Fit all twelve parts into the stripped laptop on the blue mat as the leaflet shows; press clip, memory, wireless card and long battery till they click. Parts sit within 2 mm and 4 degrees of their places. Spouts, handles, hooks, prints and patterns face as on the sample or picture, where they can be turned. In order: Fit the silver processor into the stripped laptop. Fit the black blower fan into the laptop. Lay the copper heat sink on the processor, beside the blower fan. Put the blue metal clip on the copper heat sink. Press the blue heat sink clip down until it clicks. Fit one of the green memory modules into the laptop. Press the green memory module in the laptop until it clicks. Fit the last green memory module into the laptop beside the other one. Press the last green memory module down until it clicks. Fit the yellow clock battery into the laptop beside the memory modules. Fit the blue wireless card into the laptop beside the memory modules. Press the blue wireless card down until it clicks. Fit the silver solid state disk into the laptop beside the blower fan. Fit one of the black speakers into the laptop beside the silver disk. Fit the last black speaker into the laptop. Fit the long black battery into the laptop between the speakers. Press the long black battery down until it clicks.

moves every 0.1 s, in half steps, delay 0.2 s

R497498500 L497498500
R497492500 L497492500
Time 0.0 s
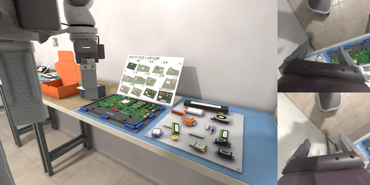C519 R476522275500600500460500592094e439409254 L467534348500600500460500591094e427420338

R499478499e499482499 L499478499e499480499
R497464497e500464500 L499464499e500464500
R497454500e500456500 L499456499e500458500
R497456500e500458500 L497456500e500458500
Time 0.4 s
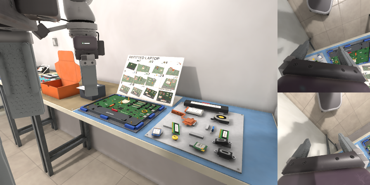C519 R476519275500600500460500592094e439408253 L467531348500600500460500591094e426418338

R499464499e506462503 L497464500e504462501
R499480499e506476503 L497480500e504476501
hold
L499498499
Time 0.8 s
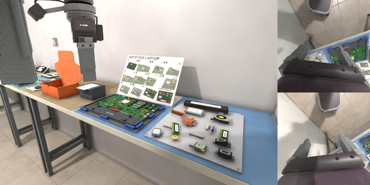C519 R476511275500600500460500592094e439398254 L466523348500600500460500591094e426409338

hold
hold
hold
B503500504
B510500513
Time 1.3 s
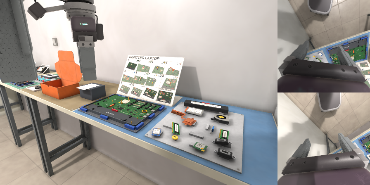C519 R476511275500600500460500592094e439398254 L467523348500600500460500591094e427408338

B518499525
B527499536
B535499546
B542499555
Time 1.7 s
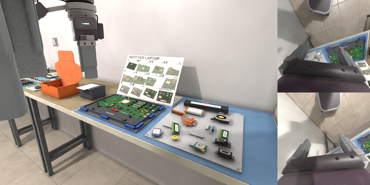C519 R478510280501600500456500590094e444398257 L467522352500600500456500590094e428408341

B547500563
B552500570
B555500574
B556501577
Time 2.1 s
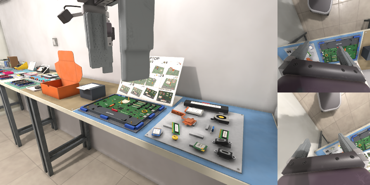C519 R494510302500600500442500582094e463398274 L471522371500600500442500581094e434408354

B557501578
B556500576
B554500572
B550500567
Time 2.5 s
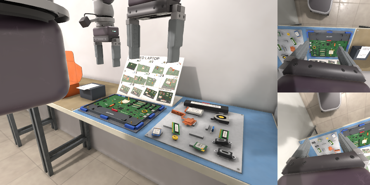C519 R508511337500600500425500566094e484398303 L469523399500600500425500566094e437408374

B545500561
B539500553
B532500543
B524499533
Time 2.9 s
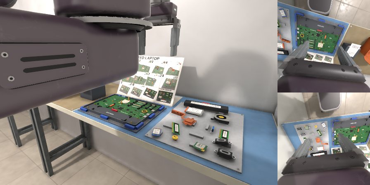C519 R514511371500600500413500549094e497397332 L463523424500600500413500549094e436408392

B516499521
B508500510
hold
hold
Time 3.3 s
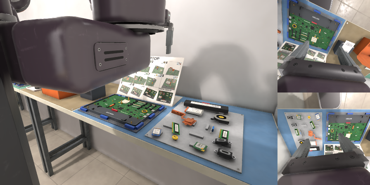C519 R513511389500600500408500539094e501397347 L457523436500600500408500539094e434408401

hold
hold
hold
R506508494500494500460 L492490500
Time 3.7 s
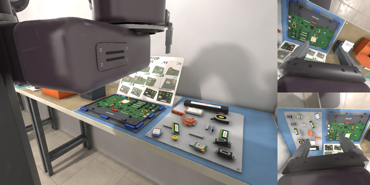C519 R513510388500600500408500539094e501397348 L456522435500600500408500539094e434408401

R511520483500486500460 L482476496
R522538468500476500460 L466458495
R533554457500466500468 L452442496
R541568451500458500500 L438434499
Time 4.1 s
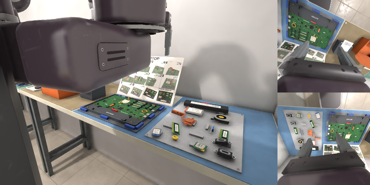C519 R514513388500600500406500534062e502398350 L455520436500600500408500539094e432406400

R547574448501452499500 L426436499
R548576446501450499500 L415446499
R547576445500450497500 L409456499
R547578442500452497500 L405470498
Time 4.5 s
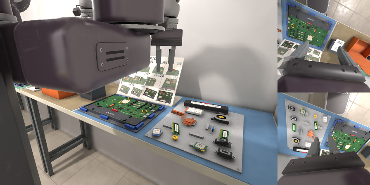C519 R523527378499600500400499504030e512405356 L442507436501600500408500539094e422399392

R547576445501452499500e585566512 L400480498
R548574446500450500500e588570498 L397490498
R551572449501450499500 L398496500
R545576449500452497500 L404500500
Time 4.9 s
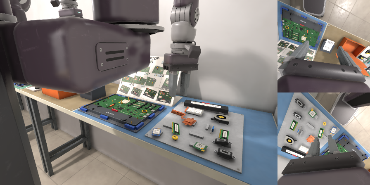C519 R533545366499600500405499468030e530418362 L421500436501600500408501539094e412395385

R541574451501456496500 L414500498
R537570458503462494500 L438500499
R532566467506468494500 L462498500
R521550481506480494500 L480498501
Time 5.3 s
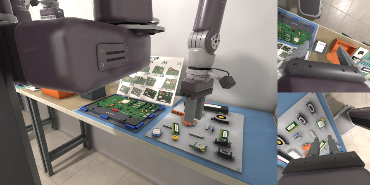C519 R544562355499600501423500437030e547435356 L401500436501600500408501539094e406395385

R511532491506490494500
R503514497
hold
R499500499
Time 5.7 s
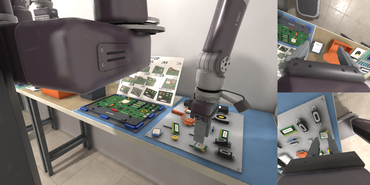C519 R549573350502600505434505425030e554447350 L396499436500600500408500539094e405395385

hold
hold
hold
R499498499
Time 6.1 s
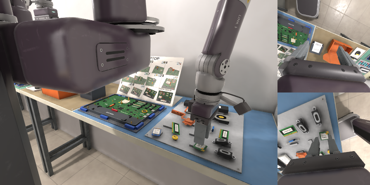C519 R549574350503600505435506425030e555448350 L396500436500600500408500539094e405395385

R499496499 L497498497
hold
hold
hold
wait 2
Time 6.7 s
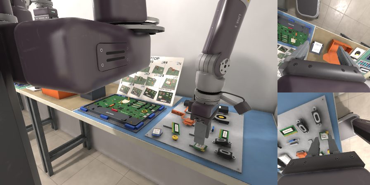C519 R549574350503600505435506425030e555447350 L396499436500600500408500539094e405395385

hold
R499506499497500500500
R497512497496500502500
R496518499494502503500
R497524500493502504500
R499520499
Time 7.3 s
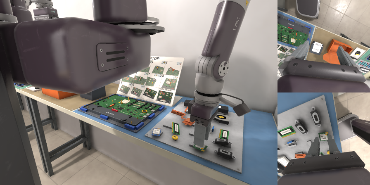C519 R549576350502600503434504425030e555449351 L396499436500600500408500539094e405395385

R500512500
R500504500
R499500499
hold
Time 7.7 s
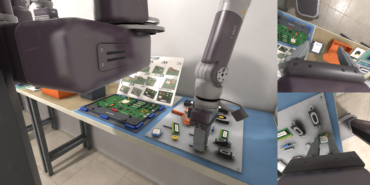C519 R549580350500600500434500425030e555453353 L396499436500600500408500539094e405395385

hold
R499500499500500500470
hold
hold
hold
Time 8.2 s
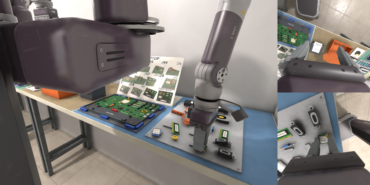C519 R548580350500600500434500425025e555453353 L396499436500600500408500539094e405395385

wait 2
R499488499
R497474500
R490456510500504500500
R481446523500512500500
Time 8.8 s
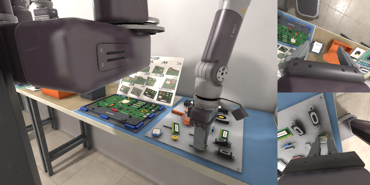C519 R548578350500600500434500425025e555452353 L396499436500600500408500539094e405395385

R464452546499522501500
R449466568499530501500
R441482579500534500500
R439494585501538501500
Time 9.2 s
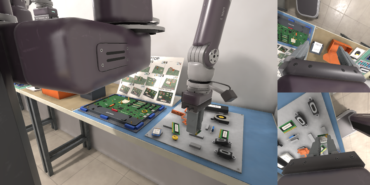C519 R543568357501600499425500434025e548442359 L396499436500600500408500539094e405395385

R436498585503538503500
R437500584501538501500
R437500584501538501500
R439498585503538500500
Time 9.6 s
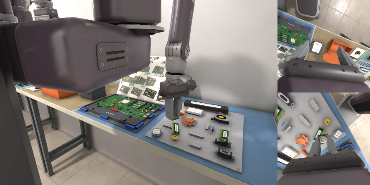C519 R529567376500600499410500457025e532440376 L396500436499600500408500539094e405395385

R440498586503540500500
R437500586501540501500
R437500589501538501500
R439498591500538500500
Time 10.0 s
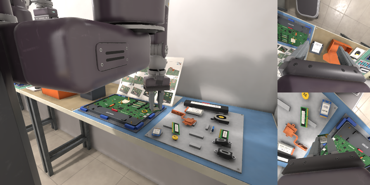C519 R515567395500600500401500485025e515440387 L395500436500600500408500539094e405395385

R439496591500538500500
R437498589501538499500
R436500585503540500500
R436500585501540501500
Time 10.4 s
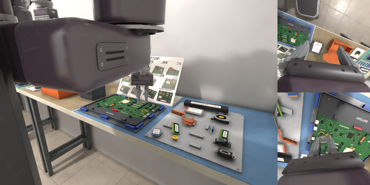C519 R502567415500600499401501514025e502442396 L395500436500600500408500539094e405395385

R439502585501538501500
R441506582501536501500
R449518571503530500500
R458532556503526500500
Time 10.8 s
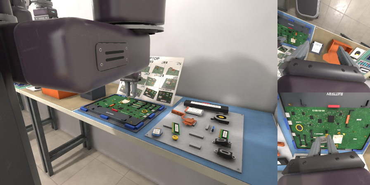C519 R488567434501600499409501542025e491448400 L395500436500600500408500539094e405395385

R474534536503516500500
R491528516503508503500
R497516503
hold
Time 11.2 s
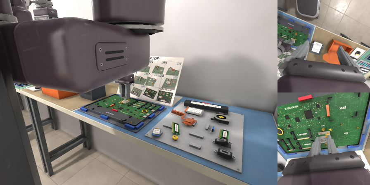C519 R481574444501600499417501555025e486459404 L395500436500600500408500539094e405395385

hold
hold
hold
hold
hold
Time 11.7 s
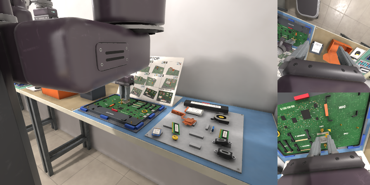C519 R480575445500600500417500556025e486461404 L395500436500600500408500539094e405395385

hold
hold
R503498497
hold
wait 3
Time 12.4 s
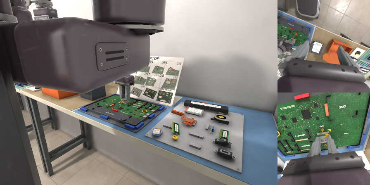C519 R481575444500600500417500556025e486461404 L395500436500600500408500539094e405395385

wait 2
R501504499501500499500
R501510501
R501512501
R503510500
R501508499
R501506499
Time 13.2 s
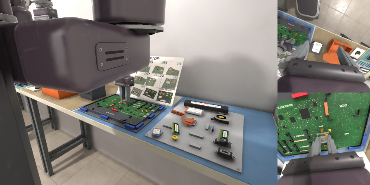C519 R481577445500600500417500556025e486463404 L395500436500600500408500539094e405395385

hold
R501504496
hold
hold
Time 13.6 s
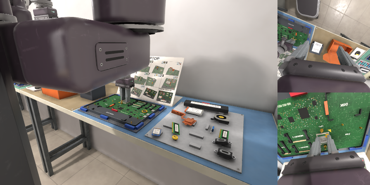C519 R481578445500600501417500556025e486465404 L395500436500600500408500539094e405395385

hold
R501504496501500499510
R501504496501500499504
R501502496
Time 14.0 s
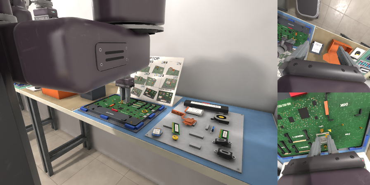C519 R481578445500600501417500556025e486465404 L395500436500600500408500539094e405395385

R501494496
R501482496
R501472499
R501472496
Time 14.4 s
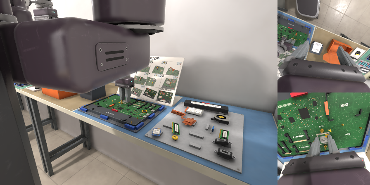C519 R481578445501600501417500556029e486464404 L395500436500600500408500539094e405395385

R501482496
hold
hold
hold
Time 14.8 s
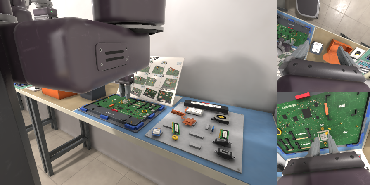C519 R481573445501600501417500556029e486459403 L395500436500600500408500539094e405395385

hold
R508488494499502501539
R520478488499506501500
R546478475499518501500
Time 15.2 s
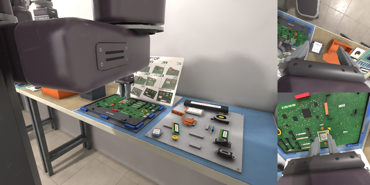C519 R481573445501600501417500556030e486459404 L395500436500600500408500539094e405395385

R573482464499528501500
R589488458500534500500
R598496455500536500500
R601498452499538499500
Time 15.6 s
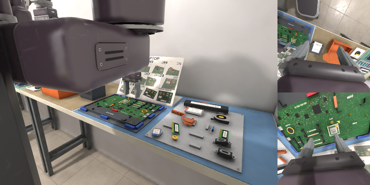C519 R493569439500600500427500568068e492453402 L395500436500600500408500539094e405395385

R602498451499538499500
R601498452500538500500
R601500452500538500500
R602498454500538497500
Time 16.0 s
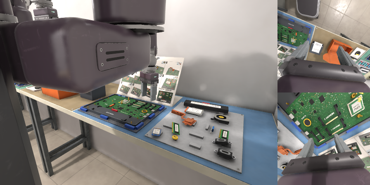C519 R515569429499600500449500586068e507449400 L395500436500600500408500539094e405395385

R603498452499538499500
R602500451499538499500
R601500452500538497500
R602498454500538497500
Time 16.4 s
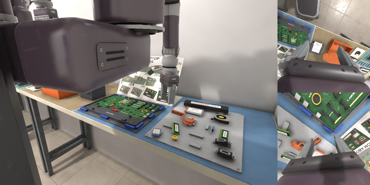C519 R537569419499600500476500597068e524447394 L396500436500600500408500539094e405395385

R602498454499538499500
R601500452499538499500
R602500454500538497500
R601498455500538497500
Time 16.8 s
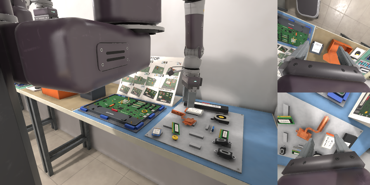C519 R559569408499600500505500600068e539448386 L396499436500600500408500539094e405395385

R598500455499538499500
R589508458501534499500
R578516464503530497500
R553520476503520497500
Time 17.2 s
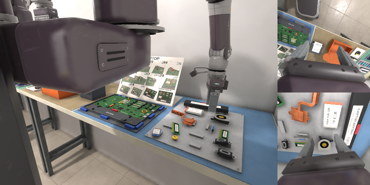C519 R580569398499600500533500594068e552452376 L396499436500600500408500539094e405395385

R528520488503510497500
R511512497
hold
R499498499500500497500
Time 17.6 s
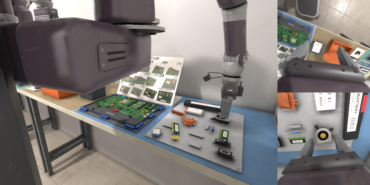C519 R590574394500600502545498589068e558458371 L396499436500600500408500539094e405395385

hold
hold
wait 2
R497498500
hold
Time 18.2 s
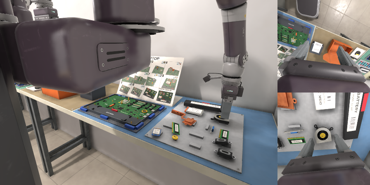C519 R591574394501600502545497589068e558458371 L396499436500600500408500539094e405395385

R497498500
hold
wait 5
R498506496499500501500
R498512493496502502500
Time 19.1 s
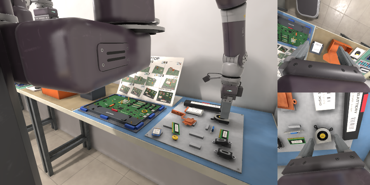C519 R590574394501600502545497589068e558458371 L396499436500600500408500539094e405395385

R500516494
R499516499
R497516497
R499512499
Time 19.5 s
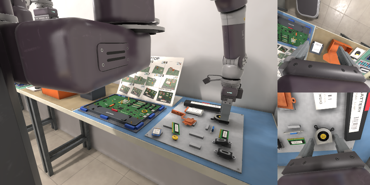C519 R590576394500600500546500589068e558461371 L396499436500600500408500539094e405395385

hold
R499500499
hold
hold
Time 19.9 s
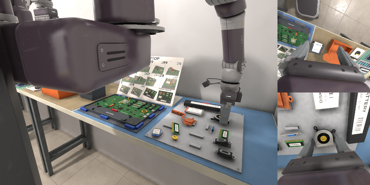C519 R590580393500600500546500589068e559464371 L396499436500600500408500539094e405395385

R499498499500500500460
R499498499500500500460
R499498499500500500460
R499498499500500500490
R499498499500500500490
R499498499500500500490
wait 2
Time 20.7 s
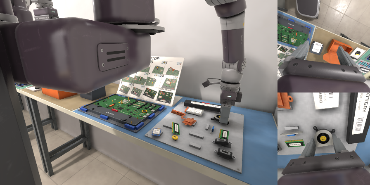C519 R590580393500600500546500589056e559464371 L396499436500600500408500539094e405395385

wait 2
R499486499
R497472500
R485456505500496500500
R469444512500490500500
R444450524499482501500
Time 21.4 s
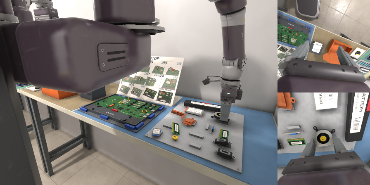C519 R590576394501600500545500589056e558461371 L396499436500600500408500539094e405395385

R422466536500474503500
R408482545500470503500
R404494546499468501500
R404498546500468500500
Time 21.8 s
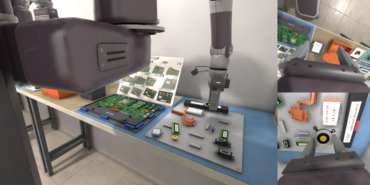C519 R577567400500600500531500595056e552450375 L396499436500600500408500539094e405395385

R402498548501468501500
R401498546501468501500
R402500545500468503500
R402500545500468503500
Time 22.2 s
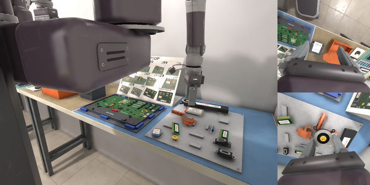C519 R556566411501600500508500600056e539447385 L396499436500600500408500539094e405395385

R402498548501468501500
R402498548501466501500
R402498548501466501500
R402500548501468501500
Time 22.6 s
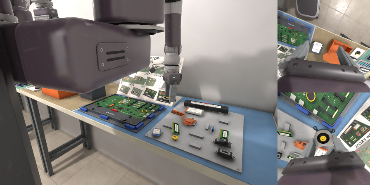C519 R535567422500600500483500599056e525446393 L396500436500600500408500539094e405395385

R404500546500468500500
R404500546501468501500
R404498546500468503500
R404498546500468503500
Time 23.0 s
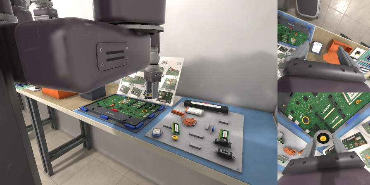C519 R514567432501600500460501592056e509448399 L395500436500600500408500539094e405395385

R404500546501468501500
R404500549501466501500
R404500549501468501500
R405502545501468501500
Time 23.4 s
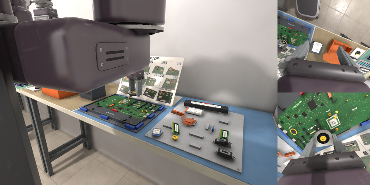C519 R493567443500600500439501579056e495452402 L395500436500600500408500539094e405395385

R411506542501470501500
R422518539501474501500
R434530531501478501500
R461534518501486501500
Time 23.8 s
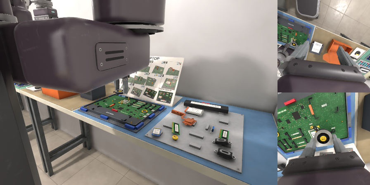C519 R473568454501600499423501563056e483461404 L395500436500600500408500539094e405395385

R482530508
R496516502501498501500
R500504497501498501500
hold
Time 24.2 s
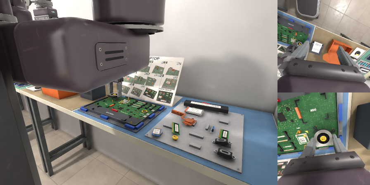C519 R465575457500600500417500556056e477474404 L395500436500600500408500539094e405395385

hold
hold
R501498499
hold
hold
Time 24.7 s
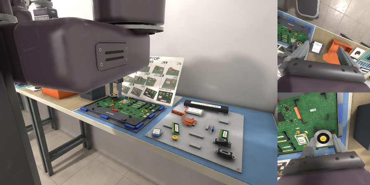C519 R465575457500600500417500556056e477475404 L395500436500600500408500539094e405395385

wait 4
R503498497
hold
hold
R501496496
hold
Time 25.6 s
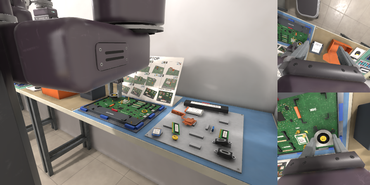C519 R465575457500600500417500556056e478475404 L395500436500600500408500539094e405395385

hold
hold
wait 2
R501504499
R501510499500502500500
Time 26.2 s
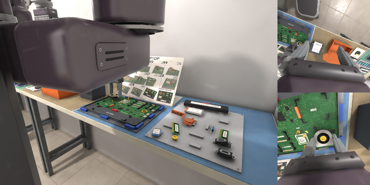C519 R465575457500600500417500556056e478474404 L395500436500600500408500539094e405395385

R503512497
R501508499
R500508497
R500508497
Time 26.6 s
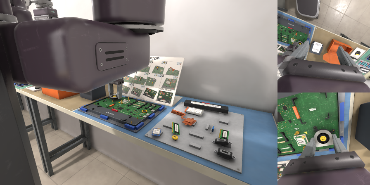C519 R466577457500600500418500557056e478477404 L395500436500600500408500539094e405395385

R501506499
R501506499
hold
hold
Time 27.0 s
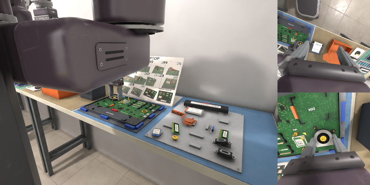C519 R465579457500600500417500556056e478479404 L395500436500600500408500539094e405395385

hold
R501504496499500501510
R501504496499500501506
hold
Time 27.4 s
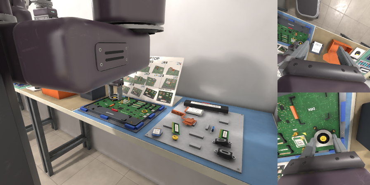C519 R465579457500600500417500556056e478480404 L395500436500600500408500539094e405395385

hold
R503494497
R501486496
R500478497
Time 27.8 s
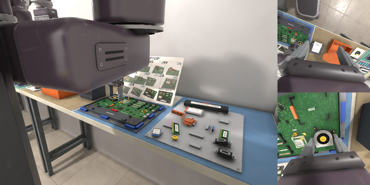C519 R465580457499600500417500556062e478480404 L395500436500600500408500539094e405395385

R500474497
R501478499
hold
hold
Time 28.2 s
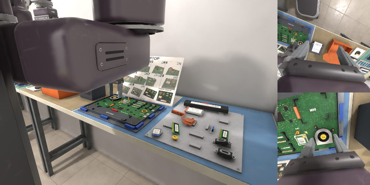C519 R465575457499600500417499556062e478476404 L395500436500600500408500539094e405395385

hold
R506488494500498500476
R512476487500494500500
R532470472501486499500
R554472458501476499500
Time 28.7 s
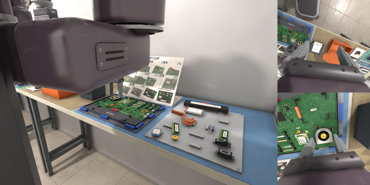C519 R466574457499600500417500556062e478473404 L395500436500600500408500539094e405395385

R569480444500470500500
R579490437497464500500
R585496434497462500500
R585498434499462499500
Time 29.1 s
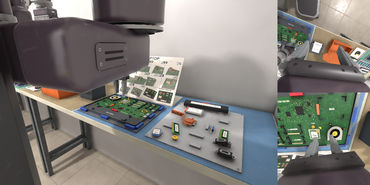C519 R476569449500600501409499542038e483459403 L395500436500600500408500539094e405395385

R583498433500462500500
R583498433500462500500
R585498434499462499500
R585500434499462499500
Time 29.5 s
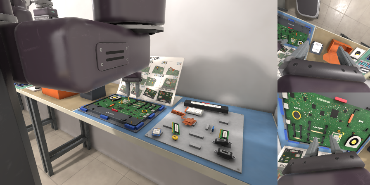C519 R494569435499600500401499514038e495450400 L395500436500600500408500539094e405395385

R583500433499462499500
R583500436499462499500
R583498436500462500500
R583498433500462500500
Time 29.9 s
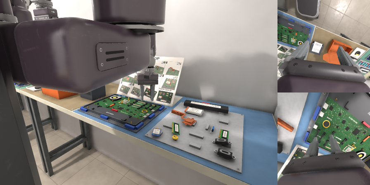C519 R512569421500600500401500485038e508446396 L395500436500600500408500539094e405395385

R585500434499464499500
R583500436499464499500
R582500437501462499500
R580502439501464499500
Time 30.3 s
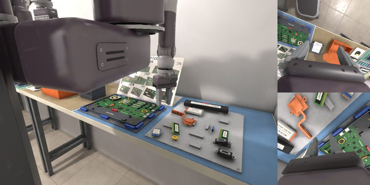C519 R530569407499600500409499458038e523444390 L396500436500600500408500539094e405395385

R574510443500468497500
R562516452498472496500
R542520468500480494500
R524520484501490496500
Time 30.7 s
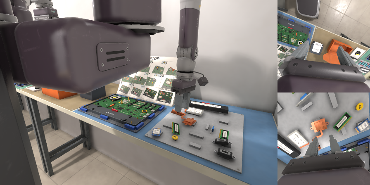C519 R547570394500600501424500435038e537444381 L396499436500600500408500539094e405395385

R510512496
hold
R501498499
R501498499
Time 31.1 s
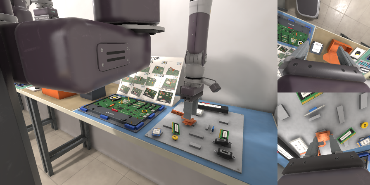C519 R553574389502600501430502428038e542448378 L396499436500600500408500539094e405395385

hold
hold
hold
hold
hold
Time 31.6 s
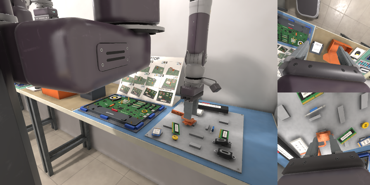C519 R553574389502600501430502429038e542448378 L396499436500600500408500539094e405395385

hold
R497498500
hold
R499500499
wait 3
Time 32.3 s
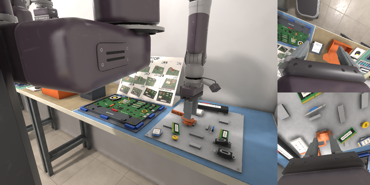C519 R553574390502600501430502429038e542448378 L396499436500600500408500539094e405395385

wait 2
R499510499500498500500e513508512 Le501500499
R499522499500498503500e528518526 Le500502500
R499524499
R500520500
R499510499
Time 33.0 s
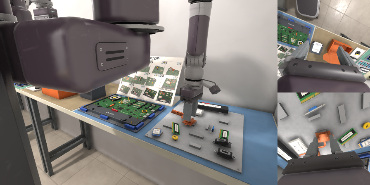C519 R553576390501600501431501428038e544450381 L395500436500600500408500539094e405395385

hold
hold
hold
hold
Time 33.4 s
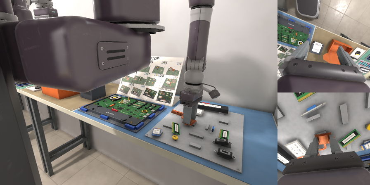C519 R553579390501600501431501428038e545453382 L396499436500600500408500539094e405395385

hold
R499498499500500500462
hold
hold
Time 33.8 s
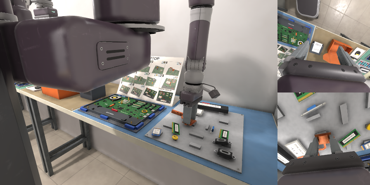C519 R553579390501600501431501428038e545453382 L396500436500600500408500539094e405395385

hold
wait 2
R499488499501500499500
R496474499
R487458502
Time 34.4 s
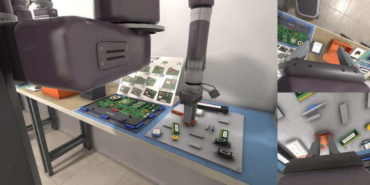C519 R552579390501600501431501428029e545453382 L396499436500600500408500539094e405395385

R476450511497500500500
R455456529497498500500
R435466546499496501500
R422480553500494503500
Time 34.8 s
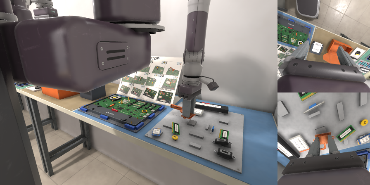C519 R550571391502600501431502428029e541445381 L396499436500600500408500539094e405395385

R417494556500494503500
R415500557501494501500
R415500557501494501500
R417500559501494501500
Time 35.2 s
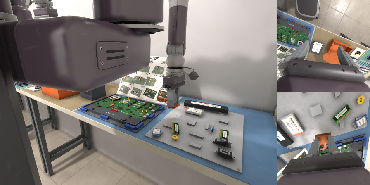C519 R535566403501600500433501425029e527441390 L396500436500600500408500539094e405395385

R417500562501494501500
R417500562500494500500
R417500562500494500500
R417500562501496501500
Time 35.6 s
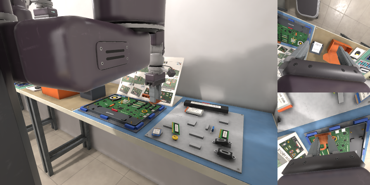C519 R517567417501600500437501423029e511442397 L395500436500600500408500539094e405395385

R417500562503496503500
R419500559501494501500
R422502559501494501500
R429508554501494501500
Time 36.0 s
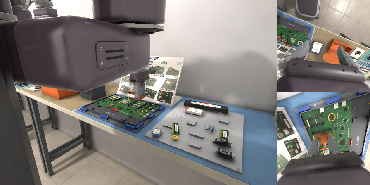C519 R499567431502600500440501420029e497446401 L395500436500600500408500539094e405395385

R439516547
R460520531503498500500
R481520515
R494514503
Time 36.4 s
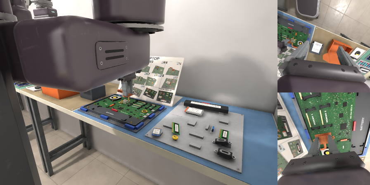C519 R483568443502600499443501418029e487454404 L395500436500600500408500539094e405395385

R500504500503500500500
R501498499
hold
hold
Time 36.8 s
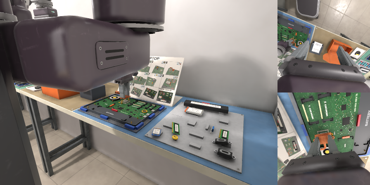C519 R480572445502600501443502418029e485458404 L395500436500600500408500539094e405395385

hold
R503498497
hold
R503498497
hold
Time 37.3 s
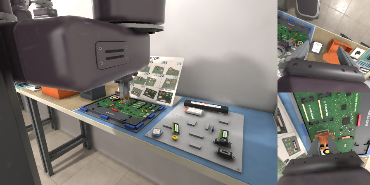C519 R480572445502600501443502418029e485458404 L395500436500600500408500539094e405395385

hold
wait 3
R501504499499498501500
R500512497
R500514497500498503500
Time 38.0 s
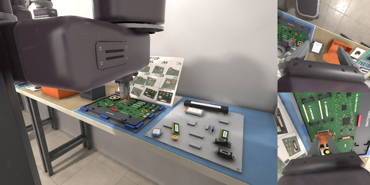C519 R481572445502600501443502418029e485458404 L395500436500600500408500539094e405395385

R501512499
R501510499
R500510497
R500510497
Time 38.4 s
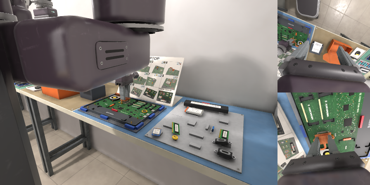C519 R481575445501600500444501417029e485461405 L395500436500600500408500539094e405395385

R501508499
hold
hold
hold
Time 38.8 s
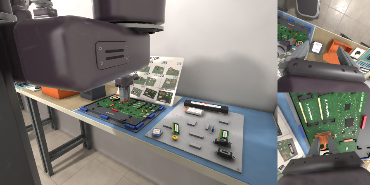C519 R481577445501600501445501417029e485463405 L395500436500600500408500539094e405395385

R500502497499500499510
R500502497499500499504
R501500499
R501492499
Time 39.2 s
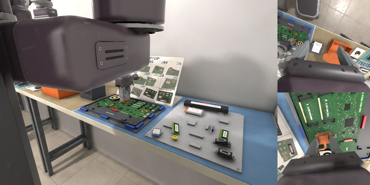C519 R481577445501600500445501417037e485463405 L395500436500600500408500539094e405395385

R503484497
R501480496
R500480497
R500486497
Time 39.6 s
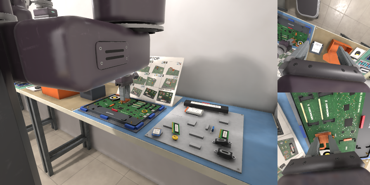C519 R481575445501600500445501417033e485462405 L395500436500600500408500539094e405395385

hold
hold
hold
R507490493501500501540
R517480485501500501540
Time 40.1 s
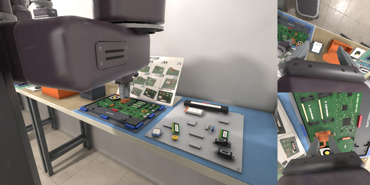C519 R481573445501600500445501417033e485459404 L395500436500600500408500539094e405395385

R537478469500500500540
R558482453499500499514
R574488443
R582494437500498500500
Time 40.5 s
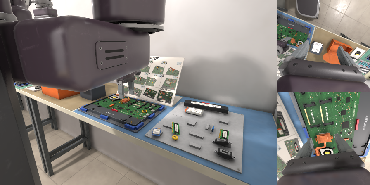C519 R485570442501600501445501417076e488454404 L395500436500600500408500539094e405395385

R586496436
R585498434
R585500434
R585500434497498500500
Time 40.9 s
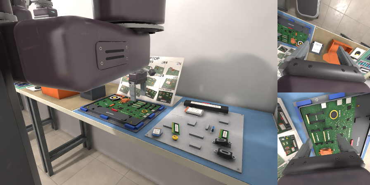C519 R502569429501600501445501416081e500447401 L395500436500600500408500539094e405395385

R583498436
R585498434
R585500434
R585500434501498499500
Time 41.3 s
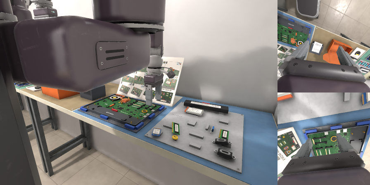C519 R520569415500600500446500416081e514444397 L395500436500600500408500539094e405395385

R585498437
R585498437
R586498438
R586498438
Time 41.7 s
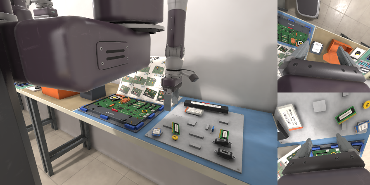C519 R538569401501600501447501415081e531443389 L396500436500600500408500539094e405395385

R585500440500498500500
R583502441
R576508446
R565516454
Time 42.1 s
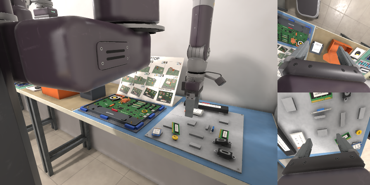C519 R556569387501600501447501415081e547443378 L396499436500600500408500539094e405395385

R545520471500498500500
R522520485
R508512494
hold
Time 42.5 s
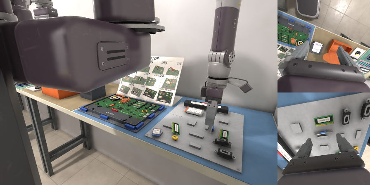C519 R569572377500600501448501414081e557447369 L396499436500600500408500539094e405395385

hold
hold
hold
hold
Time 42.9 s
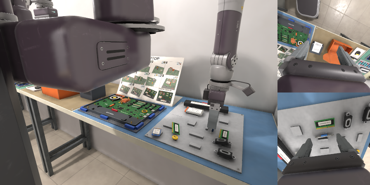C519 R571574377501600500448501414081e558448369 L396499436500600500408500539094e405395385

R499500499
R496500499
hold
hold
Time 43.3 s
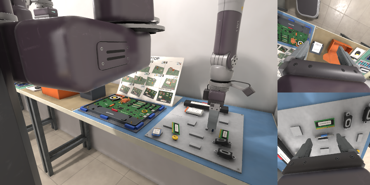C519 R571574377501600500448501414081e558448369 L396499436500600500408500539094e405395385

hold
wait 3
R499508499
R499518499501502501500
R500524497
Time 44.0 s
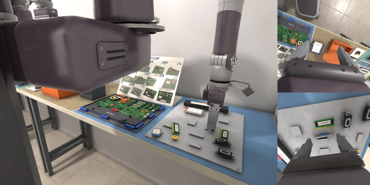C519 R570574377501600500448501414081e558448369 L396499436500600500408500539094e405395385

R500528497
R497524497
R497516497
R499506499
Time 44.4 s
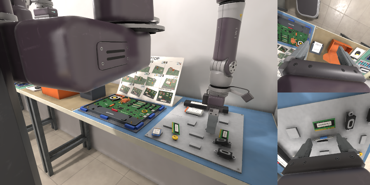C519 R570580377500600501448501415081e559454369 L396499436500600500408500539094e405395385

hold
hold
R499498499500500500496
hold
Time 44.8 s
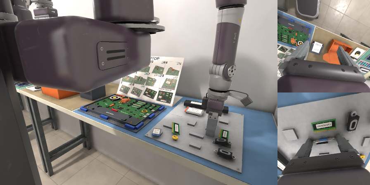C519 R570582377500600501448501415081e559456369 L396499436500600500408500539094e405395385

R499498499500500500496
hold
R499498499500500500496
hold
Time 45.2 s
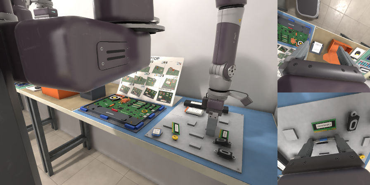C519 R570582377500600501448501415073e559456369 L396499436500600500408500539094e405395385

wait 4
R499496499
R497492500
R496492504500502500500
R495492509500506500500
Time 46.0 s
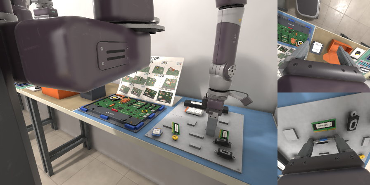C519 R570582377500600501448501415073e559456369 L396499436500600500408500539094e405395385

R493494510500506500500
R492498509500506500500
R490500507
R490498504
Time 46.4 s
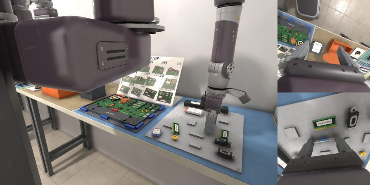C519 R569580378500600501445501417073e558455370 L396499436500600500408500539094e405395385

R492498503
R493500502
R496502502
R496502502
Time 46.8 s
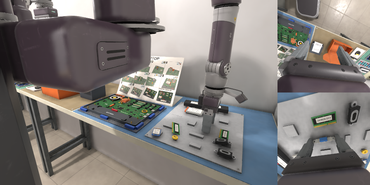C519 R568581380500600501443501417073e557455372 L396499436500600500408500539094e405395385

R497504500
hold
hold
hold
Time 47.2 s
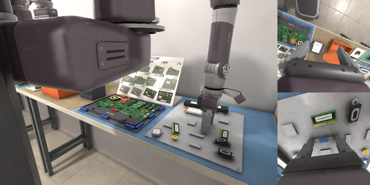C519 R567581380500600501444500417073e557455372 L396499436500600500408500539094e405395385

hold
R499488499
R497472500
R489450506
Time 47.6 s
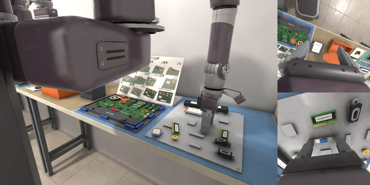C519 R567581380500600501444500417073e557456372 L396499436500600500408500539094e405395385

R476438513499500499500
R453444530
R432458548
R418476560
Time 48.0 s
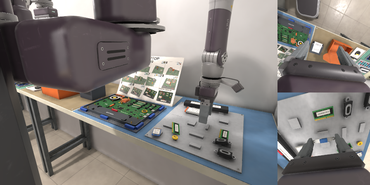C519 R564571383501600501444501417073e554446373 L396499436500600500408500539094e405395385

R411492562
R410498563500500500500
R410500563
R408500565
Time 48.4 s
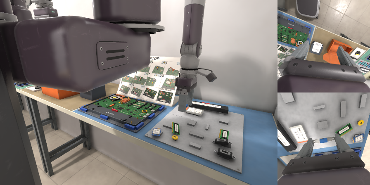C519 R546567396501600500443500417073e540441384 L396500436500600500408500539094e405395385

R407500563
R408500562
R410500563
R411500565
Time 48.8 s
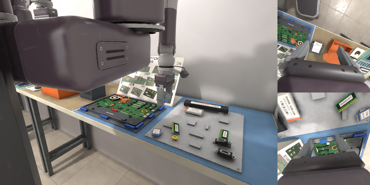C519 R527567411501600500443500418073e522441394 L396500436500600500408500539094e405395385

R408500565
R408498565
R410500563
R411500565
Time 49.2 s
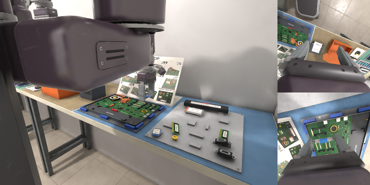C519 R507567425501600500443500418073e506444400 L395500436500600500408500539094e405395385

R414504562
R422512556
R435522548503500503500
R457528531
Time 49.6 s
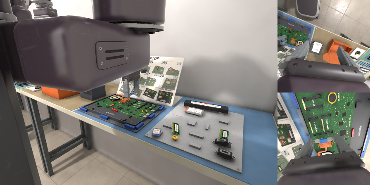C519 R488567439501600499443500418073e491449403 L395500436500600500408500539094e405395385

R479526513503500503500
R493516504
hold
R500500497
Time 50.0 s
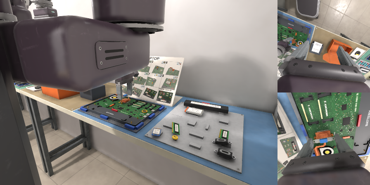C519 R480573445500600500443500418073e486458405 L395500436500600500408500539094e405395385

hold
hold
hold
R503498497
hold
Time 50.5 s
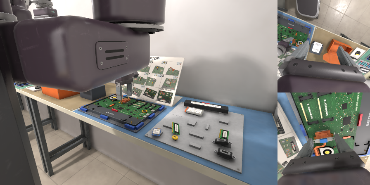C519 R480573445499600501443500418073e485459405 L395500436500600500408500539094e405395385

R503498497
hold
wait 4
R500504497499498499500
R503510497
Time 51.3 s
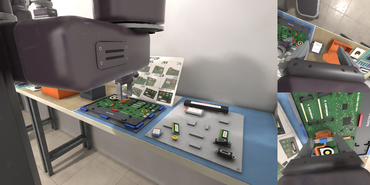C519 R480573445499600501443500418073e486459405 L395500436500600500408500539094e405395385

R503510497
R501508499
R500508497
R500508497
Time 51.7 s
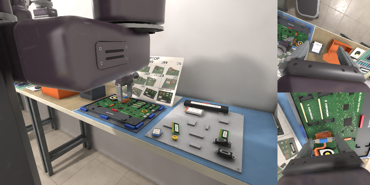C519 R481575445500600500444500417073e486461405 L395500436500600500408500539094e405395385

hold
hold
hold
R501500499500500500510
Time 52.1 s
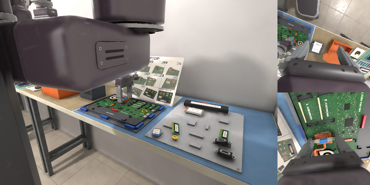C519 R480577445500600500444500417073e485463405 L395500436500600500408500539094e405395385

R501500499500500500505
hold
hold
R501492496
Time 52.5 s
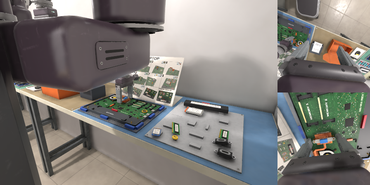C519 R481577445500600500444500417077e485463405 L395500436500600500408500539094e405395385

R501484496
R500480497
R500480497
R501484499
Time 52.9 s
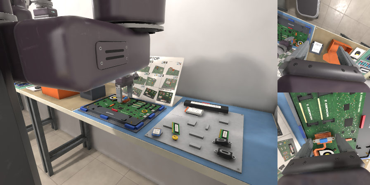C519 R481576445500600500444500417078e485461405 L395500436500600500408500539094e405395385

R501490499
hold
hold
hold
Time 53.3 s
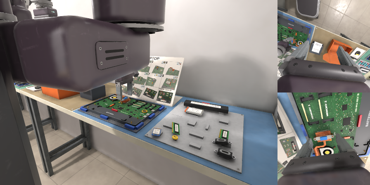C519 R481573445500600500444500417078e485459405 L395500436500600500408500539094e405395385

R501500499500500500460
R501500499500500500460
R500498497500500500460
R500498497500500500463
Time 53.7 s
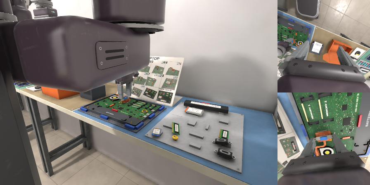C519 R481573445500600500444500417043e485459405 L395500436500600500408500539094e405395385

hold
hold
R503500497
R503506497503500500500
R503510497
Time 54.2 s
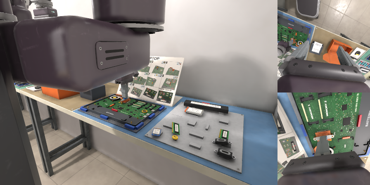C519 R480573445500600500444500417000e485459405 L395500436500600500408500539094e405395385

R501514496
R501520496
R501526496
R501530496
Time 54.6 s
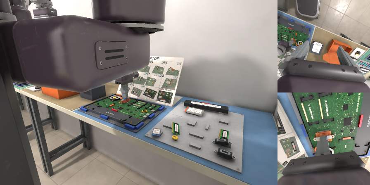C519 R481574445500600501444501417000e485460405 L395499436500600500408500539094e405395385

R501536496
R501538496
hold
hold
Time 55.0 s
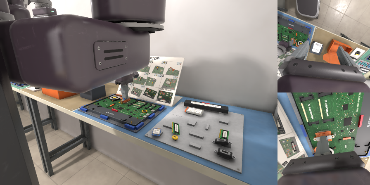C519 R481574445501600501444501417000e485460405 L395499435500600500408500539094e405395385

hold
R501532496
R501524496
R501508496
R501494496
R501484496
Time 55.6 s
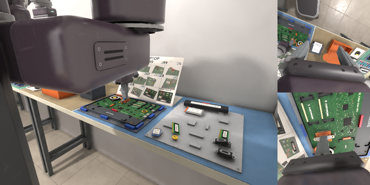C519 R481574445501600501444501417000e485460405 L395499435500600500408500539094e405395385

R501480496
R501486496
hold
hold
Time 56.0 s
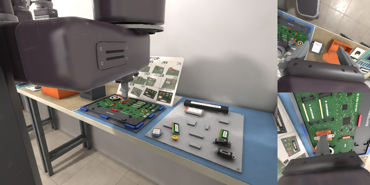C519 R481572445500600501444501417000e485457405 L395500436500600500408500539094e405395385

hold
hold
R508492488500504500534
R518488475500510500500
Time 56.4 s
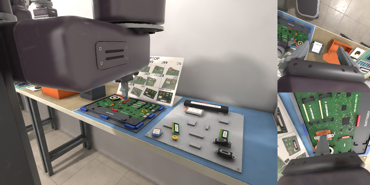C519 R481571445500600501444501417000e485457405 L395500436500600500408500539094e405395385

R534488458500518500500
R551490441499528499500
R562494426499534499500
R567498420500538500500
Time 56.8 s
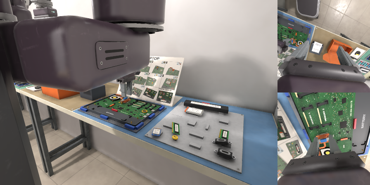C519 R485569441500600501438501422034e488453404 L395500436500600500408500539094e405395385

R570498418500540500500
R570498418499540499500
R570498418499540499500
R570500418499538499500
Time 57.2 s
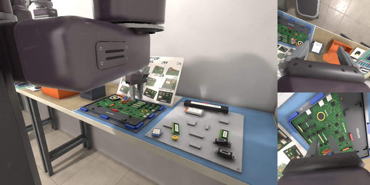C519 R499569424501600501419501442034e498445401 L395500436500600500408500539094e405395385

R570500418500538500500
R570498418500540500500
R570498418499540499500
R569500419499540499500
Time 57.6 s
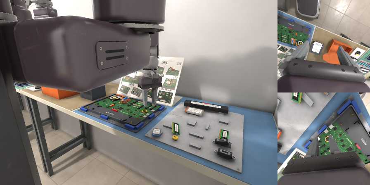C519 R514569406500600500405500468034e511442396 L395500436500600500408500539094e405395385

R567500420499538501500
R566502428502536504500e580500457 Le501500499
R552508445506528511500e596506478 Le500502500
R537512464509522517500
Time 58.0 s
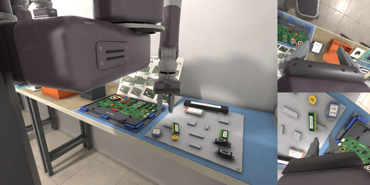C519 R528569388499600500400499497034e525442382 L395499436500600500408500539094e405395385

R528516471510518521500
R514516480513512524500
R501514490515506522500
R498508496509502514500
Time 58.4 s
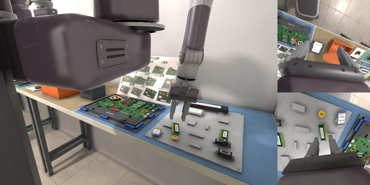C519 R537572378487599507402486515034e547445376 L396500436500600500408500539094e405395385

R499502499
hold
hold
hold
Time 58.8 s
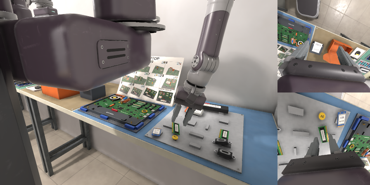C519 R538574377477596515405474517034e556449372 L396499436500600500408500539094e405395385

hold
hold
hold
hold
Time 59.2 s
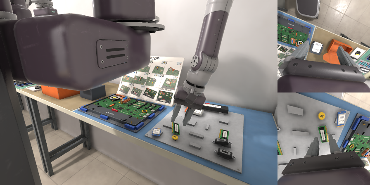C519 R538574377477596514405475517034e556449372 L396499436500600500408500539094e405395385

hold
hold
R496498499
hold
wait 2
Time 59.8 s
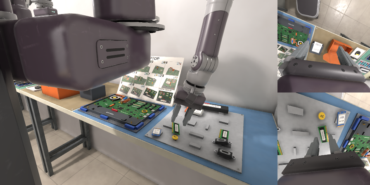C519 R537574377477596514405475517034e556449373 L396499436500600500408500539094e405395385

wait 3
R497506500501500499500
R496516502
R496522502501500499500
R494524503
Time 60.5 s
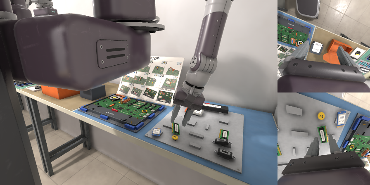C519 R537575378478596515405475517034e555450373 L396499436500600500408500539094e405395385

R494520503
R496514502
R497506500503500500500
hold
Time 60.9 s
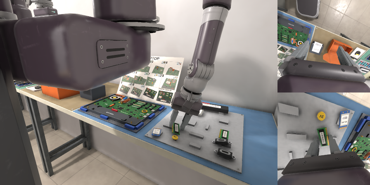C519 R536580378478596515404475516034e555455374 L396499436500600500408500539094e405395385

hold
hold
R499500499500500500466
hold
hold
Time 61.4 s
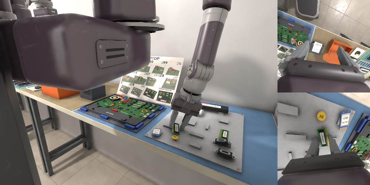C519 R536580378478596516404476516034e555456374 L396499436500600500408500539094e405395385

hold
hold
hold
R500490497499500499500
R501478496498500496500
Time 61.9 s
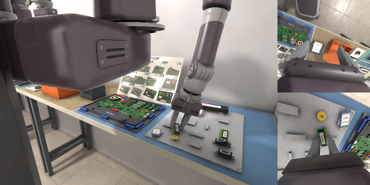C519 R536580378478596516404476516029e555456374 L396499436500600500408500539094e405395385

R503464500490504488500
R500454506480512478500
R486452523477528475500
R473456543478546479500
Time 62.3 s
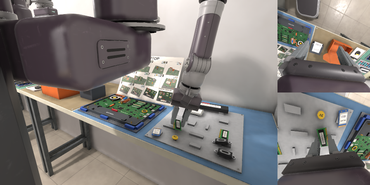C519 R537575379485598511403483520029e552451375 L396499436499600500408500539094e405395385

R463470556484558488500
R459486563493564493500
R461496565499566499500
R462498563500566500500e457502545 Le500502500
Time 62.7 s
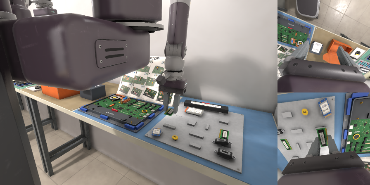C519 R531567389500600499416500554029e531440385 L395500436500600500408500539094e405395385

R466498562501560499500
R470498557501554499500
R472498556500552500500
R469498562500556500500
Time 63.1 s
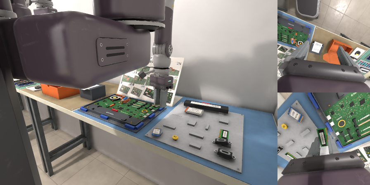C519 R522567403500600499449501586029e520440395 L396500436500600500408500539094e405396384

R464498567499564499500
R462498569500568497500
R459500569501568499500
R458504568503566500500
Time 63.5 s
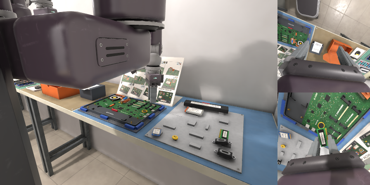C519 R514567417500600498492502600029e512441401 L396499436500600500408500539094e405396384

R459510566503564500500
R465524557501558501500
R473534546503548503500
R485532527504528501500
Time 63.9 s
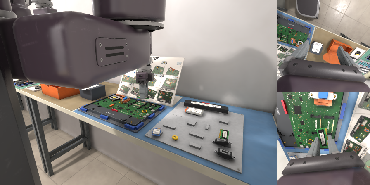C519 R505568432500600499540501592029e503446404 L395500436500600500408500539094e405396384

R495526509503512500500
R500514500
hold
hold
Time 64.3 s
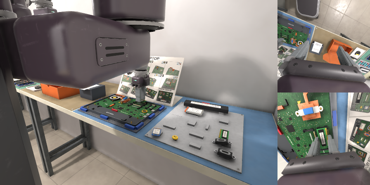C519 R502575437499600500556501583029e500455406 L395500436500600500408500539094e405396384

hold
hold
hold
R503498497
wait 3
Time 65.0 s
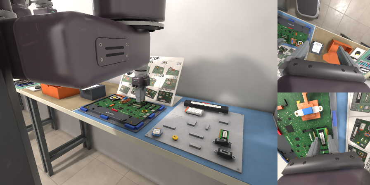C519 R502575438499600500556500583029e501455406 L395500436500600500408500539094e405396384

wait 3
R503506497500502497500
R503510497
R501510496
R500510497
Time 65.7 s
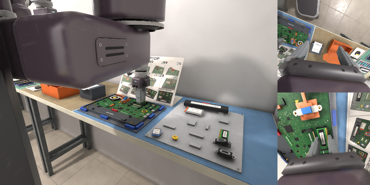C519 R503576437500600500557500582029e501456406 L395500436500600500408500539094e405396384

R501508499
R501506499
hold
hold
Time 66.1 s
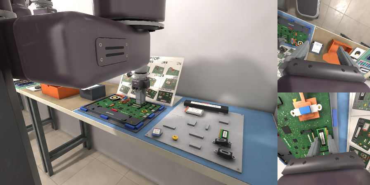C519 R503578437500600500556500583029e500458406 L395500436500600500408500539094e405396384

R500504497500500500500
hold
hold
R500504497500500500510
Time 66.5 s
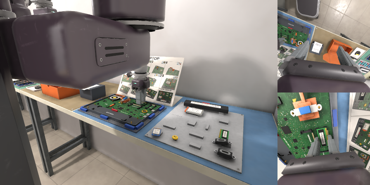C519 R503578437501600500556499583029e500458406 L395500436500600500408500539094e405396385

R500504497500500500506
hold
hold
R503500497
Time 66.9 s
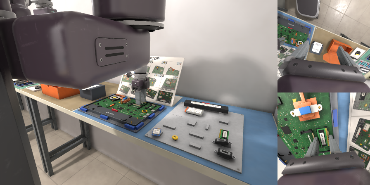C519 R502579437501600500556499583034e500459407 L395500436500600500408500539094e405396385

R503496497
R503492497
R500488497
R500486497
hold
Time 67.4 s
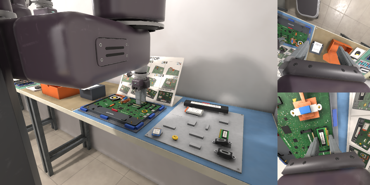C519 R503578437501600500557500583035e500458406 L395500436500600500408500539094e405396384

hold
hold
R501498499500500500465
hold
hold
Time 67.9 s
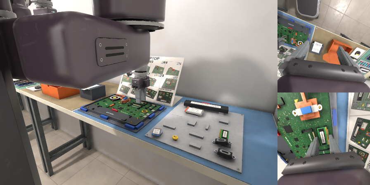C519 R503577437501600500556499583035e500457406 L395500436500600500408500539094e405396384

hold
hold
R496502499501500501500
R493506502
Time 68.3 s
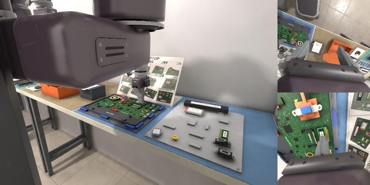C519 R503576437501600500556499583000e500457406 L395500436500600500408500539094e405396384

R494510500
R499514499
R500518497
R500524497
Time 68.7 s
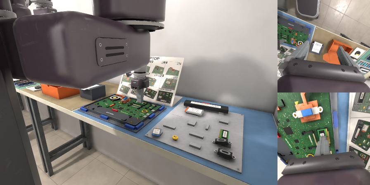C519 R502578438500600501556499583000e500458406 L395499436500600500408500539094e405396384

R500530497
R500534497499500501500
R500536497
hold
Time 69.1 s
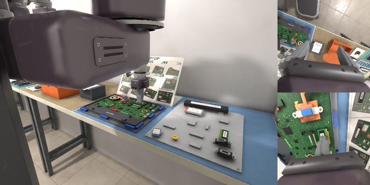C519 R502578438501600501556499583000e500459406 L395499435500600500408500539094e405396385

hold
hold
R500520497
R500504497
R499490499
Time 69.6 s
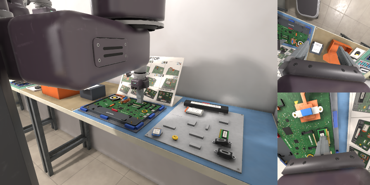C519 R502578438501600501556499583000e500459407 L395499435500600500408500539094e405396385

R499478499
R500478497
hold
hold
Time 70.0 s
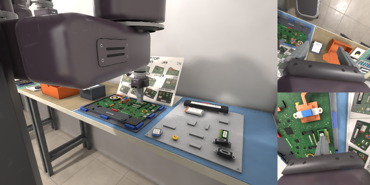C519 R501576438500600500556500583000e499456406 L396500437500600500408500539094e405396384

hold
hold
hold
R504486493500498500539
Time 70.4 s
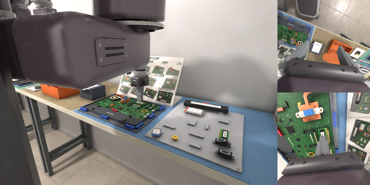C519 R501575438500600501556500583000e500455406 L395499436500600500408500539094e405396384

R512474484499494501500
R533472468499480501500
R554476452499468501500
R569484439500460500500
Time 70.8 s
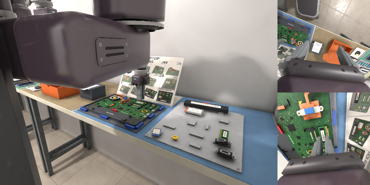C519 R503572437500600500555500584030e501452405 L395500436500600500408500539094e405396384

R577492430500454500500
R580498427500452500500
R580498427500452500500
R580498427500452500500
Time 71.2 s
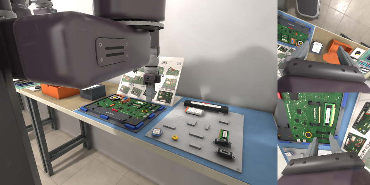C519 R516569424499600500528500596039e512445402 L395500436500600500408500539094e405396384

R582500426497452500500
R582500426499452499500
R582500426500452500500
R580500427500452500500
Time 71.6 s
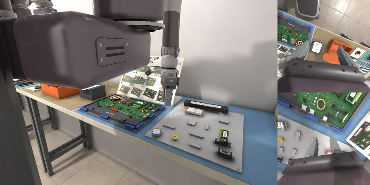C519 R534569409499600499492500600039e528443395 L395499436500600500408500539094e405396384

R580500427500452500500
R582500429500452500500
R582498431500452500500
R582498431500452500500
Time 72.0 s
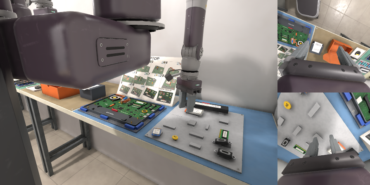C519 R551569392499600499457500590039e544443384 L396499436500600500408500539094e405396384

R580502433500454500500
R575508439501458499500
R565514446500464497500
R543520464500476497500
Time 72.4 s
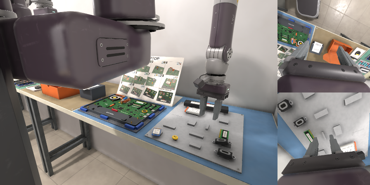C519 R568569377499600499428500569039e558443370 L396499436500600500408500539094e405396384

R522520482500488497500
R508512494
hold
hold
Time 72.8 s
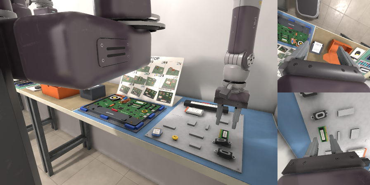C519 R578573369500600500416501554039e564448362 L396499436500600500408500539094e405396385

hold
hold
hold
hold
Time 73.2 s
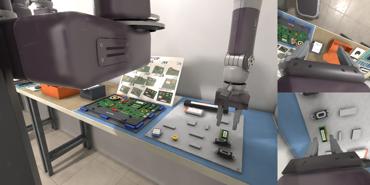C519 R579574369501600500416501554039e564448362 L396499436500600500408500539094e405396384

R496498499
hold
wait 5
R499510499501498501500
R499522499
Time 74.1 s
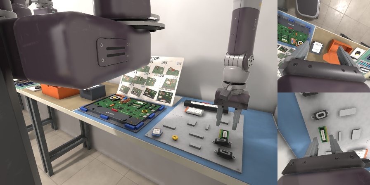C519 R578574369501600500416501554039e564448362 L396499436500600500408500539094e405396385

R499528499
R499528499503500500500
R499524499
R499516499
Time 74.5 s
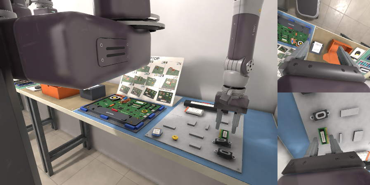C519 R579578369500600500415500553039e565452362 L396499436500600500408500539094e405396385

R499506499
hold
hold
R499500499500500500461
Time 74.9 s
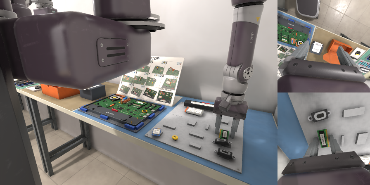C519 R578582369500600501415500553039e566456362 L396499436500600500408500539094e405396384

hold
hold
hold
hold
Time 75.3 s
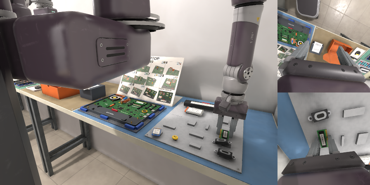C519 R579582369500600501415500553029e566456362 L396499436500600500408500539094e405396385

hold
R499488499
R497472500
R490450504500504500500
R478438512497510500500
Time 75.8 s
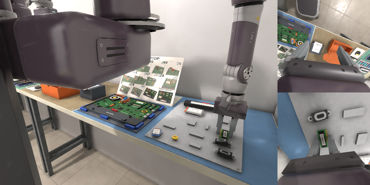C519 R578581369500600501415500553029e566456362 L396499436500600500408500539094e405396385

R454442528496522502500
R433454544497536500500
R419474553499544501500
R411490556499546501500
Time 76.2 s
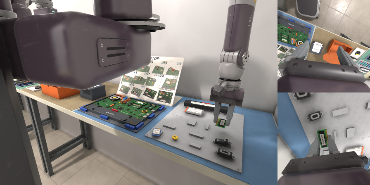C519 R574570372500600500421500561029e561444366 L396499436499600500408500539094e405396384

R410498557500548500500
R410498557499548499500
R411498559499548499500e419500556 Le500498500
R412498563500550500500
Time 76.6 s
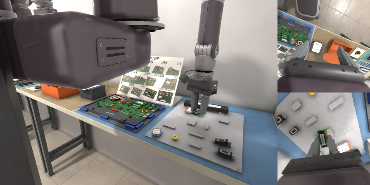C519 R556567385500600500446500584029e549440379 L396499436499600500408500539094e405396384

R414496564500550500500
R414494567500548500500
R414496567500548503500
R413498566499550501500
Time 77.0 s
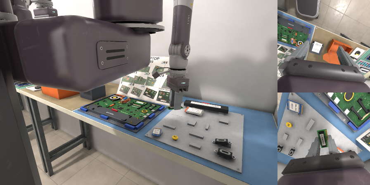C519 R536567398500600499480501598029e532440391 L396499436500600500408500539094e405395384

R414498567500550500500
R414496567499548499500
R417500564499546499500
R419506559500546500500
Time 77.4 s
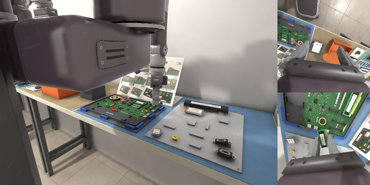C519 R517567412499600500517500599029e514441400 L396500436500600500408500539094e405395384

R428520550503540500500
R442534538503532500500
R464536524503520500500
R485530510503508500500
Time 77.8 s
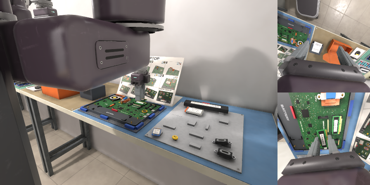C519 R499569425500600499548501588029e499445404 L395500436500600500408500539094e405395384

R497516500503502500500
R500504497
hold
hold
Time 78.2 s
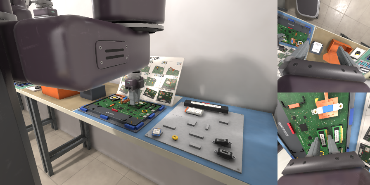C519 R495575428500600501556499583029e495452405 L395500436500600500408500539094e405395384

hold
hold
R503498497
R504498498
hold
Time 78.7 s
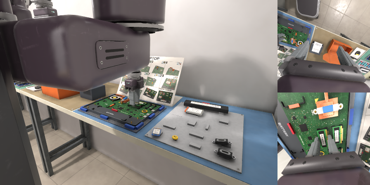C519 R494575428500600501556499583029e494452405 L395500436500600500408500539094e405395384

hold
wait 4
R501504496500502500500
R501510496
R501512496
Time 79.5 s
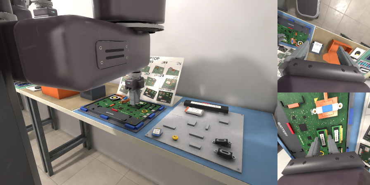C519 R495575428500600501556499583029e495452406 L395500436500600500408500539094e405395384

R501510499
R501508499
R500506497
R500504497
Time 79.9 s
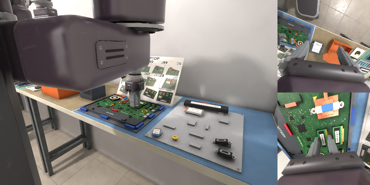C519 R495578428500600501557499582029e495454406 L395500436500600500408500539094e405395384

hold
hold
R501504496500500500510
R501504496500500500506
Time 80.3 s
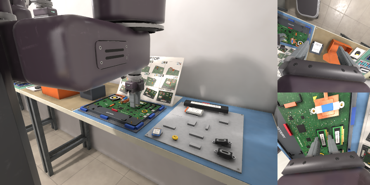C519 R495578428501600501556499583029e495455406 L395500436500600500408500539094e405395385

hold
hold
hold
R500492497
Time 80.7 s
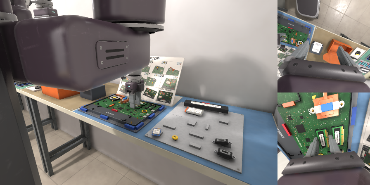C519 R495579428501600500556499583035e495455406 L395500436500600500408500539094e405396385

R500488497
R500486497
R500486497
hold
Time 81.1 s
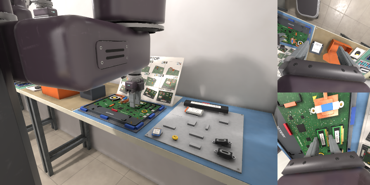C519 R495578428501600501556499583035e495454406 L395500436500600500408500539094e405395384

hold
hold
R501498499500500500465
hold
hold
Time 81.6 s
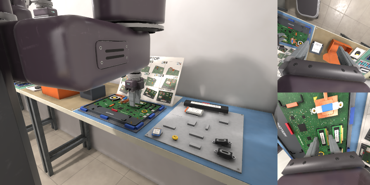C519 R495577428501600500556499583035e495453406 L395500436500600500408500539094e405395385

hold
R501502499
R501506499
R500510497
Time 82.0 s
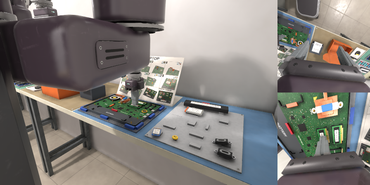C519 R495576428501600500556499583000e495453406 L395500436500600500408500539094e405395384

R501512496
R501516496
R501522496499500501500
R501528496
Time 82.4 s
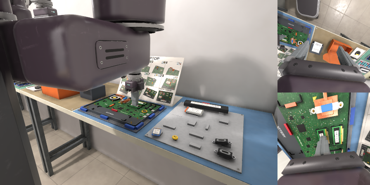C519 R495578428501600501556499583000e495454406 L395499436500600500408500539094e405395385

R501534496
R501536496
hold
hold
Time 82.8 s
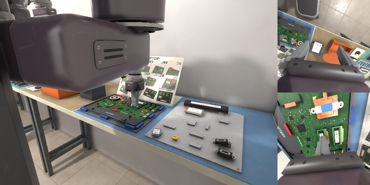C519 R495578428500600501557499582000e495455406 L395499435500600500408500539094e405395385

L504500507500500500500
hold
hold
R501520496
R501506496
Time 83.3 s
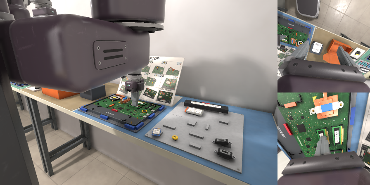C519 R495578428500600501556499583000e495455406 L395500435500600500408500539094e405396385

R501490496 L503498503
R501478496
R500480494
R498490496
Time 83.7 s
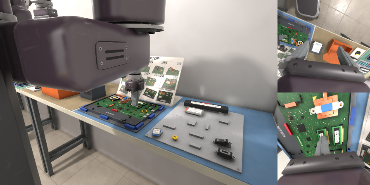C519 R495577428500600500556500583000e495454406 L395500437500600500408500539094e405396384

hold
hold
R501500499
hold
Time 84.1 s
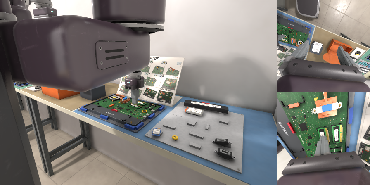C519 R495575428500600500556500583000e495451405 L395499436500600500408500539094e405395384

R503492494500500500531
R504482490501496501500
R513476474501488501500
R527472451499474501500
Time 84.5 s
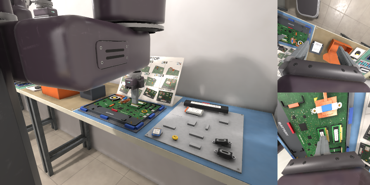C519 R495574428500600500556500583000e495451405 L395500436500600500408500539094e405395384

R531478444499470501500
R526490453500474500500
R520496464500480500500
R519498466499482499500
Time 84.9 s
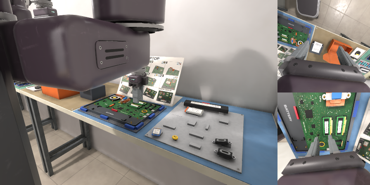C519 R499569420499600500542500591031e499444403 L395500436500600500408500539094e405395384

R518498467499482499500
R519498466499482501500
R523498456499478501500
R530500445500472503500
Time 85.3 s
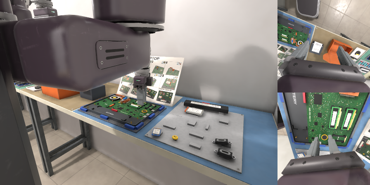C519 R504569413500600500528500596031e503442402 L395500436500600500408500539094e405395384

R532500440500468503500
R536500430500462500500
R545498418500454500500
R550500410500450500500
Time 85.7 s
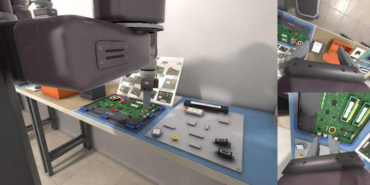C519 R510569402499600499508501600031e510442401 L395500436500600500408500539094e405395384

R551500408500450500500
R551500408500450497500
R550502410500450497500
R545508415499454499500
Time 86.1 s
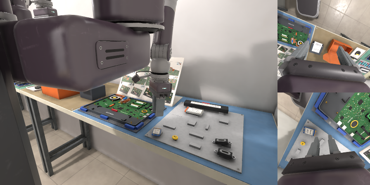C519 R520569383499600500472500596031e526443395 L396500436500600500408500539094e405395384

R539514427499460499500
R527520448500472497500
R516522471501484496500
R507516487
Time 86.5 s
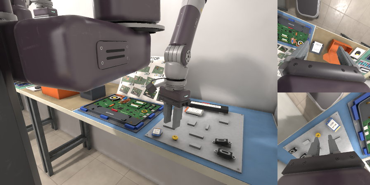C519 R530571365499600500441500580031e546448383 L396499436500600500408500539094e405395385

hold
Re478490479
hold
R500498497500500500500
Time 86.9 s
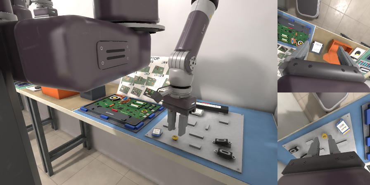C519 R532574361501600500435500576031e551453380 L396499436500600500408500539094e405395385

hold
Re477490481
hold
hold
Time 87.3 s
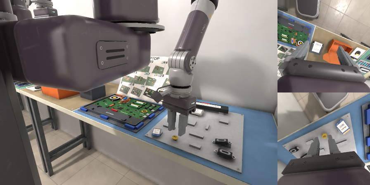C519 R532574361501600500435501576031e551453380 L396500436500600500408500539094e405395385

Re475488482
R497498500
hold
hold
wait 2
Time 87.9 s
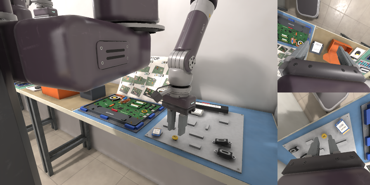C519 R532574361501600500435501576031e551453380 L396500436500600500408500539094e405395385

hold
hold
hold
R499500499
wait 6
R500506497
R499514499
R499520499
R500522500501498501500
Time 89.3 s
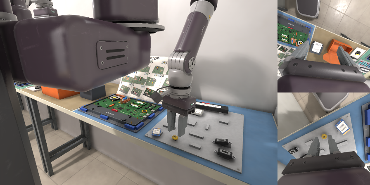C519 R532575361501600500435501576031e551454380 L396500436500600500408500539094e405395385

R499518499
R499512499500500500500
R499506499
hold
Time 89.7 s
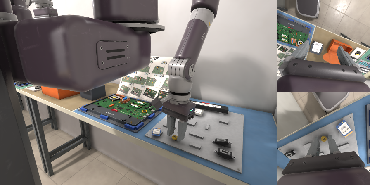C519 R531580361500600500434500575031e552458381 L396500436500600500408500539094e405395385

hold
R500498497500500500469
hold
hold
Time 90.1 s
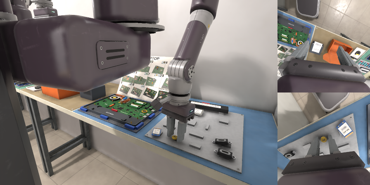C519 R531580361500600500435500576027e552459381 L396500436500600500408500539094e405395385

hold
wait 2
R499486499
R497472500
R492456512
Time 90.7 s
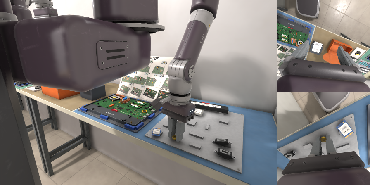C519 R532580361500600500435500576019e552459381 L396500436500600500408500539094e405395385

R485446527499500501500
R472452550
R461466573
R454482586
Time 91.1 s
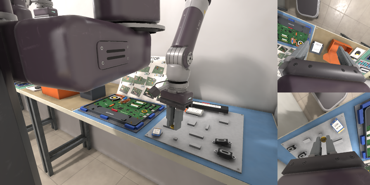C519 R529570366500600499435500576019e547449383 L396499436500600500408500539094e405395385

R453494593
R452498595
R453500593
R454504592
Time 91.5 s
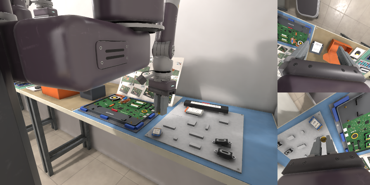C519 R520567385500600499435501576019e526441394 L396500436500600500408500539094e405395385

R456508587
R461522576
R472534562
R484536534503500500500
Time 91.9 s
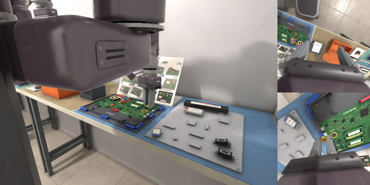C519 R510568405500600499435501576019e510441400 L396500436500600500408500539094e405395384

R493530513e490534499 Le500498500
R499518501
Re497508492
Re498502493
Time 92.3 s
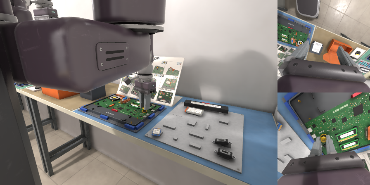C519 R506576412500600500435500576019e505448403 L396500436500600500408500539094e405395384

Re498502493
Re498502490
Re498502490
hold
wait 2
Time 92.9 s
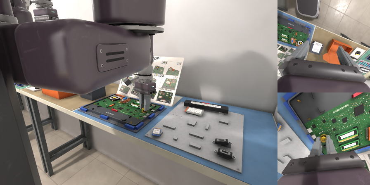C519 R507576412500600500435500576019e505449403 L396500436500600500408500539094e405396384

hold
R501504501501500499500e498508490 Le500498500
R501510501
R500512497e495516479 Le500498500
R500510497
R501508496
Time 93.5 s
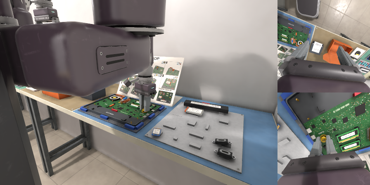C519 R507577413500600500435500576019e505451402 L395500436500600500408500539094e405396384

R500508497
hold
hold
hold
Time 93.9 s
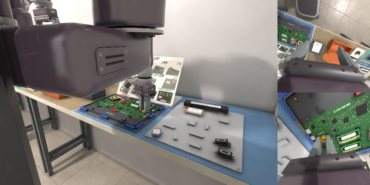C519 R507578413501600501435500576019e505452400 L395500436500600500408500539094e405395385

R501504496
R501502496
hold
hold
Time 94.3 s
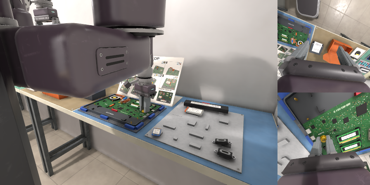C519 R507578413501600501435500576019e505452400 L395500436500600500408500539094e405395385

R501504496
R501508496
hold
hold
hold
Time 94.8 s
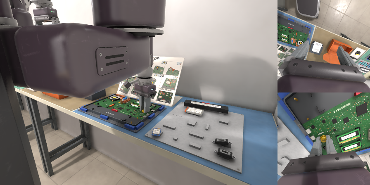C519 R507578413501600501435500576019e505452400 L395500436500600500408500539094e405395385

R501504496
R501502496
R501498496
R501494496
hold
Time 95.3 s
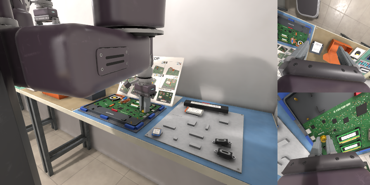C519 R507578413501600501435500576019e505452400 L395500436500600500408500539094e405395385

hold
hold
hold
hold
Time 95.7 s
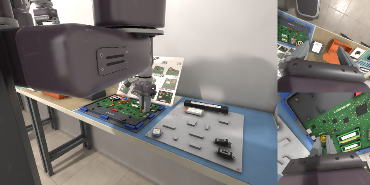C519 R507578412501600500435500576019e505452400 L395500436500600500408500539094e405395384

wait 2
R501500499
hold
R500502500501498501500
R500504500
R500506497500500500500
R501506499
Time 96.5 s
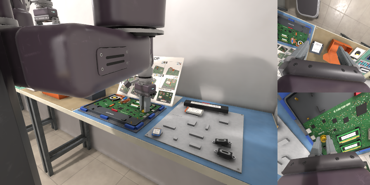C519 R507578413501600501434500575019e505452400 L395500436500600500408500539094e405395385

hold
hold
hold
R501502499
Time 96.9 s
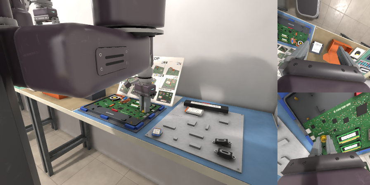C519 R507578413500600501434500575019e505452401 L395500436500600500408500539094e405395385

R501500499
hold
R501498499
hold
hold
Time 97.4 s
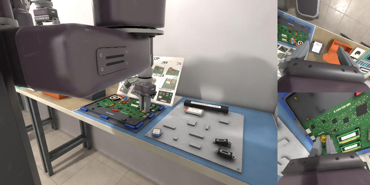C519 R507578413500600501434500575019e505452400 L395500436500600500408500539094e405395385

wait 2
R503498497
R504498498
hold
R501498499
hold
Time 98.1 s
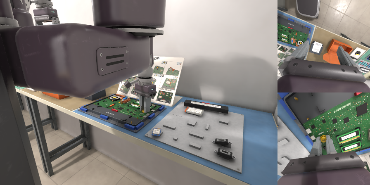C519 R507578413501600501434500575019e505452400 L395500436500600500408500539094e405395385

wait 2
R500498497
hold
R500500497
hold
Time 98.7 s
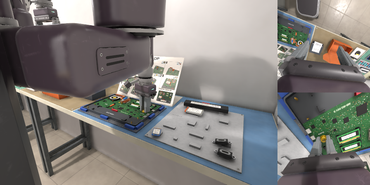C519 R507578413501600501434500575019e505452400 L396500436500600500408500539094e405395385

hold
hold
hold
R501498496
R501496496
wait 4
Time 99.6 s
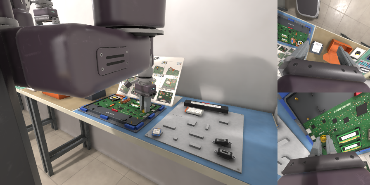C519 R507578412501600501434500575019e505452400 L395500436500600500408500539094e405395385

hold
R499500499
hold
R500500497
hold
R500500497
hold
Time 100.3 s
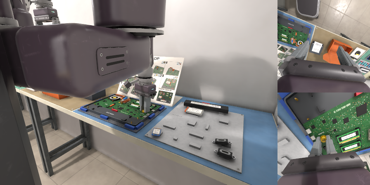C519 R507578412501600501434500575019e505452400 L395500436500600500408500539094e405395385

hold
R500500497500500500510
R500500497500500500506
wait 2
R501498499
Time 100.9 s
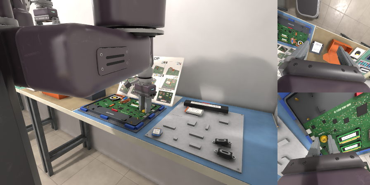C519 R507578412501600501434500575030e505452400 L396500436500600500408500539094e405395385

R501494499
R500490497
R500488497
R500490497
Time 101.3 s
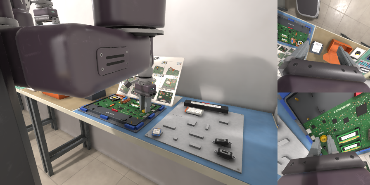C519 R507578412501600501434500575025e505452400 L396500436500600500408500539094e405395385

hold
hold
hold
R501498499500500500475
hold
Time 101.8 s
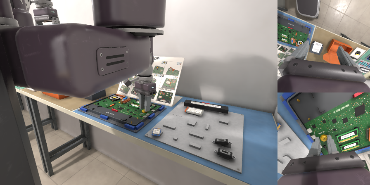C519 R507576412501600501434500575025e505450400 L395500436500600500408500539094e405395385

hold
hold
R501502499
R500508500
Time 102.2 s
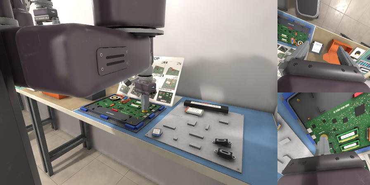C519 R507576412501600501434500575000e505450400 L395500436500600500408500539094e405395385

R500514500
R501516499
R500518497
R500524497
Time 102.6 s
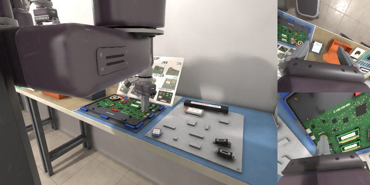C519 R507578413501600501434500575000e505452400 L395500436500600500408500539094e405395385

R500526497
hold
hold
hold
R500514497
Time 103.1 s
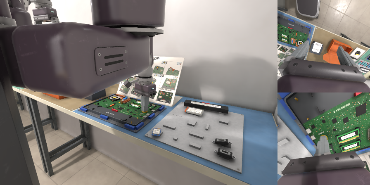C519 R507578413501600501434500575000e505452400 L395500435500600500408500539094e405395385

R500502497e503498508 Le501498499
R500490497e502486507
R500478497 Le499498501
R500480497
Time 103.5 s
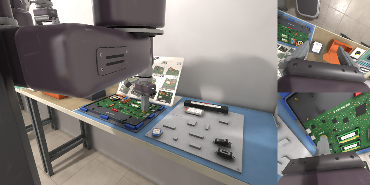C519 R507578413500600500434500575000e505452401 L396500436500600500408500539094e405395385

hold
hold
hold
hold
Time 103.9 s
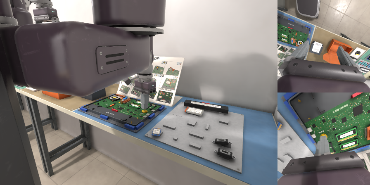C519 R507575412501600501434500575000e505449400 L395499436500600500408500539094e405395384

hold
R501488493500498500535
R504476482499494501500
R510472457499484501500
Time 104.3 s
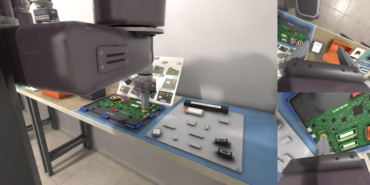C519 R507575413501600500434500575000e505449400 L396500436500600500408500539094e405395385

R515474432499474501500e522470488 Le499498501
R520482412499466501500e531480485
R524492402499460499500e536494488 Le500500503
R526498400499458499500
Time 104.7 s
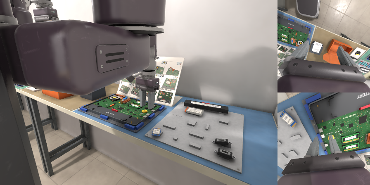C519 R509569402499600500423500564035e508443398 L395499436500600500408500539094e405395385

R524502402500460500500
R522510410500464500500
R518516423501468499500
R511520447501480499500
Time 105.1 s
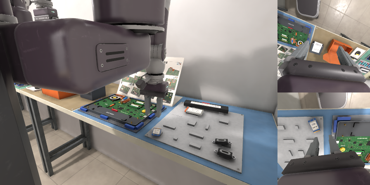C519 R514569381500600500408500538035e518443394 L396500436500600500408500539094e405395385

R505522472501490499500
R501514490
hold
hold
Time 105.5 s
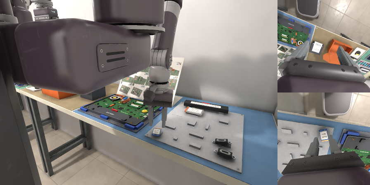C519 R517574371500600501403500525035e527451392 L396499436500600500408500539094e405395385

hold
hold
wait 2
R500506497
R500514497
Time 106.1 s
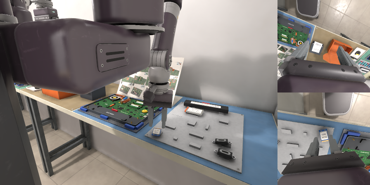C519 R517574371501600501403500526035e526451392 L396500436500600500408500539094e405395385

R499522499
R499526499
R499520499
R500512497
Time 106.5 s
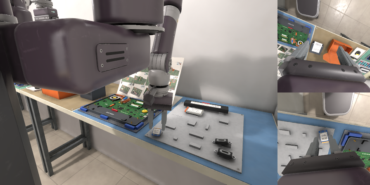C519 R517577371501600501403500526035e527455393 L396500436500600500408500539094e405395385

R500506497
hold
hold
R500500500500500500465
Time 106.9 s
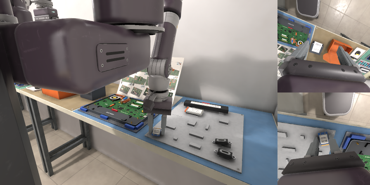C519 R516580371501600501403500526035e527458393 L396500436500600500408500539094e405395385

hold
hold
R500500497
hold
hold
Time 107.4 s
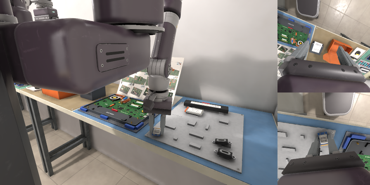C519 R517580371501600501403501526029e527458393 L396500436500600500408500539094e405395385

R500488497
R499474499
R500458508500502500500
R499446521497504500500
R497450550497510500500
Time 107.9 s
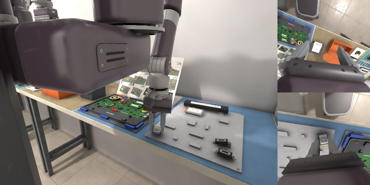C519 R516578371501600501403500526029e526455393 L396500436500600500408500539094e405395385

R496462576499514501500
R497478593499516501500
R498492595500518500500
R498498572500514500500
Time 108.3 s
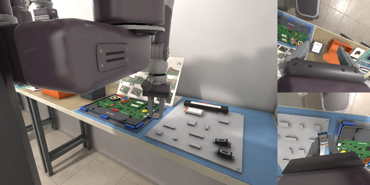C519 R516568382501600499405501532029e520442393 L396500436500600500408500539094e405395385

R500498547501508501500
R501498534503506500500
R501498531501506499500
R499498535500506500500e496502524 Le500502500
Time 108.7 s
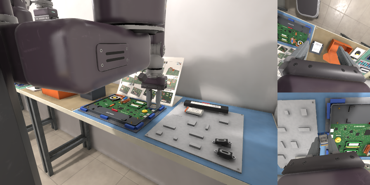C519 R516567399500600499409501542029e515440395 L396500436500600500408500539094e405395385

R498500537500506500500
R498502534500506500500
R501502531501506499500
R502500530501506499500
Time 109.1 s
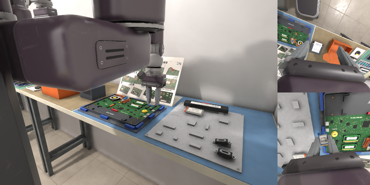C519 R515567406500600499411500546029e513440399 L396500436500600500408500539094e405395385

R499500530501506499500
R498502531500506500500
R498512540500508500500
R498528551503510500500
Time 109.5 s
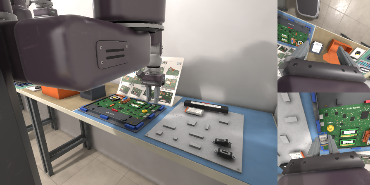C519 R515567414500600499413500550029e512442400 L396500436500600500408500539094e405395385

R500534547504508498500
R501532525
R500520506
R499508499
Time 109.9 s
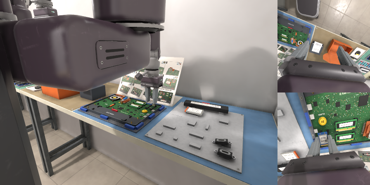C519 R515573424500600500417501556029e511449403 L396500436500600500408500539094e405395385

R500500497
hold
hold
hold
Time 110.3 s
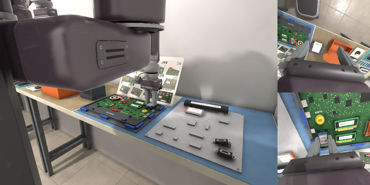C519 R515576425501600501417500556029e510452404 L396500436500600500408500539094e405395385

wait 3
R500504497500502500500
R501510499
R501512499
R500508497
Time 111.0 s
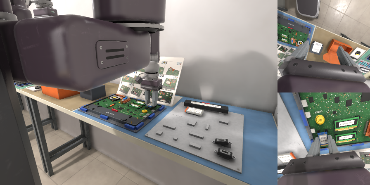C519 R515576425501600500417500556029e511452404 L396500436500600500408500539094e405395385

R500508497
R500506497
R501504499
hold
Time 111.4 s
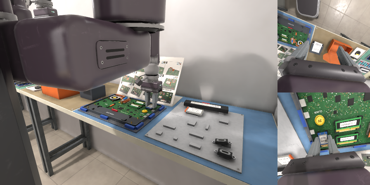C519 R515578425501600500417500556029e511454404 L396500436500600500408500539094e405395385

hold
R501504499500502500510
R501504499501502501506
hold
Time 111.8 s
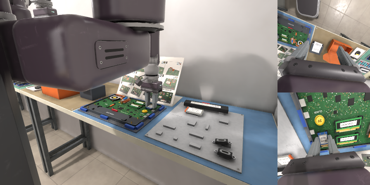C519 R515578425501600500417500556029e511455404 L395500436500600500408500539094e405395385

hold
R500496497
R498492496
R500488497
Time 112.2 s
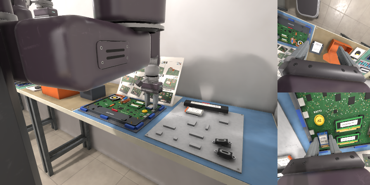C519 R515579425500600501418500557035e511455404 L396500436500600500408500539094e405395385

R501486499
R501488499
R501492499
R500496497
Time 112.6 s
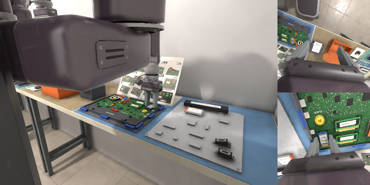C519 R515577425500600501418500557035e511453404 L395500436500600500408500539094e405395385

hold
hold
R500498500500500500465
hold
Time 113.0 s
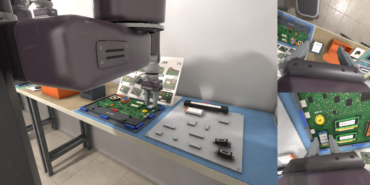C519 R515576425500600501418500557035e511452404 L396500436500600500408500539094e405395385

R500498497
hold
R500500497
R501504499
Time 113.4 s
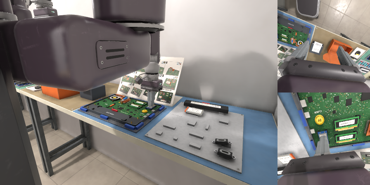C519 R515576425500600501418500557000e511452404 L396500436500600500408500539094e405395385

R501508499
R500512497
R499514499
R500520497
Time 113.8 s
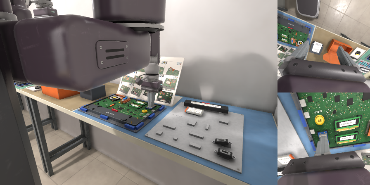C519 R515577425500600501418500557000e511454404 L395500436500600500408500539094e405395385

R500526497
R500530497
R500534497
R500534497
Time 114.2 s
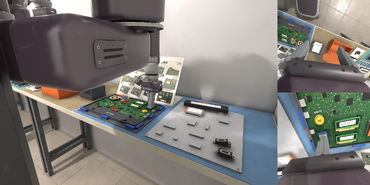C519 R515578425500600501418500557000e511454404 L395499435500600500408500539094e405395385

hold
hold
R500518497
R500504497
R500490497
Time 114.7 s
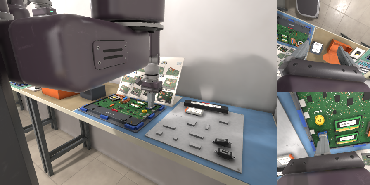C519 R515578425500600501418500557000e511455404 L395500435500600500408500539094e405395385

R499478499
R500478497
R500490494
hold
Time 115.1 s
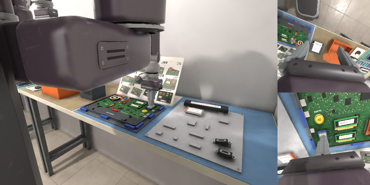C519 R515575425500600501418500557000e511452403 L396500437500600500408500539094e405395385

hold
hold
hold
R504488496499502499540
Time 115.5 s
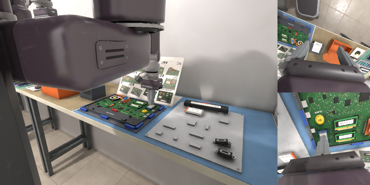C519 R515575425500600501418500557000e511451403 L396500436500600500408500539094e405395385

R511476494497510500540
R534474491499530501540
R555476486500548500524
R569484483500558500500
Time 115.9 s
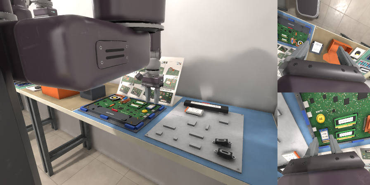C519 R517572424500600500422500562048e511449403 L395500436500600500408500539094e405395385

R576492481499564501500
R579496481499566499500
R577498480499566499500
R576498481500566500500
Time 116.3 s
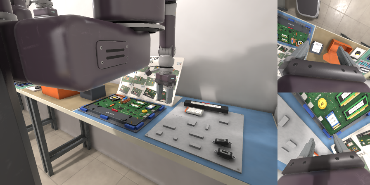C519 R533569421499600499457500590063e522446399 L396500436500600500408500539094e405395385

R576498481501566499500
R577500482500566497500
R577504482499566499500
R572510483500562500500
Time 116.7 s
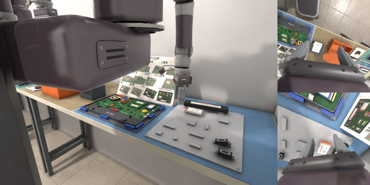C519 R550569417499600500507500600063e534447393 L396500436500600500408500539094e405395385

R562516484501556499500
R542518490501536496500
R521518495501518496500
R507510498501506499500
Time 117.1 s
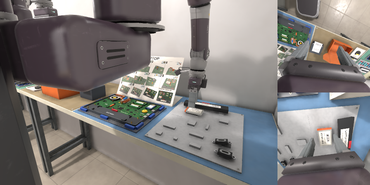C519 R565572413499600500550500587063e544452388 L396499436500600500408500539094e405395385

R500504497
hold
R499498499
hold
hold
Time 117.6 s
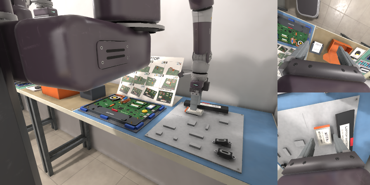C519 R566574413500600501554499584063e546455387 L396500436500600500408500539094e405395385

R497498500
hold
hold
R499498499
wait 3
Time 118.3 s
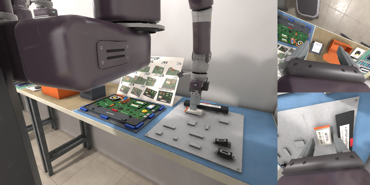C519 R566574413500600501553499585063e545455388 L396500436500600500408500539094e405395385

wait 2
R500506497
R500514497500502497500
R500518497
R498520496
R498518496
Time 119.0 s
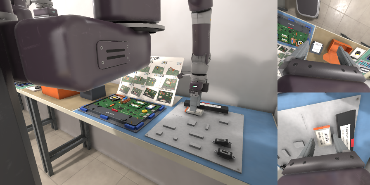C519 R566576413501600501554499584063e545456388 L396500436500600500408500539094e405395385

R499512499
R499506499
hold
hold
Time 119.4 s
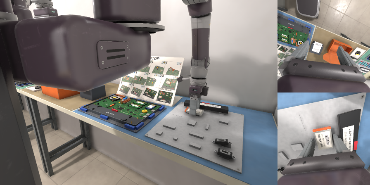C519 R566580413501600501554499584063e546460388 L396500436500600500408500539094e405395385

hold
R499498499500500500460
R500498500500500500460
R500498500500500500460
R500498497500500500490
R500498497500500500490
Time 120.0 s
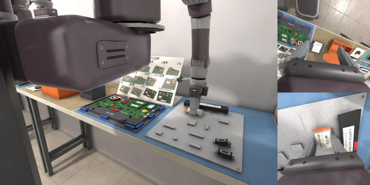C519 R566580413501600501554499584052e546460388 L396500436500600500408500539094e405395385

R499498499500500500490
R499498499
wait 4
R499486499
R494472497500498500500
R482454499499488501500
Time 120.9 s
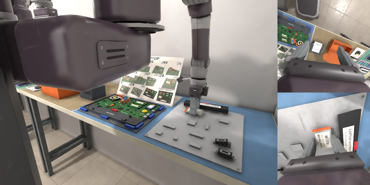C519 R566580413501600501554499584052e546460388 L396500436500600500408500539094e405395385

R466444504499474501500
R441450510499454501500
R420466515497438503500
R411482518500430503500
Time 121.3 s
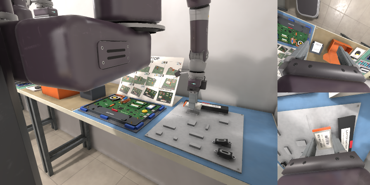C519 R563571414501600500546499589052e543451389 L396499436500600500408500539094e405395385

R409494518500426503500
R410498516499426501500
R410498516499426501500
R408500515501426501500
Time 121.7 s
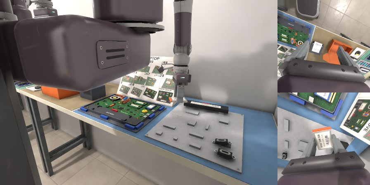C519 R544567418500600499496501600052e531445394 L396500436500600500408500539094e405395385

R409500518501428501500
R409498518500428503500
R410498516500426503500
R410500516500426500500
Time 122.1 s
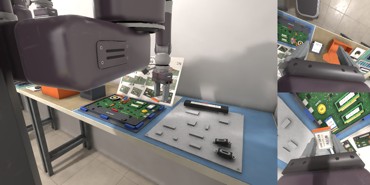C519 R524567422501600499444501583052e517444399 L396500436500600500408500539094e405395385

R410500516500426500500
R410500516500426503500
R411498518500426503500
R411498518501428501500
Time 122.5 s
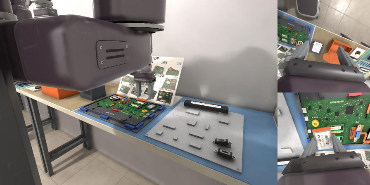C519 R505567426501600499409502541052e502444402 L396500436500600500408500539094e405395385

R409498518501428501500
R410500516499428501500
R411500518499428501500
R411502518501426501500
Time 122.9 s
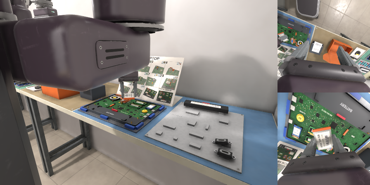C519 R485567431501600500401501486052e487445402 L395500436500600500408500539094e405395385

R413508516501428501500
R421522516501436501500
R435536513501446501500
R459538508501466501500
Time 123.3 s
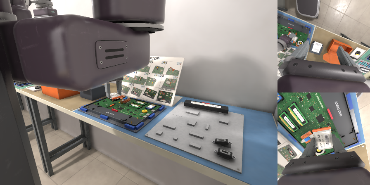C519 R465568435502600500423501436052e474450401 L395500436500600500408500539094e405395385

R483530503501486501500
R497518500501496501500
hold
R503498497
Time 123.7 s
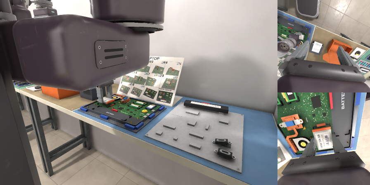C519 R455575437502600500444501417052e468460401 L395500436500600500408500539094e405395385

hold
hold
hold
hold
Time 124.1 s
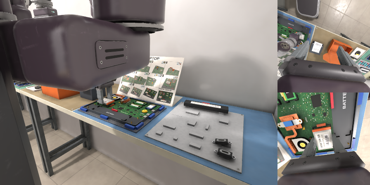C519 R455576437501600501444501417052e468460401 L395500436500600500408500539094e405395385

hold
hold
hold
R501498496
hold
R503498497
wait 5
R500504497500500503500
R499508499
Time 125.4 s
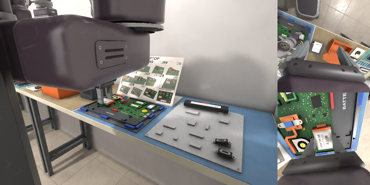C519 R455576437501600501444501417052e468460401 L395500436500600500408500539094e405395385

R500508497
R500506497501500501500
R503504497
R504502496
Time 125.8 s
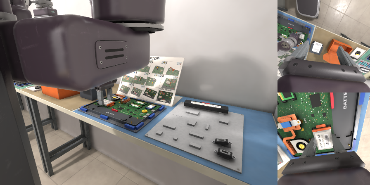C519 R455578437500600501444501417052e468462401 L395500436500600500408500539094e405395385

R503506497
R501510496
R501512496
R501514496
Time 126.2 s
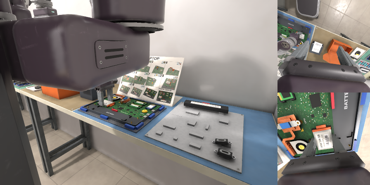C519 R455579437500600501444501417052e468462402 L395500436500600500408500539094e405395385

R501514496
R501512496
R501508496
R500502497
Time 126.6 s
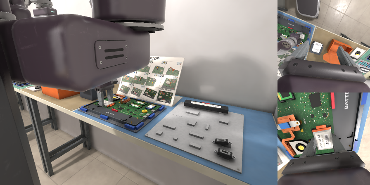C519 R455579437500600501444501417052e468463402 L395500436500600500408500539094e405395385

hold
hold
hold
R500502497500500500510
R500502497500500500504
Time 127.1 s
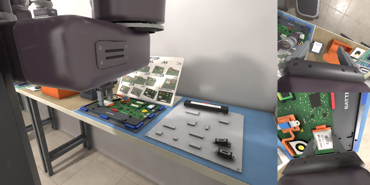C519 R455579437500600501444501417052e468463402 L395500436500600500408500539094e405395385

hold
R501500496
R501494496
R501488496
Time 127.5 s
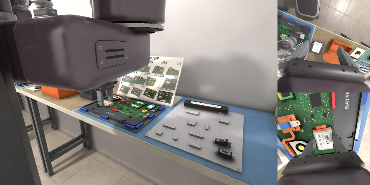C519 R455580437500600501444501417056e468463402 L395500436500600500408500539094e405395385

R500482497
R501480499
R501482499
hold
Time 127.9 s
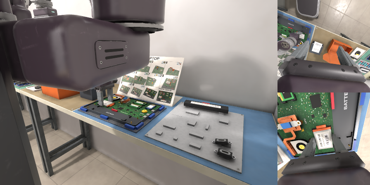C519 R455578437500600501444501417056e468461401 L395500436500600500408500539094e405395385

hold
hold
R504484496500500500473
R512472487499500499500
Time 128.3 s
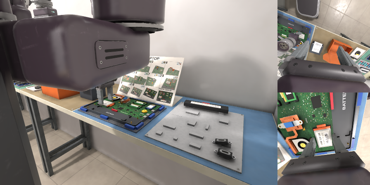C519 R455576437500600501444501417056e468459401 L395500436500600500408500539094e405395385

R535468467
R557470449499500499500
R573480434
R582490426
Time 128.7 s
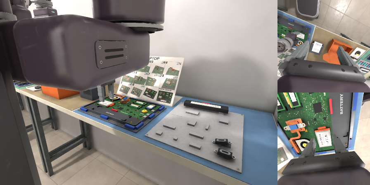C519 R459571434500600501444501417056e470453401 L395500436500600500408500539094e405395385

R584496423
R586500424
R584500426
R580498427e561494467 Le500498500
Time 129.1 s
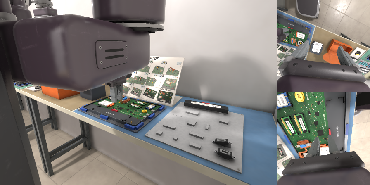C519 R475568419500600501444501417029e479444400 L396500436500600500408500539094e405395385

R582498426
R583498421
R583498421
R584500423
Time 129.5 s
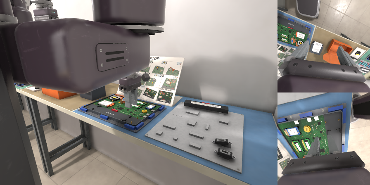C519 R493569403500600500444500417029e493442393 L395500436500600500408500539094e405395385

R584500426
R584500426
R584500426
R584498426
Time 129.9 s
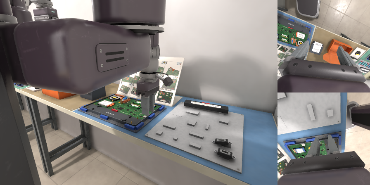C519 R511569386500600501444500417029e509442377 L396500436500600500408500539094e405395385

R584498426
R586500424
R586500427
R587498426
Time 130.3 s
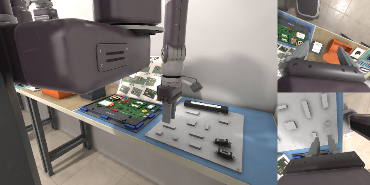C519 R529569370500600501444501417029e524442363 L396500436500600500408500539094e405395385

R587498426499500499500
R583500427
R578508433
R571514440
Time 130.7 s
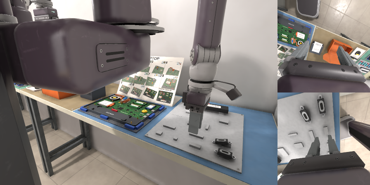C519 R547569354500600501444501417029e540442349 L396500436500600500408500539094e405395385

R548520458500500497500
R528522477
R512514490
hold
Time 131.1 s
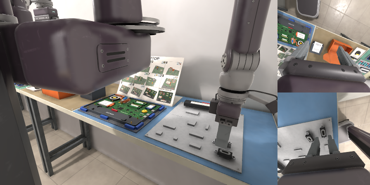C519 R561572341500600501444501417029e552445339 L396499436500600500408500539094e405395385

hold
R500498500
hold
hold
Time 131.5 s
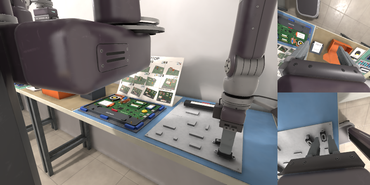C519 R563574340501600501444501417029e553447338 L396499436500600500408500539094e405395385

hold
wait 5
R497500500
hold
hold
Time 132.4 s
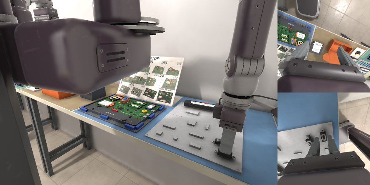C519 R563574340501600501444501417029e553447338 L396499436500600500408500539094e405395385

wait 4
R500506500
R500512500
R500516500
R500518500
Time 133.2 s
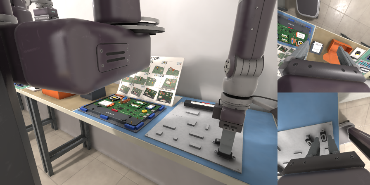C519 R563575340501600501444501417029e553448338 L396499436500600500408500539094e405395385

R497516500500500503500
R499512499
R499506499
hold
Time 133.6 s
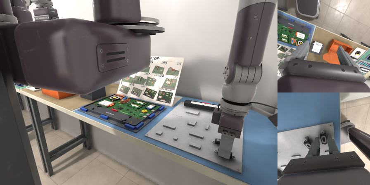C519 R563579341500600501444501417029e554452339 L396499436500600500408500539094e405395385

hold
R499498499500500497471
hold
R500498500500500500500
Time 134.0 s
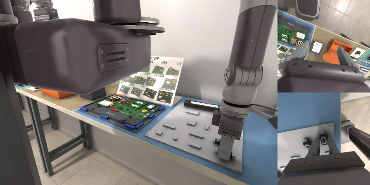C519 R563580341500600501444500417029e555453338 L396499436500600500408500539094e405395385

hold
hold
hold
hold
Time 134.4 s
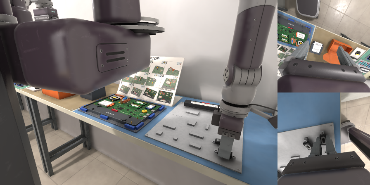C519 R563580341500600501444501417019e554453338 L396499436500600500408500539094e405395385

R499488499
R497474500
R487456507499504501500
R475446518500510500500
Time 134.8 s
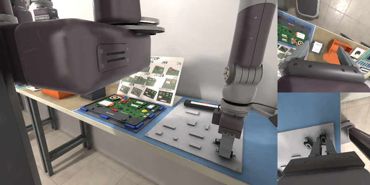C519 R563578341500600501444501417019e554452338 L396499436500600500408500539094e405395385

R450454532499518499500
R426468546499526499500
R414482556500530500500
R410494560501530501500
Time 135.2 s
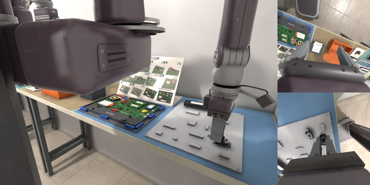C519 R555568346501600499436500423019e547442342 L396499436500600500408500539094e405395385

R410500560501532501500
R408500559501532501500
R408500559503532503500
R410500560503532503500
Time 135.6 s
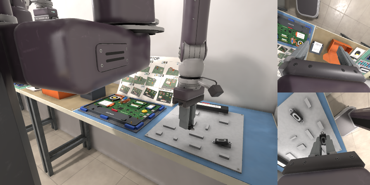C519 R536567360502600499419501441019e529440352 L396500436500600500408500539094e405395385

R410502560503532503500
R410502560503532503500
R411500559500532503500
R411500559500532503500e440498572
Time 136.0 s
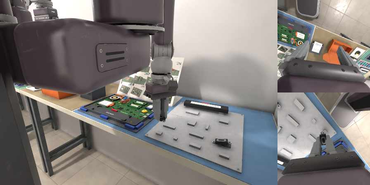C519 R517566374502600499408502462019e512441362 L396500436500600500408500539094e405395385

R410502557501532501500e437502564
R410504557501532501500e435506554
R410504557503532503500e436508538 Le500500500
R410502557503532503500e440512526 Le500496500
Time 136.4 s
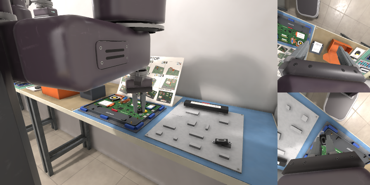C519 R498566388502600499401502485019e498441372 L396500436500600500408500539094e405394385

R408500559501532501500
R408498562500532503500
R411498562500532503500
R410500560501532501500
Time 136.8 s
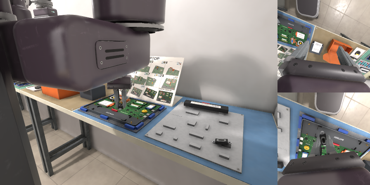C519 R478567401502600499400502509019e484443378 L395500436500600500408500539094e405394386

R410500560501532501500
R411500562501532501500
R412502560501532501500
R415506557503530503500
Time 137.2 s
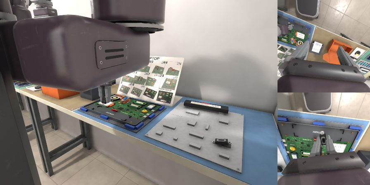C519 R458567415501600498405502533019e473449382 L395500436500600500408500539094e405394386

R426516551503528503500
R439528541503522503500
R462532525503514503500
R483530512506506503500e493522504 Le501506496
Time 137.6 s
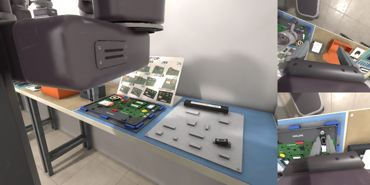C519 R441569427501600499415501552019e464458387 L395500436500600500408500539094e405394386

R494516503e499520499 Le501504496
hold
R501498499500502500500
hold
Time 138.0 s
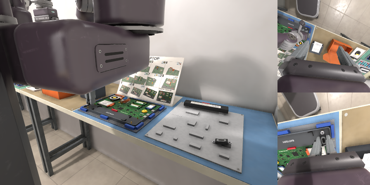C519 R438575430500600501417499556019e461466388 L395500436500600500408500539094e405395385

hold
hold
R500498497
R501498496
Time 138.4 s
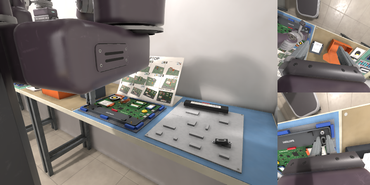C519 R438575430500600501417499556019e461466388 L395500436500600500408500539094e405395385

R501496496
hold
hold
hold
hold
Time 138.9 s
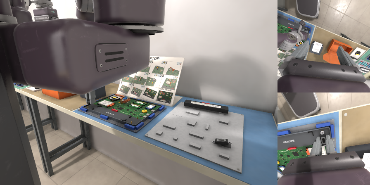C519 R438575430500600501417499556019e461466388 L395500436500600500408500539094e405395385

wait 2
R503506497
R504512498500498500500
R503512500
R503510500
R501508499
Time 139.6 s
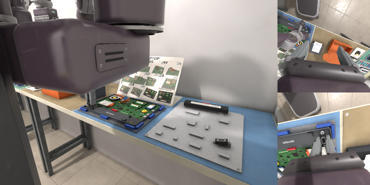C519 R438576430500600501417499556019e461468388 L395500436500600500408500539094e405395385

R500508497
R501508496
R503508497
hold
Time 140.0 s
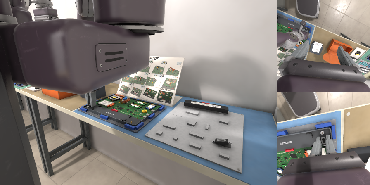C519 R438579430500600501417499556019e461470388 L395500436500600500408500539094e405395385

hold
hold
R503504497500500500510
R503504497500500500505
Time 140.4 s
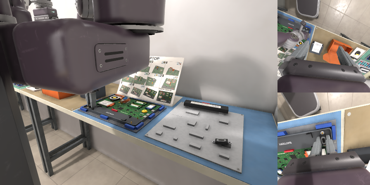C519 R438579430500600501417499556019e461470388 L395500436500600500408500539094e405395385

hold
hold
R500498497
R500490497
R501480499
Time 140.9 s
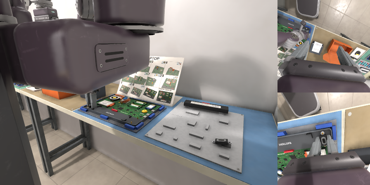C519 R438580430500600501417500556024e461471388 L395500436500600500408500539094e405395385

R501476499
R500478497
R500484497
hold
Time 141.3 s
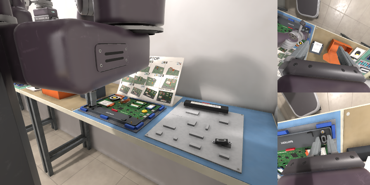C519 R438577430500600501417500556024e461468388 L395500436500600500408500539094e405395385

R501498499
hold
hold
hold
R506486494500502500505
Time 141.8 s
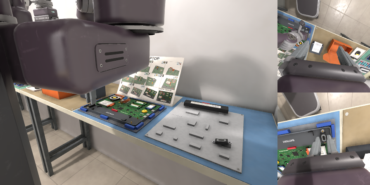C519 R438575430500600501417500556024e461466388 L395500436500600500408500539094e405395385

R515474490499504501500
R538472478497512500500
R561474462497520500500
R579482451499526499500
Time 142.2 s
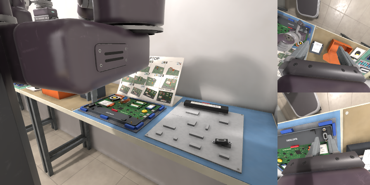C519 R441572429499600500419500558029e462463388 L395500436500600500408500539094e405395385

R589492447499530499500
R592498447499530499500
R593498445499532499500
R592498444499532499500
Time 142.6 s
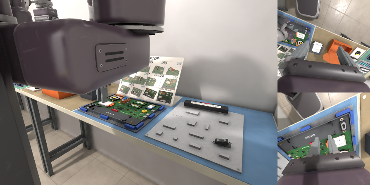C519 R458569419499600499432500573029e471453385 L396500436500600500408500539094e405395385

R593500442499532499500
R595500444500530497500
R593500445501530499500
R593500445500532500500
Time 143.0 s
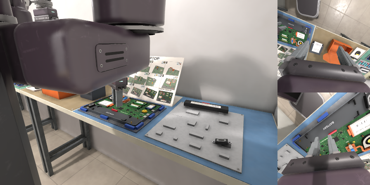C519 R478569407499600499451500587029e482447382 L395500436500600500408500539094e405395385

R595500444499532499500
R595498444499532499500e566492477 Le500498500
R592498444500530497500e569494474
R593500445500530497500e570496473
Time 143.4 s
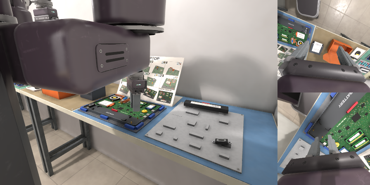C519 R498569395499600499473500596029e496444379 L395500436500600500408500539094e405395385

R593502445499532499500
R593500445499532499500
R592500444500530500500
R593500445501530499500
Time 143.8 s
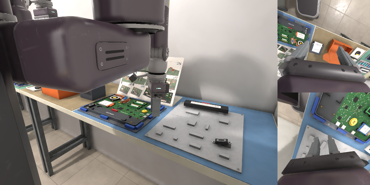C519 R518569384499600499496501600029e512443372 L396500436500600500408500539094e405394386

R593500445500532497500
R592500444497532497500
R592500444497530497500
R592502447498530496500
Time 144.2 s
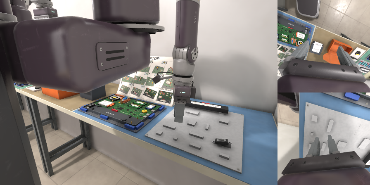C519 R538569372498600500520500598029e527443362 L396500436500600500408500539094e405394386

R591504448497530492500e534516452 Le500498500
R579512451490526482500
R570518459484520474500
R550516470482514469500
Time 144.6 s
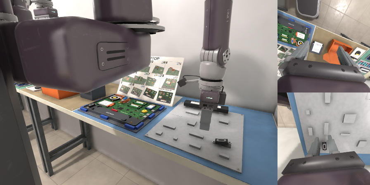C519 R558570360502600498541501591029e539445353 L396499436500600500408500539094e405394386

R528512482482506469500
R514508497490502479500
R507502501
hold
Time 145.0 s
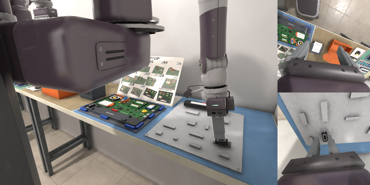C519 R566573355520597486549503587029e533452350 L396499436500600500408500539094e405394386

hold
hold
hold
hold
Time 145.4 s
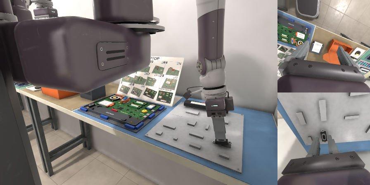C519 R567574355522596485549502587029e533453351 L396499436500600500408500539094e405394386

hold
hold
R499500501
hold
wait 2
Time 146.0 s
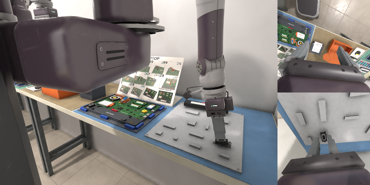C519 R567574355522596485549502587029e533453351 L396500436500600500408500539094e405394386

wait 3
R501506496499500499500
R506514494497498497500
R506516494
R504518496
R504516496e510514504
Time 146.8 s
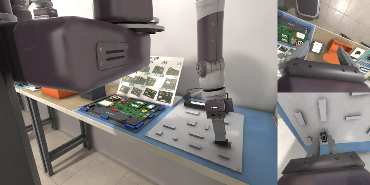C519 R567575355523596484549503587029e533455351 L396500436500600500408500539094e405394386

R504512496e510510504
R500506497e507504504
hold
hold
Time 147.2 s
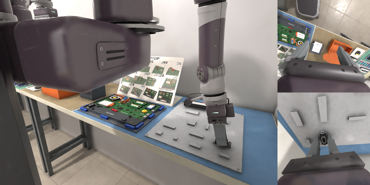C519 R568579354523596484548503588029e535458352 L396500436500600500408500539094e405394386

hold
R501498499501500499471
hold
hold
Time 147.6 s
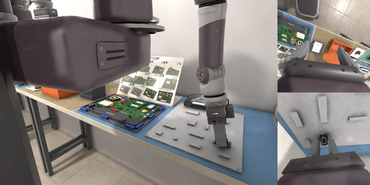C519 R568580354523596484548503588029e536458352 L396500436500600500408500539094e405394386

hold
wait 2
R496488502500500503500
R492476503503498508500
R482462508510494521500 Le500504494
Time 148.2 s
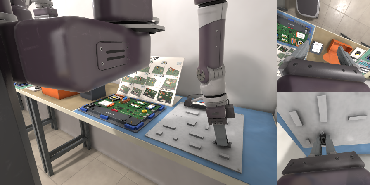C519 R568579354524596484548502588019e535458352 L396500436500600500408500539094e405394386

R469452515516488532500
R445452525516474532500
R422464536512458525500
R408480542506450517500
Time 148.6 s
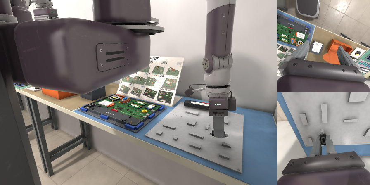C519 R565572356511599492543502590019e543447353 L396500436500600500408500539094e405395385

R402492545503446508500
R401498544502442504500
R401498544501442501500
R402500545501442501500
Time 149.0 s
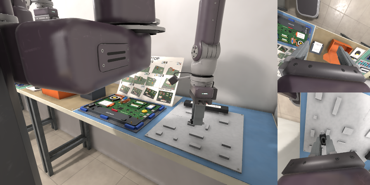C519 R547567366500600499509501600019e539440361 L396499436500600500408500539094e405395385

R404500544500442503500
R404500544502442504500
R405502545502442504500
R406504543501444501500
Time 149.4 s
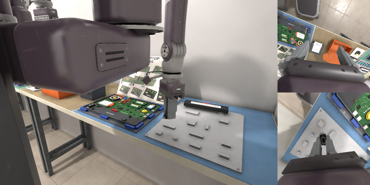C519 R526566376501600498466502594019e521440369 L396500436500600500408500539094e405395385

R409506541501446501500
R420518537501452501500
R434530531501460501500
R458534518501474501500
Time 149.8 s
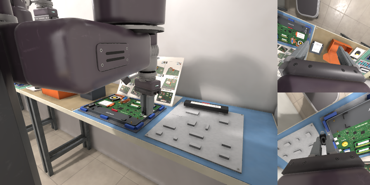C519 R505567386501600499431502572019e503441378 L396500436500600500408500539094e405395385

R482528508501488501500
R494516500501496501500
hold
hold
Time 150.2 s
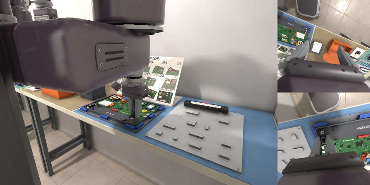C519 R496574391501600499418501557019e495448382 L395500436500600500408500539094e405395385

hold
hold
R501500499
hold
hold
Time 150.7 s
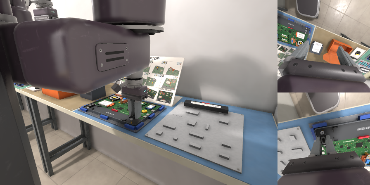C519 R495575391501600500417501556019e495448382 L395500436500600500408500539094e405395385

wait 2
R499504499
R499510499501500501500
R499512499
R500510497
R500508497
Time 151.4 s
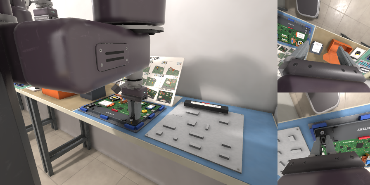C519 R495576391500600500417500556019e495450382 L395500436500600500408500539094e405395385

R500508497
R501510499
R501508499
hold
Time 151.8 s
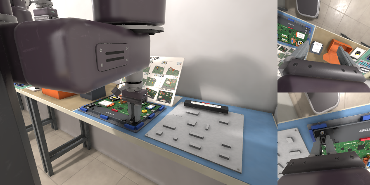C519 R495578391500600500417500556019e495452381 L396500436500600500408500539094e405395385

hold
hold
R501502499500500500510
R501502499500500500505
hold
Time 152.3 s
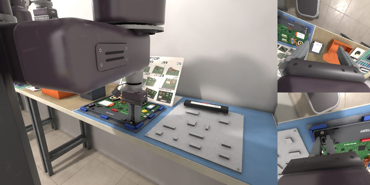C519 R495579391500600500417500556019e495453382 L395500436500600500408500539094e405395385

hold
R500494497
R500486497
R499480499
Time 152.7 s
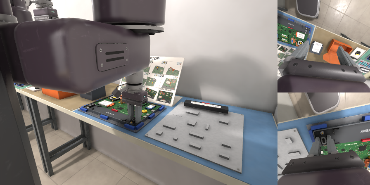C519 R495580391500600500417500556024e495453382 L396500436500600500408500539094e405395385

R500476500
R500482497
hold
hold
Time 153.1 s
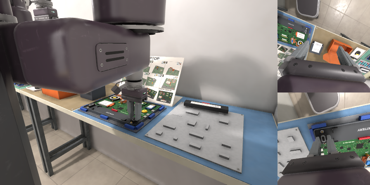C519 R495576391500600500417500556024e495449382 L395500436500600500408500539094e405395385

hold
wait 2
R503498497
hold
hold
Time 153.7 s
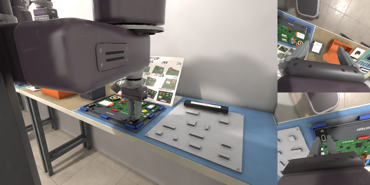C519 R495575391500600500417500556024e495449382 L395500436500600500408500539094e405395385

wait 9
R506488500500498500533
R516476504500492500500
R541472514499478501500e536474515 Le500502500
R569474524497464500500e559476525 Le500504500
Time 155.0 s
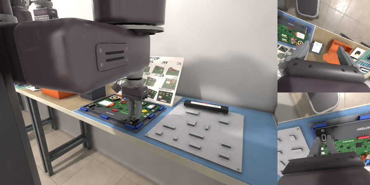C519 R496574391500600500417500556030e496448382 L395500436500600500408500539094e405395385

R589484532497452500500e573486531 Le501504499
R599494538499446499500e582496536 Le501504499
R602498541499444499500e587500536 Le501504499
R603498540500444500500
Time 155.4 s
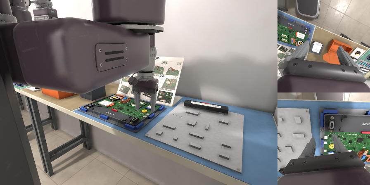C519 R509569396500600500406500533057e507442388 L395500436500600500408500539094e405395385

R604498541500444500500e580506515
R606500543500444500500e538506495 Le500494506
R613496549500438500500
R610496544501442501500
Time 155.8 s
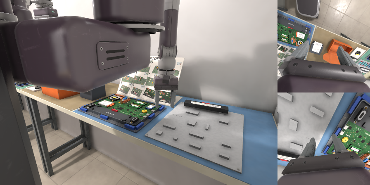C519 R531569404501600499400501494057e526443394 L396500436500600500408500539094e405396384

R606500540501444499500
R603500540501444499500
R602500541501444499500
R599500538501446499500
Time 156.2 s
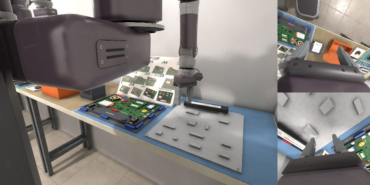C519 R554569413500600499413500451057e538448390 L396500436500600500408500539094e405395385

R593504536501450499500
R580510532503456497500
R554516521503470497500
R530516512503484497500
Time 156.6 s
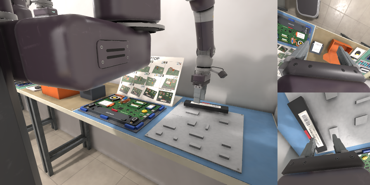C519 R576569422500600499439499421057e547459387 L396500436500600500408500539094e405395385

R511510505
R501502501501498499500
hold
hold
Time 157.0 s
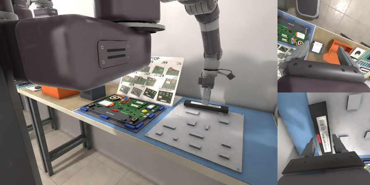C519 R584573425501600501452501412057e549468386 L396499436500600500408500539094e405395385

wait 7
R499498499
hold
hold
R496504499
R494512497500500503500
R496516499
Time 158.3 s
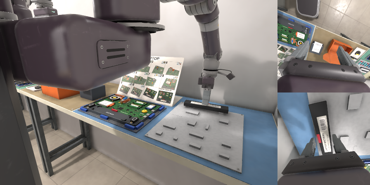C519 R584573425501600501452501412057e549468386 L396500436500600500408500539094e405395385

R499516499
R499514499
R498510496
R500504497
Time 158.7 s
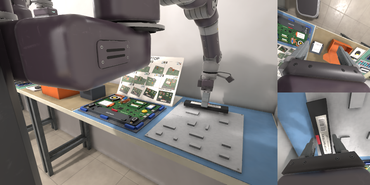C519 R584576425500600501452501412057e549472386 L396500436500600500408500539094e405395385

hold
R499498499
hold
R499498499500500500460
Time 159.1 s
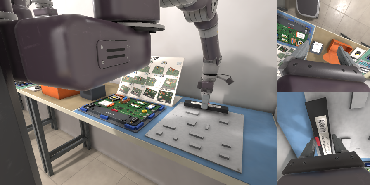C519 R584578425500600501452501412057e549474386 L396500436500600500408500539094e405395385

R499498499500500500460
R499498499500500500460
R499498499500500500490
R499498499500500500490
R499498499500500500490
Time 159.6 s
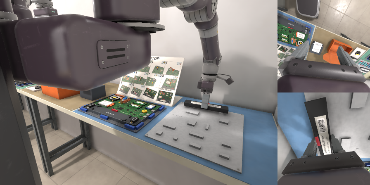C519 R584578425500600501452500412047e549474386 L396500436500600500408500539094e405395385

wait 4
R499486499
R497474497
R491456489
R479444472500500497500
R462452450499502499500
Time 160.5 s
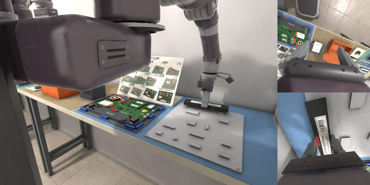C519 R583576425500600501452500412047e549471386 L396500436500600500408500539094e405395385

R443468432
R429484427499502501500
R420492430
R411496440497502500500
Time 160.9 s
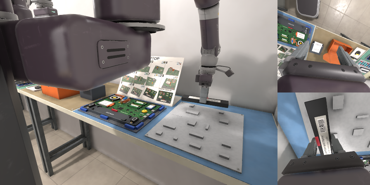C519 R576567416501600501452501413047e548453385 L396500436500600500408500539094e405395385

R403498454499504501500
R399498467500504500500
R396496476
R392496486499502501500
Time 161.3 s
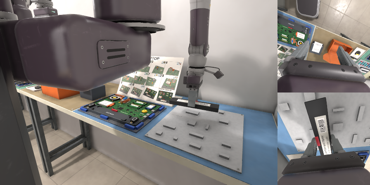C519 R557567403501600500450501414047e541443385 L396499436500600500408500539094e405395385

R392498494
R394498501500502500500e420498520 Le500502500
R395498506500502500500e411500512 Le500502500
R394498507500502500500e408502509 Le500500500
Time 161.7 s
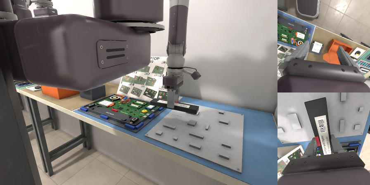C519 R534566401501600500448500415047e528440390 L396500436500600500408500539094e405395385

R394498510500502500500e408502512
R394500510500502500500e410502514 Le500502497
R396500511500502500500e411504512 Le500498500
R396498511500502500500e413502511
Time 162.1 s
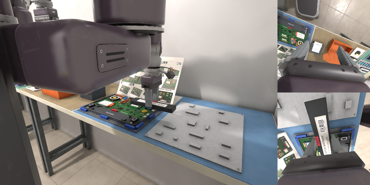C519 R511566404501600500447501415047e508440391 L396500436500600500408500539094e405395385

R397500510500502500500
R398502511
R401504511501502501500
R410512511503502503500
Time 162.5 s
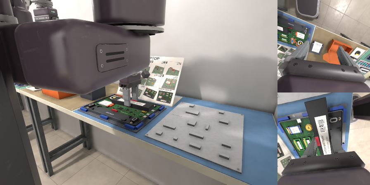C519 R488566407501600500445501417047e489441393 L395500436500600500408500539094e405395385

R425522509
R453526505503500503500
R477522503
R493512499
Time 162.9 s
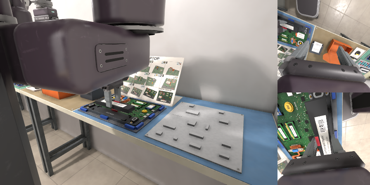C519 R469570410501600501444501417047e474445392 L395500436500600500408500539094e405395385

R499502499
hold
hold
hold
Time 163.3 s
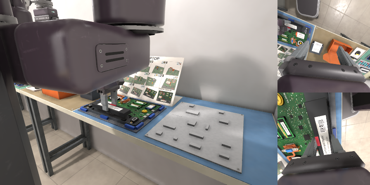C519 R466573410500600502444501417047e472448392 L396500436500600500408500539094e405395385

hold
hold
hold
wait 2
R503496497
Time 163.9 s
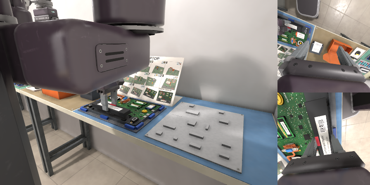C519 R466573410500600502444501417047e472448392 L395500436500600500408500539094e405395385

hold
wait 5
R500504494501500501500
R500512494
R498512496501500501500
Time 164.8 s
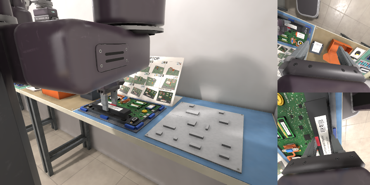C519 R466573410500600502444501417047e472448392 L395500436500600500408500539094e405395385

R500510497
R500508497
R501506499
hold
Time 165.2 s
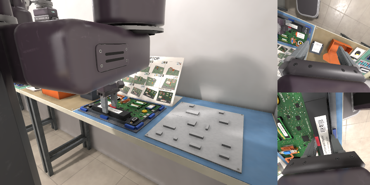C519 R466576410499600503444502417047e472451393 L395500436500600500408500539094e405395385

R501502496501500501500
hold
hold
hold
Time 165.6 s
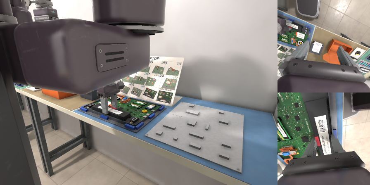C519 R466577410499600502444501417047e472452393 L395500436500600500408500539094e405395385

R501504496503500500510
R501504496503500500504
R501500499
hold
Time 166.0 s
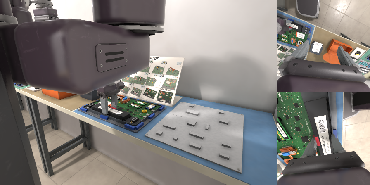C519 R466578410499600502444501417058e472452393 L395500436500600500408500539094e405395385

R501494499
R501486499
R501482499
R500480497
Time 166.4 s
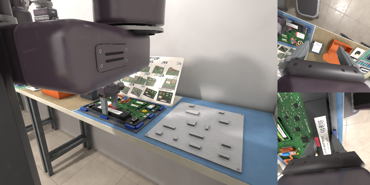C519 R466577410499600503444502417051e472452393 L395500436500600500408500539094e405395385

R500484497
hold
hold
hold
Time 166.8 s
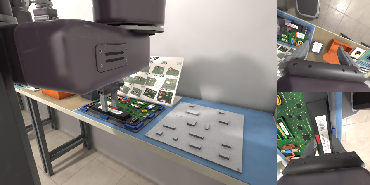C519 R466574410499600503444502417051e472449393 L395500436500600500408500539094e405395385

R501498499500500500460
R501498496500500500460
R501498496500500500460
R500498497500500500484
hold
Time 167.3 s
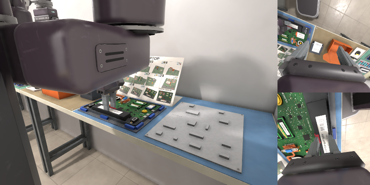C519 R466574410499600503444502417016e472449392 L395500436500600500408500539094e405395385

R501500499
R501502499
R504508498497500500500
R504514498
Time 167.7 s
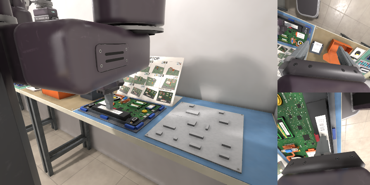C519 R466574410499600502444502417000e472449393 L395500436500600500408500539094e405395385

R501516499
R501522499500500500500
R501528499
R501532499
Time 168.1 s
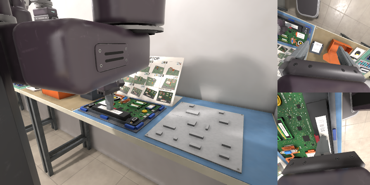C519 R466575410499600501444500417000e472450393 L395499436500600500408500539094e405395385

hold
hold
hold
R501518499
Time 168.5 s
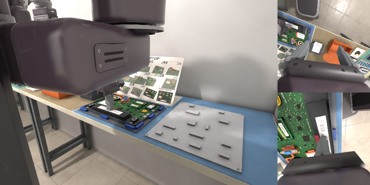C519 R466575410500600501444501417000e472451394 L395499435500600500408500539094e405395385

R501504499
R501490499
R501478499
R501480496
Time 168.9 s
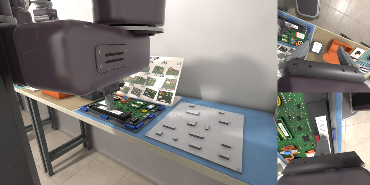C519 R466575410500600500444500417000e472450393 L395500436500600500408500539094e405395385

R501492496
hold
hold
hold
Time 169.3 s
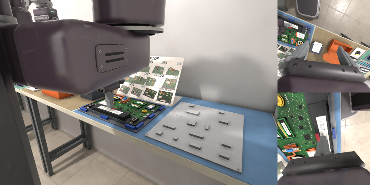C519 R466572410499600501444500417000e472447392 L395499436500600500408500539094e405395385

hold
R501488499500500500540
R501474496500500500540
R501456493500500500540
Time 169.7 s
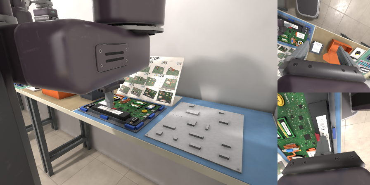C519 R466572410499600501444500417002e472447392 L395500436500600500408500539094e405395385

R504438487500500500540
R509424476500500500537
R513422463
R516430457
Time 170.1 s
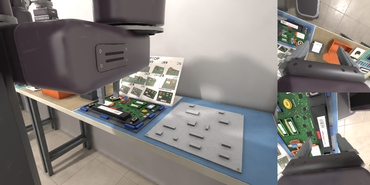C519 R467561408499600501444500417093e473439389 L395500436500600500408500539094e405395385

R516442457
R513460466
R508476477
hold
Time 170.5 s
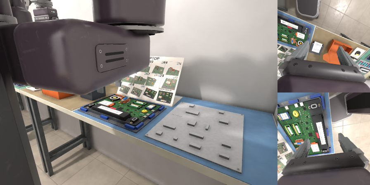C519 R470547400499600501444501417094e477424380 L395500436500600500408500539094e405395385

hold
hold
R503498497
hold
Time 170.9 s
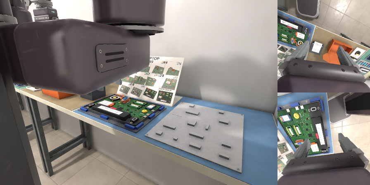C519 R470545398499600501444500417094e477421378 L395500436500600500408500539094e405395385

hold
hold
hold
hold
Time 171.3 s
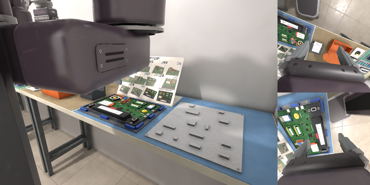C519 R470545398499600501444500417094e478421378 L395500436500600500408500539094e405395385

hold
hold
hold
hold
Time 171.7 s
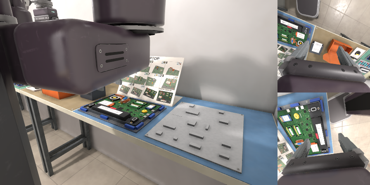C519 R470545398499600501444500417094e478421378 L395500436500600500408500539094e405395385

hold
hold
hold
hold
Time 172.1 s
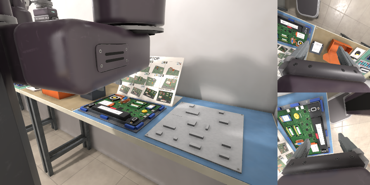C519 R470545398499600501444500417094e478421378 L395500436500600500408500539094e405395385

done
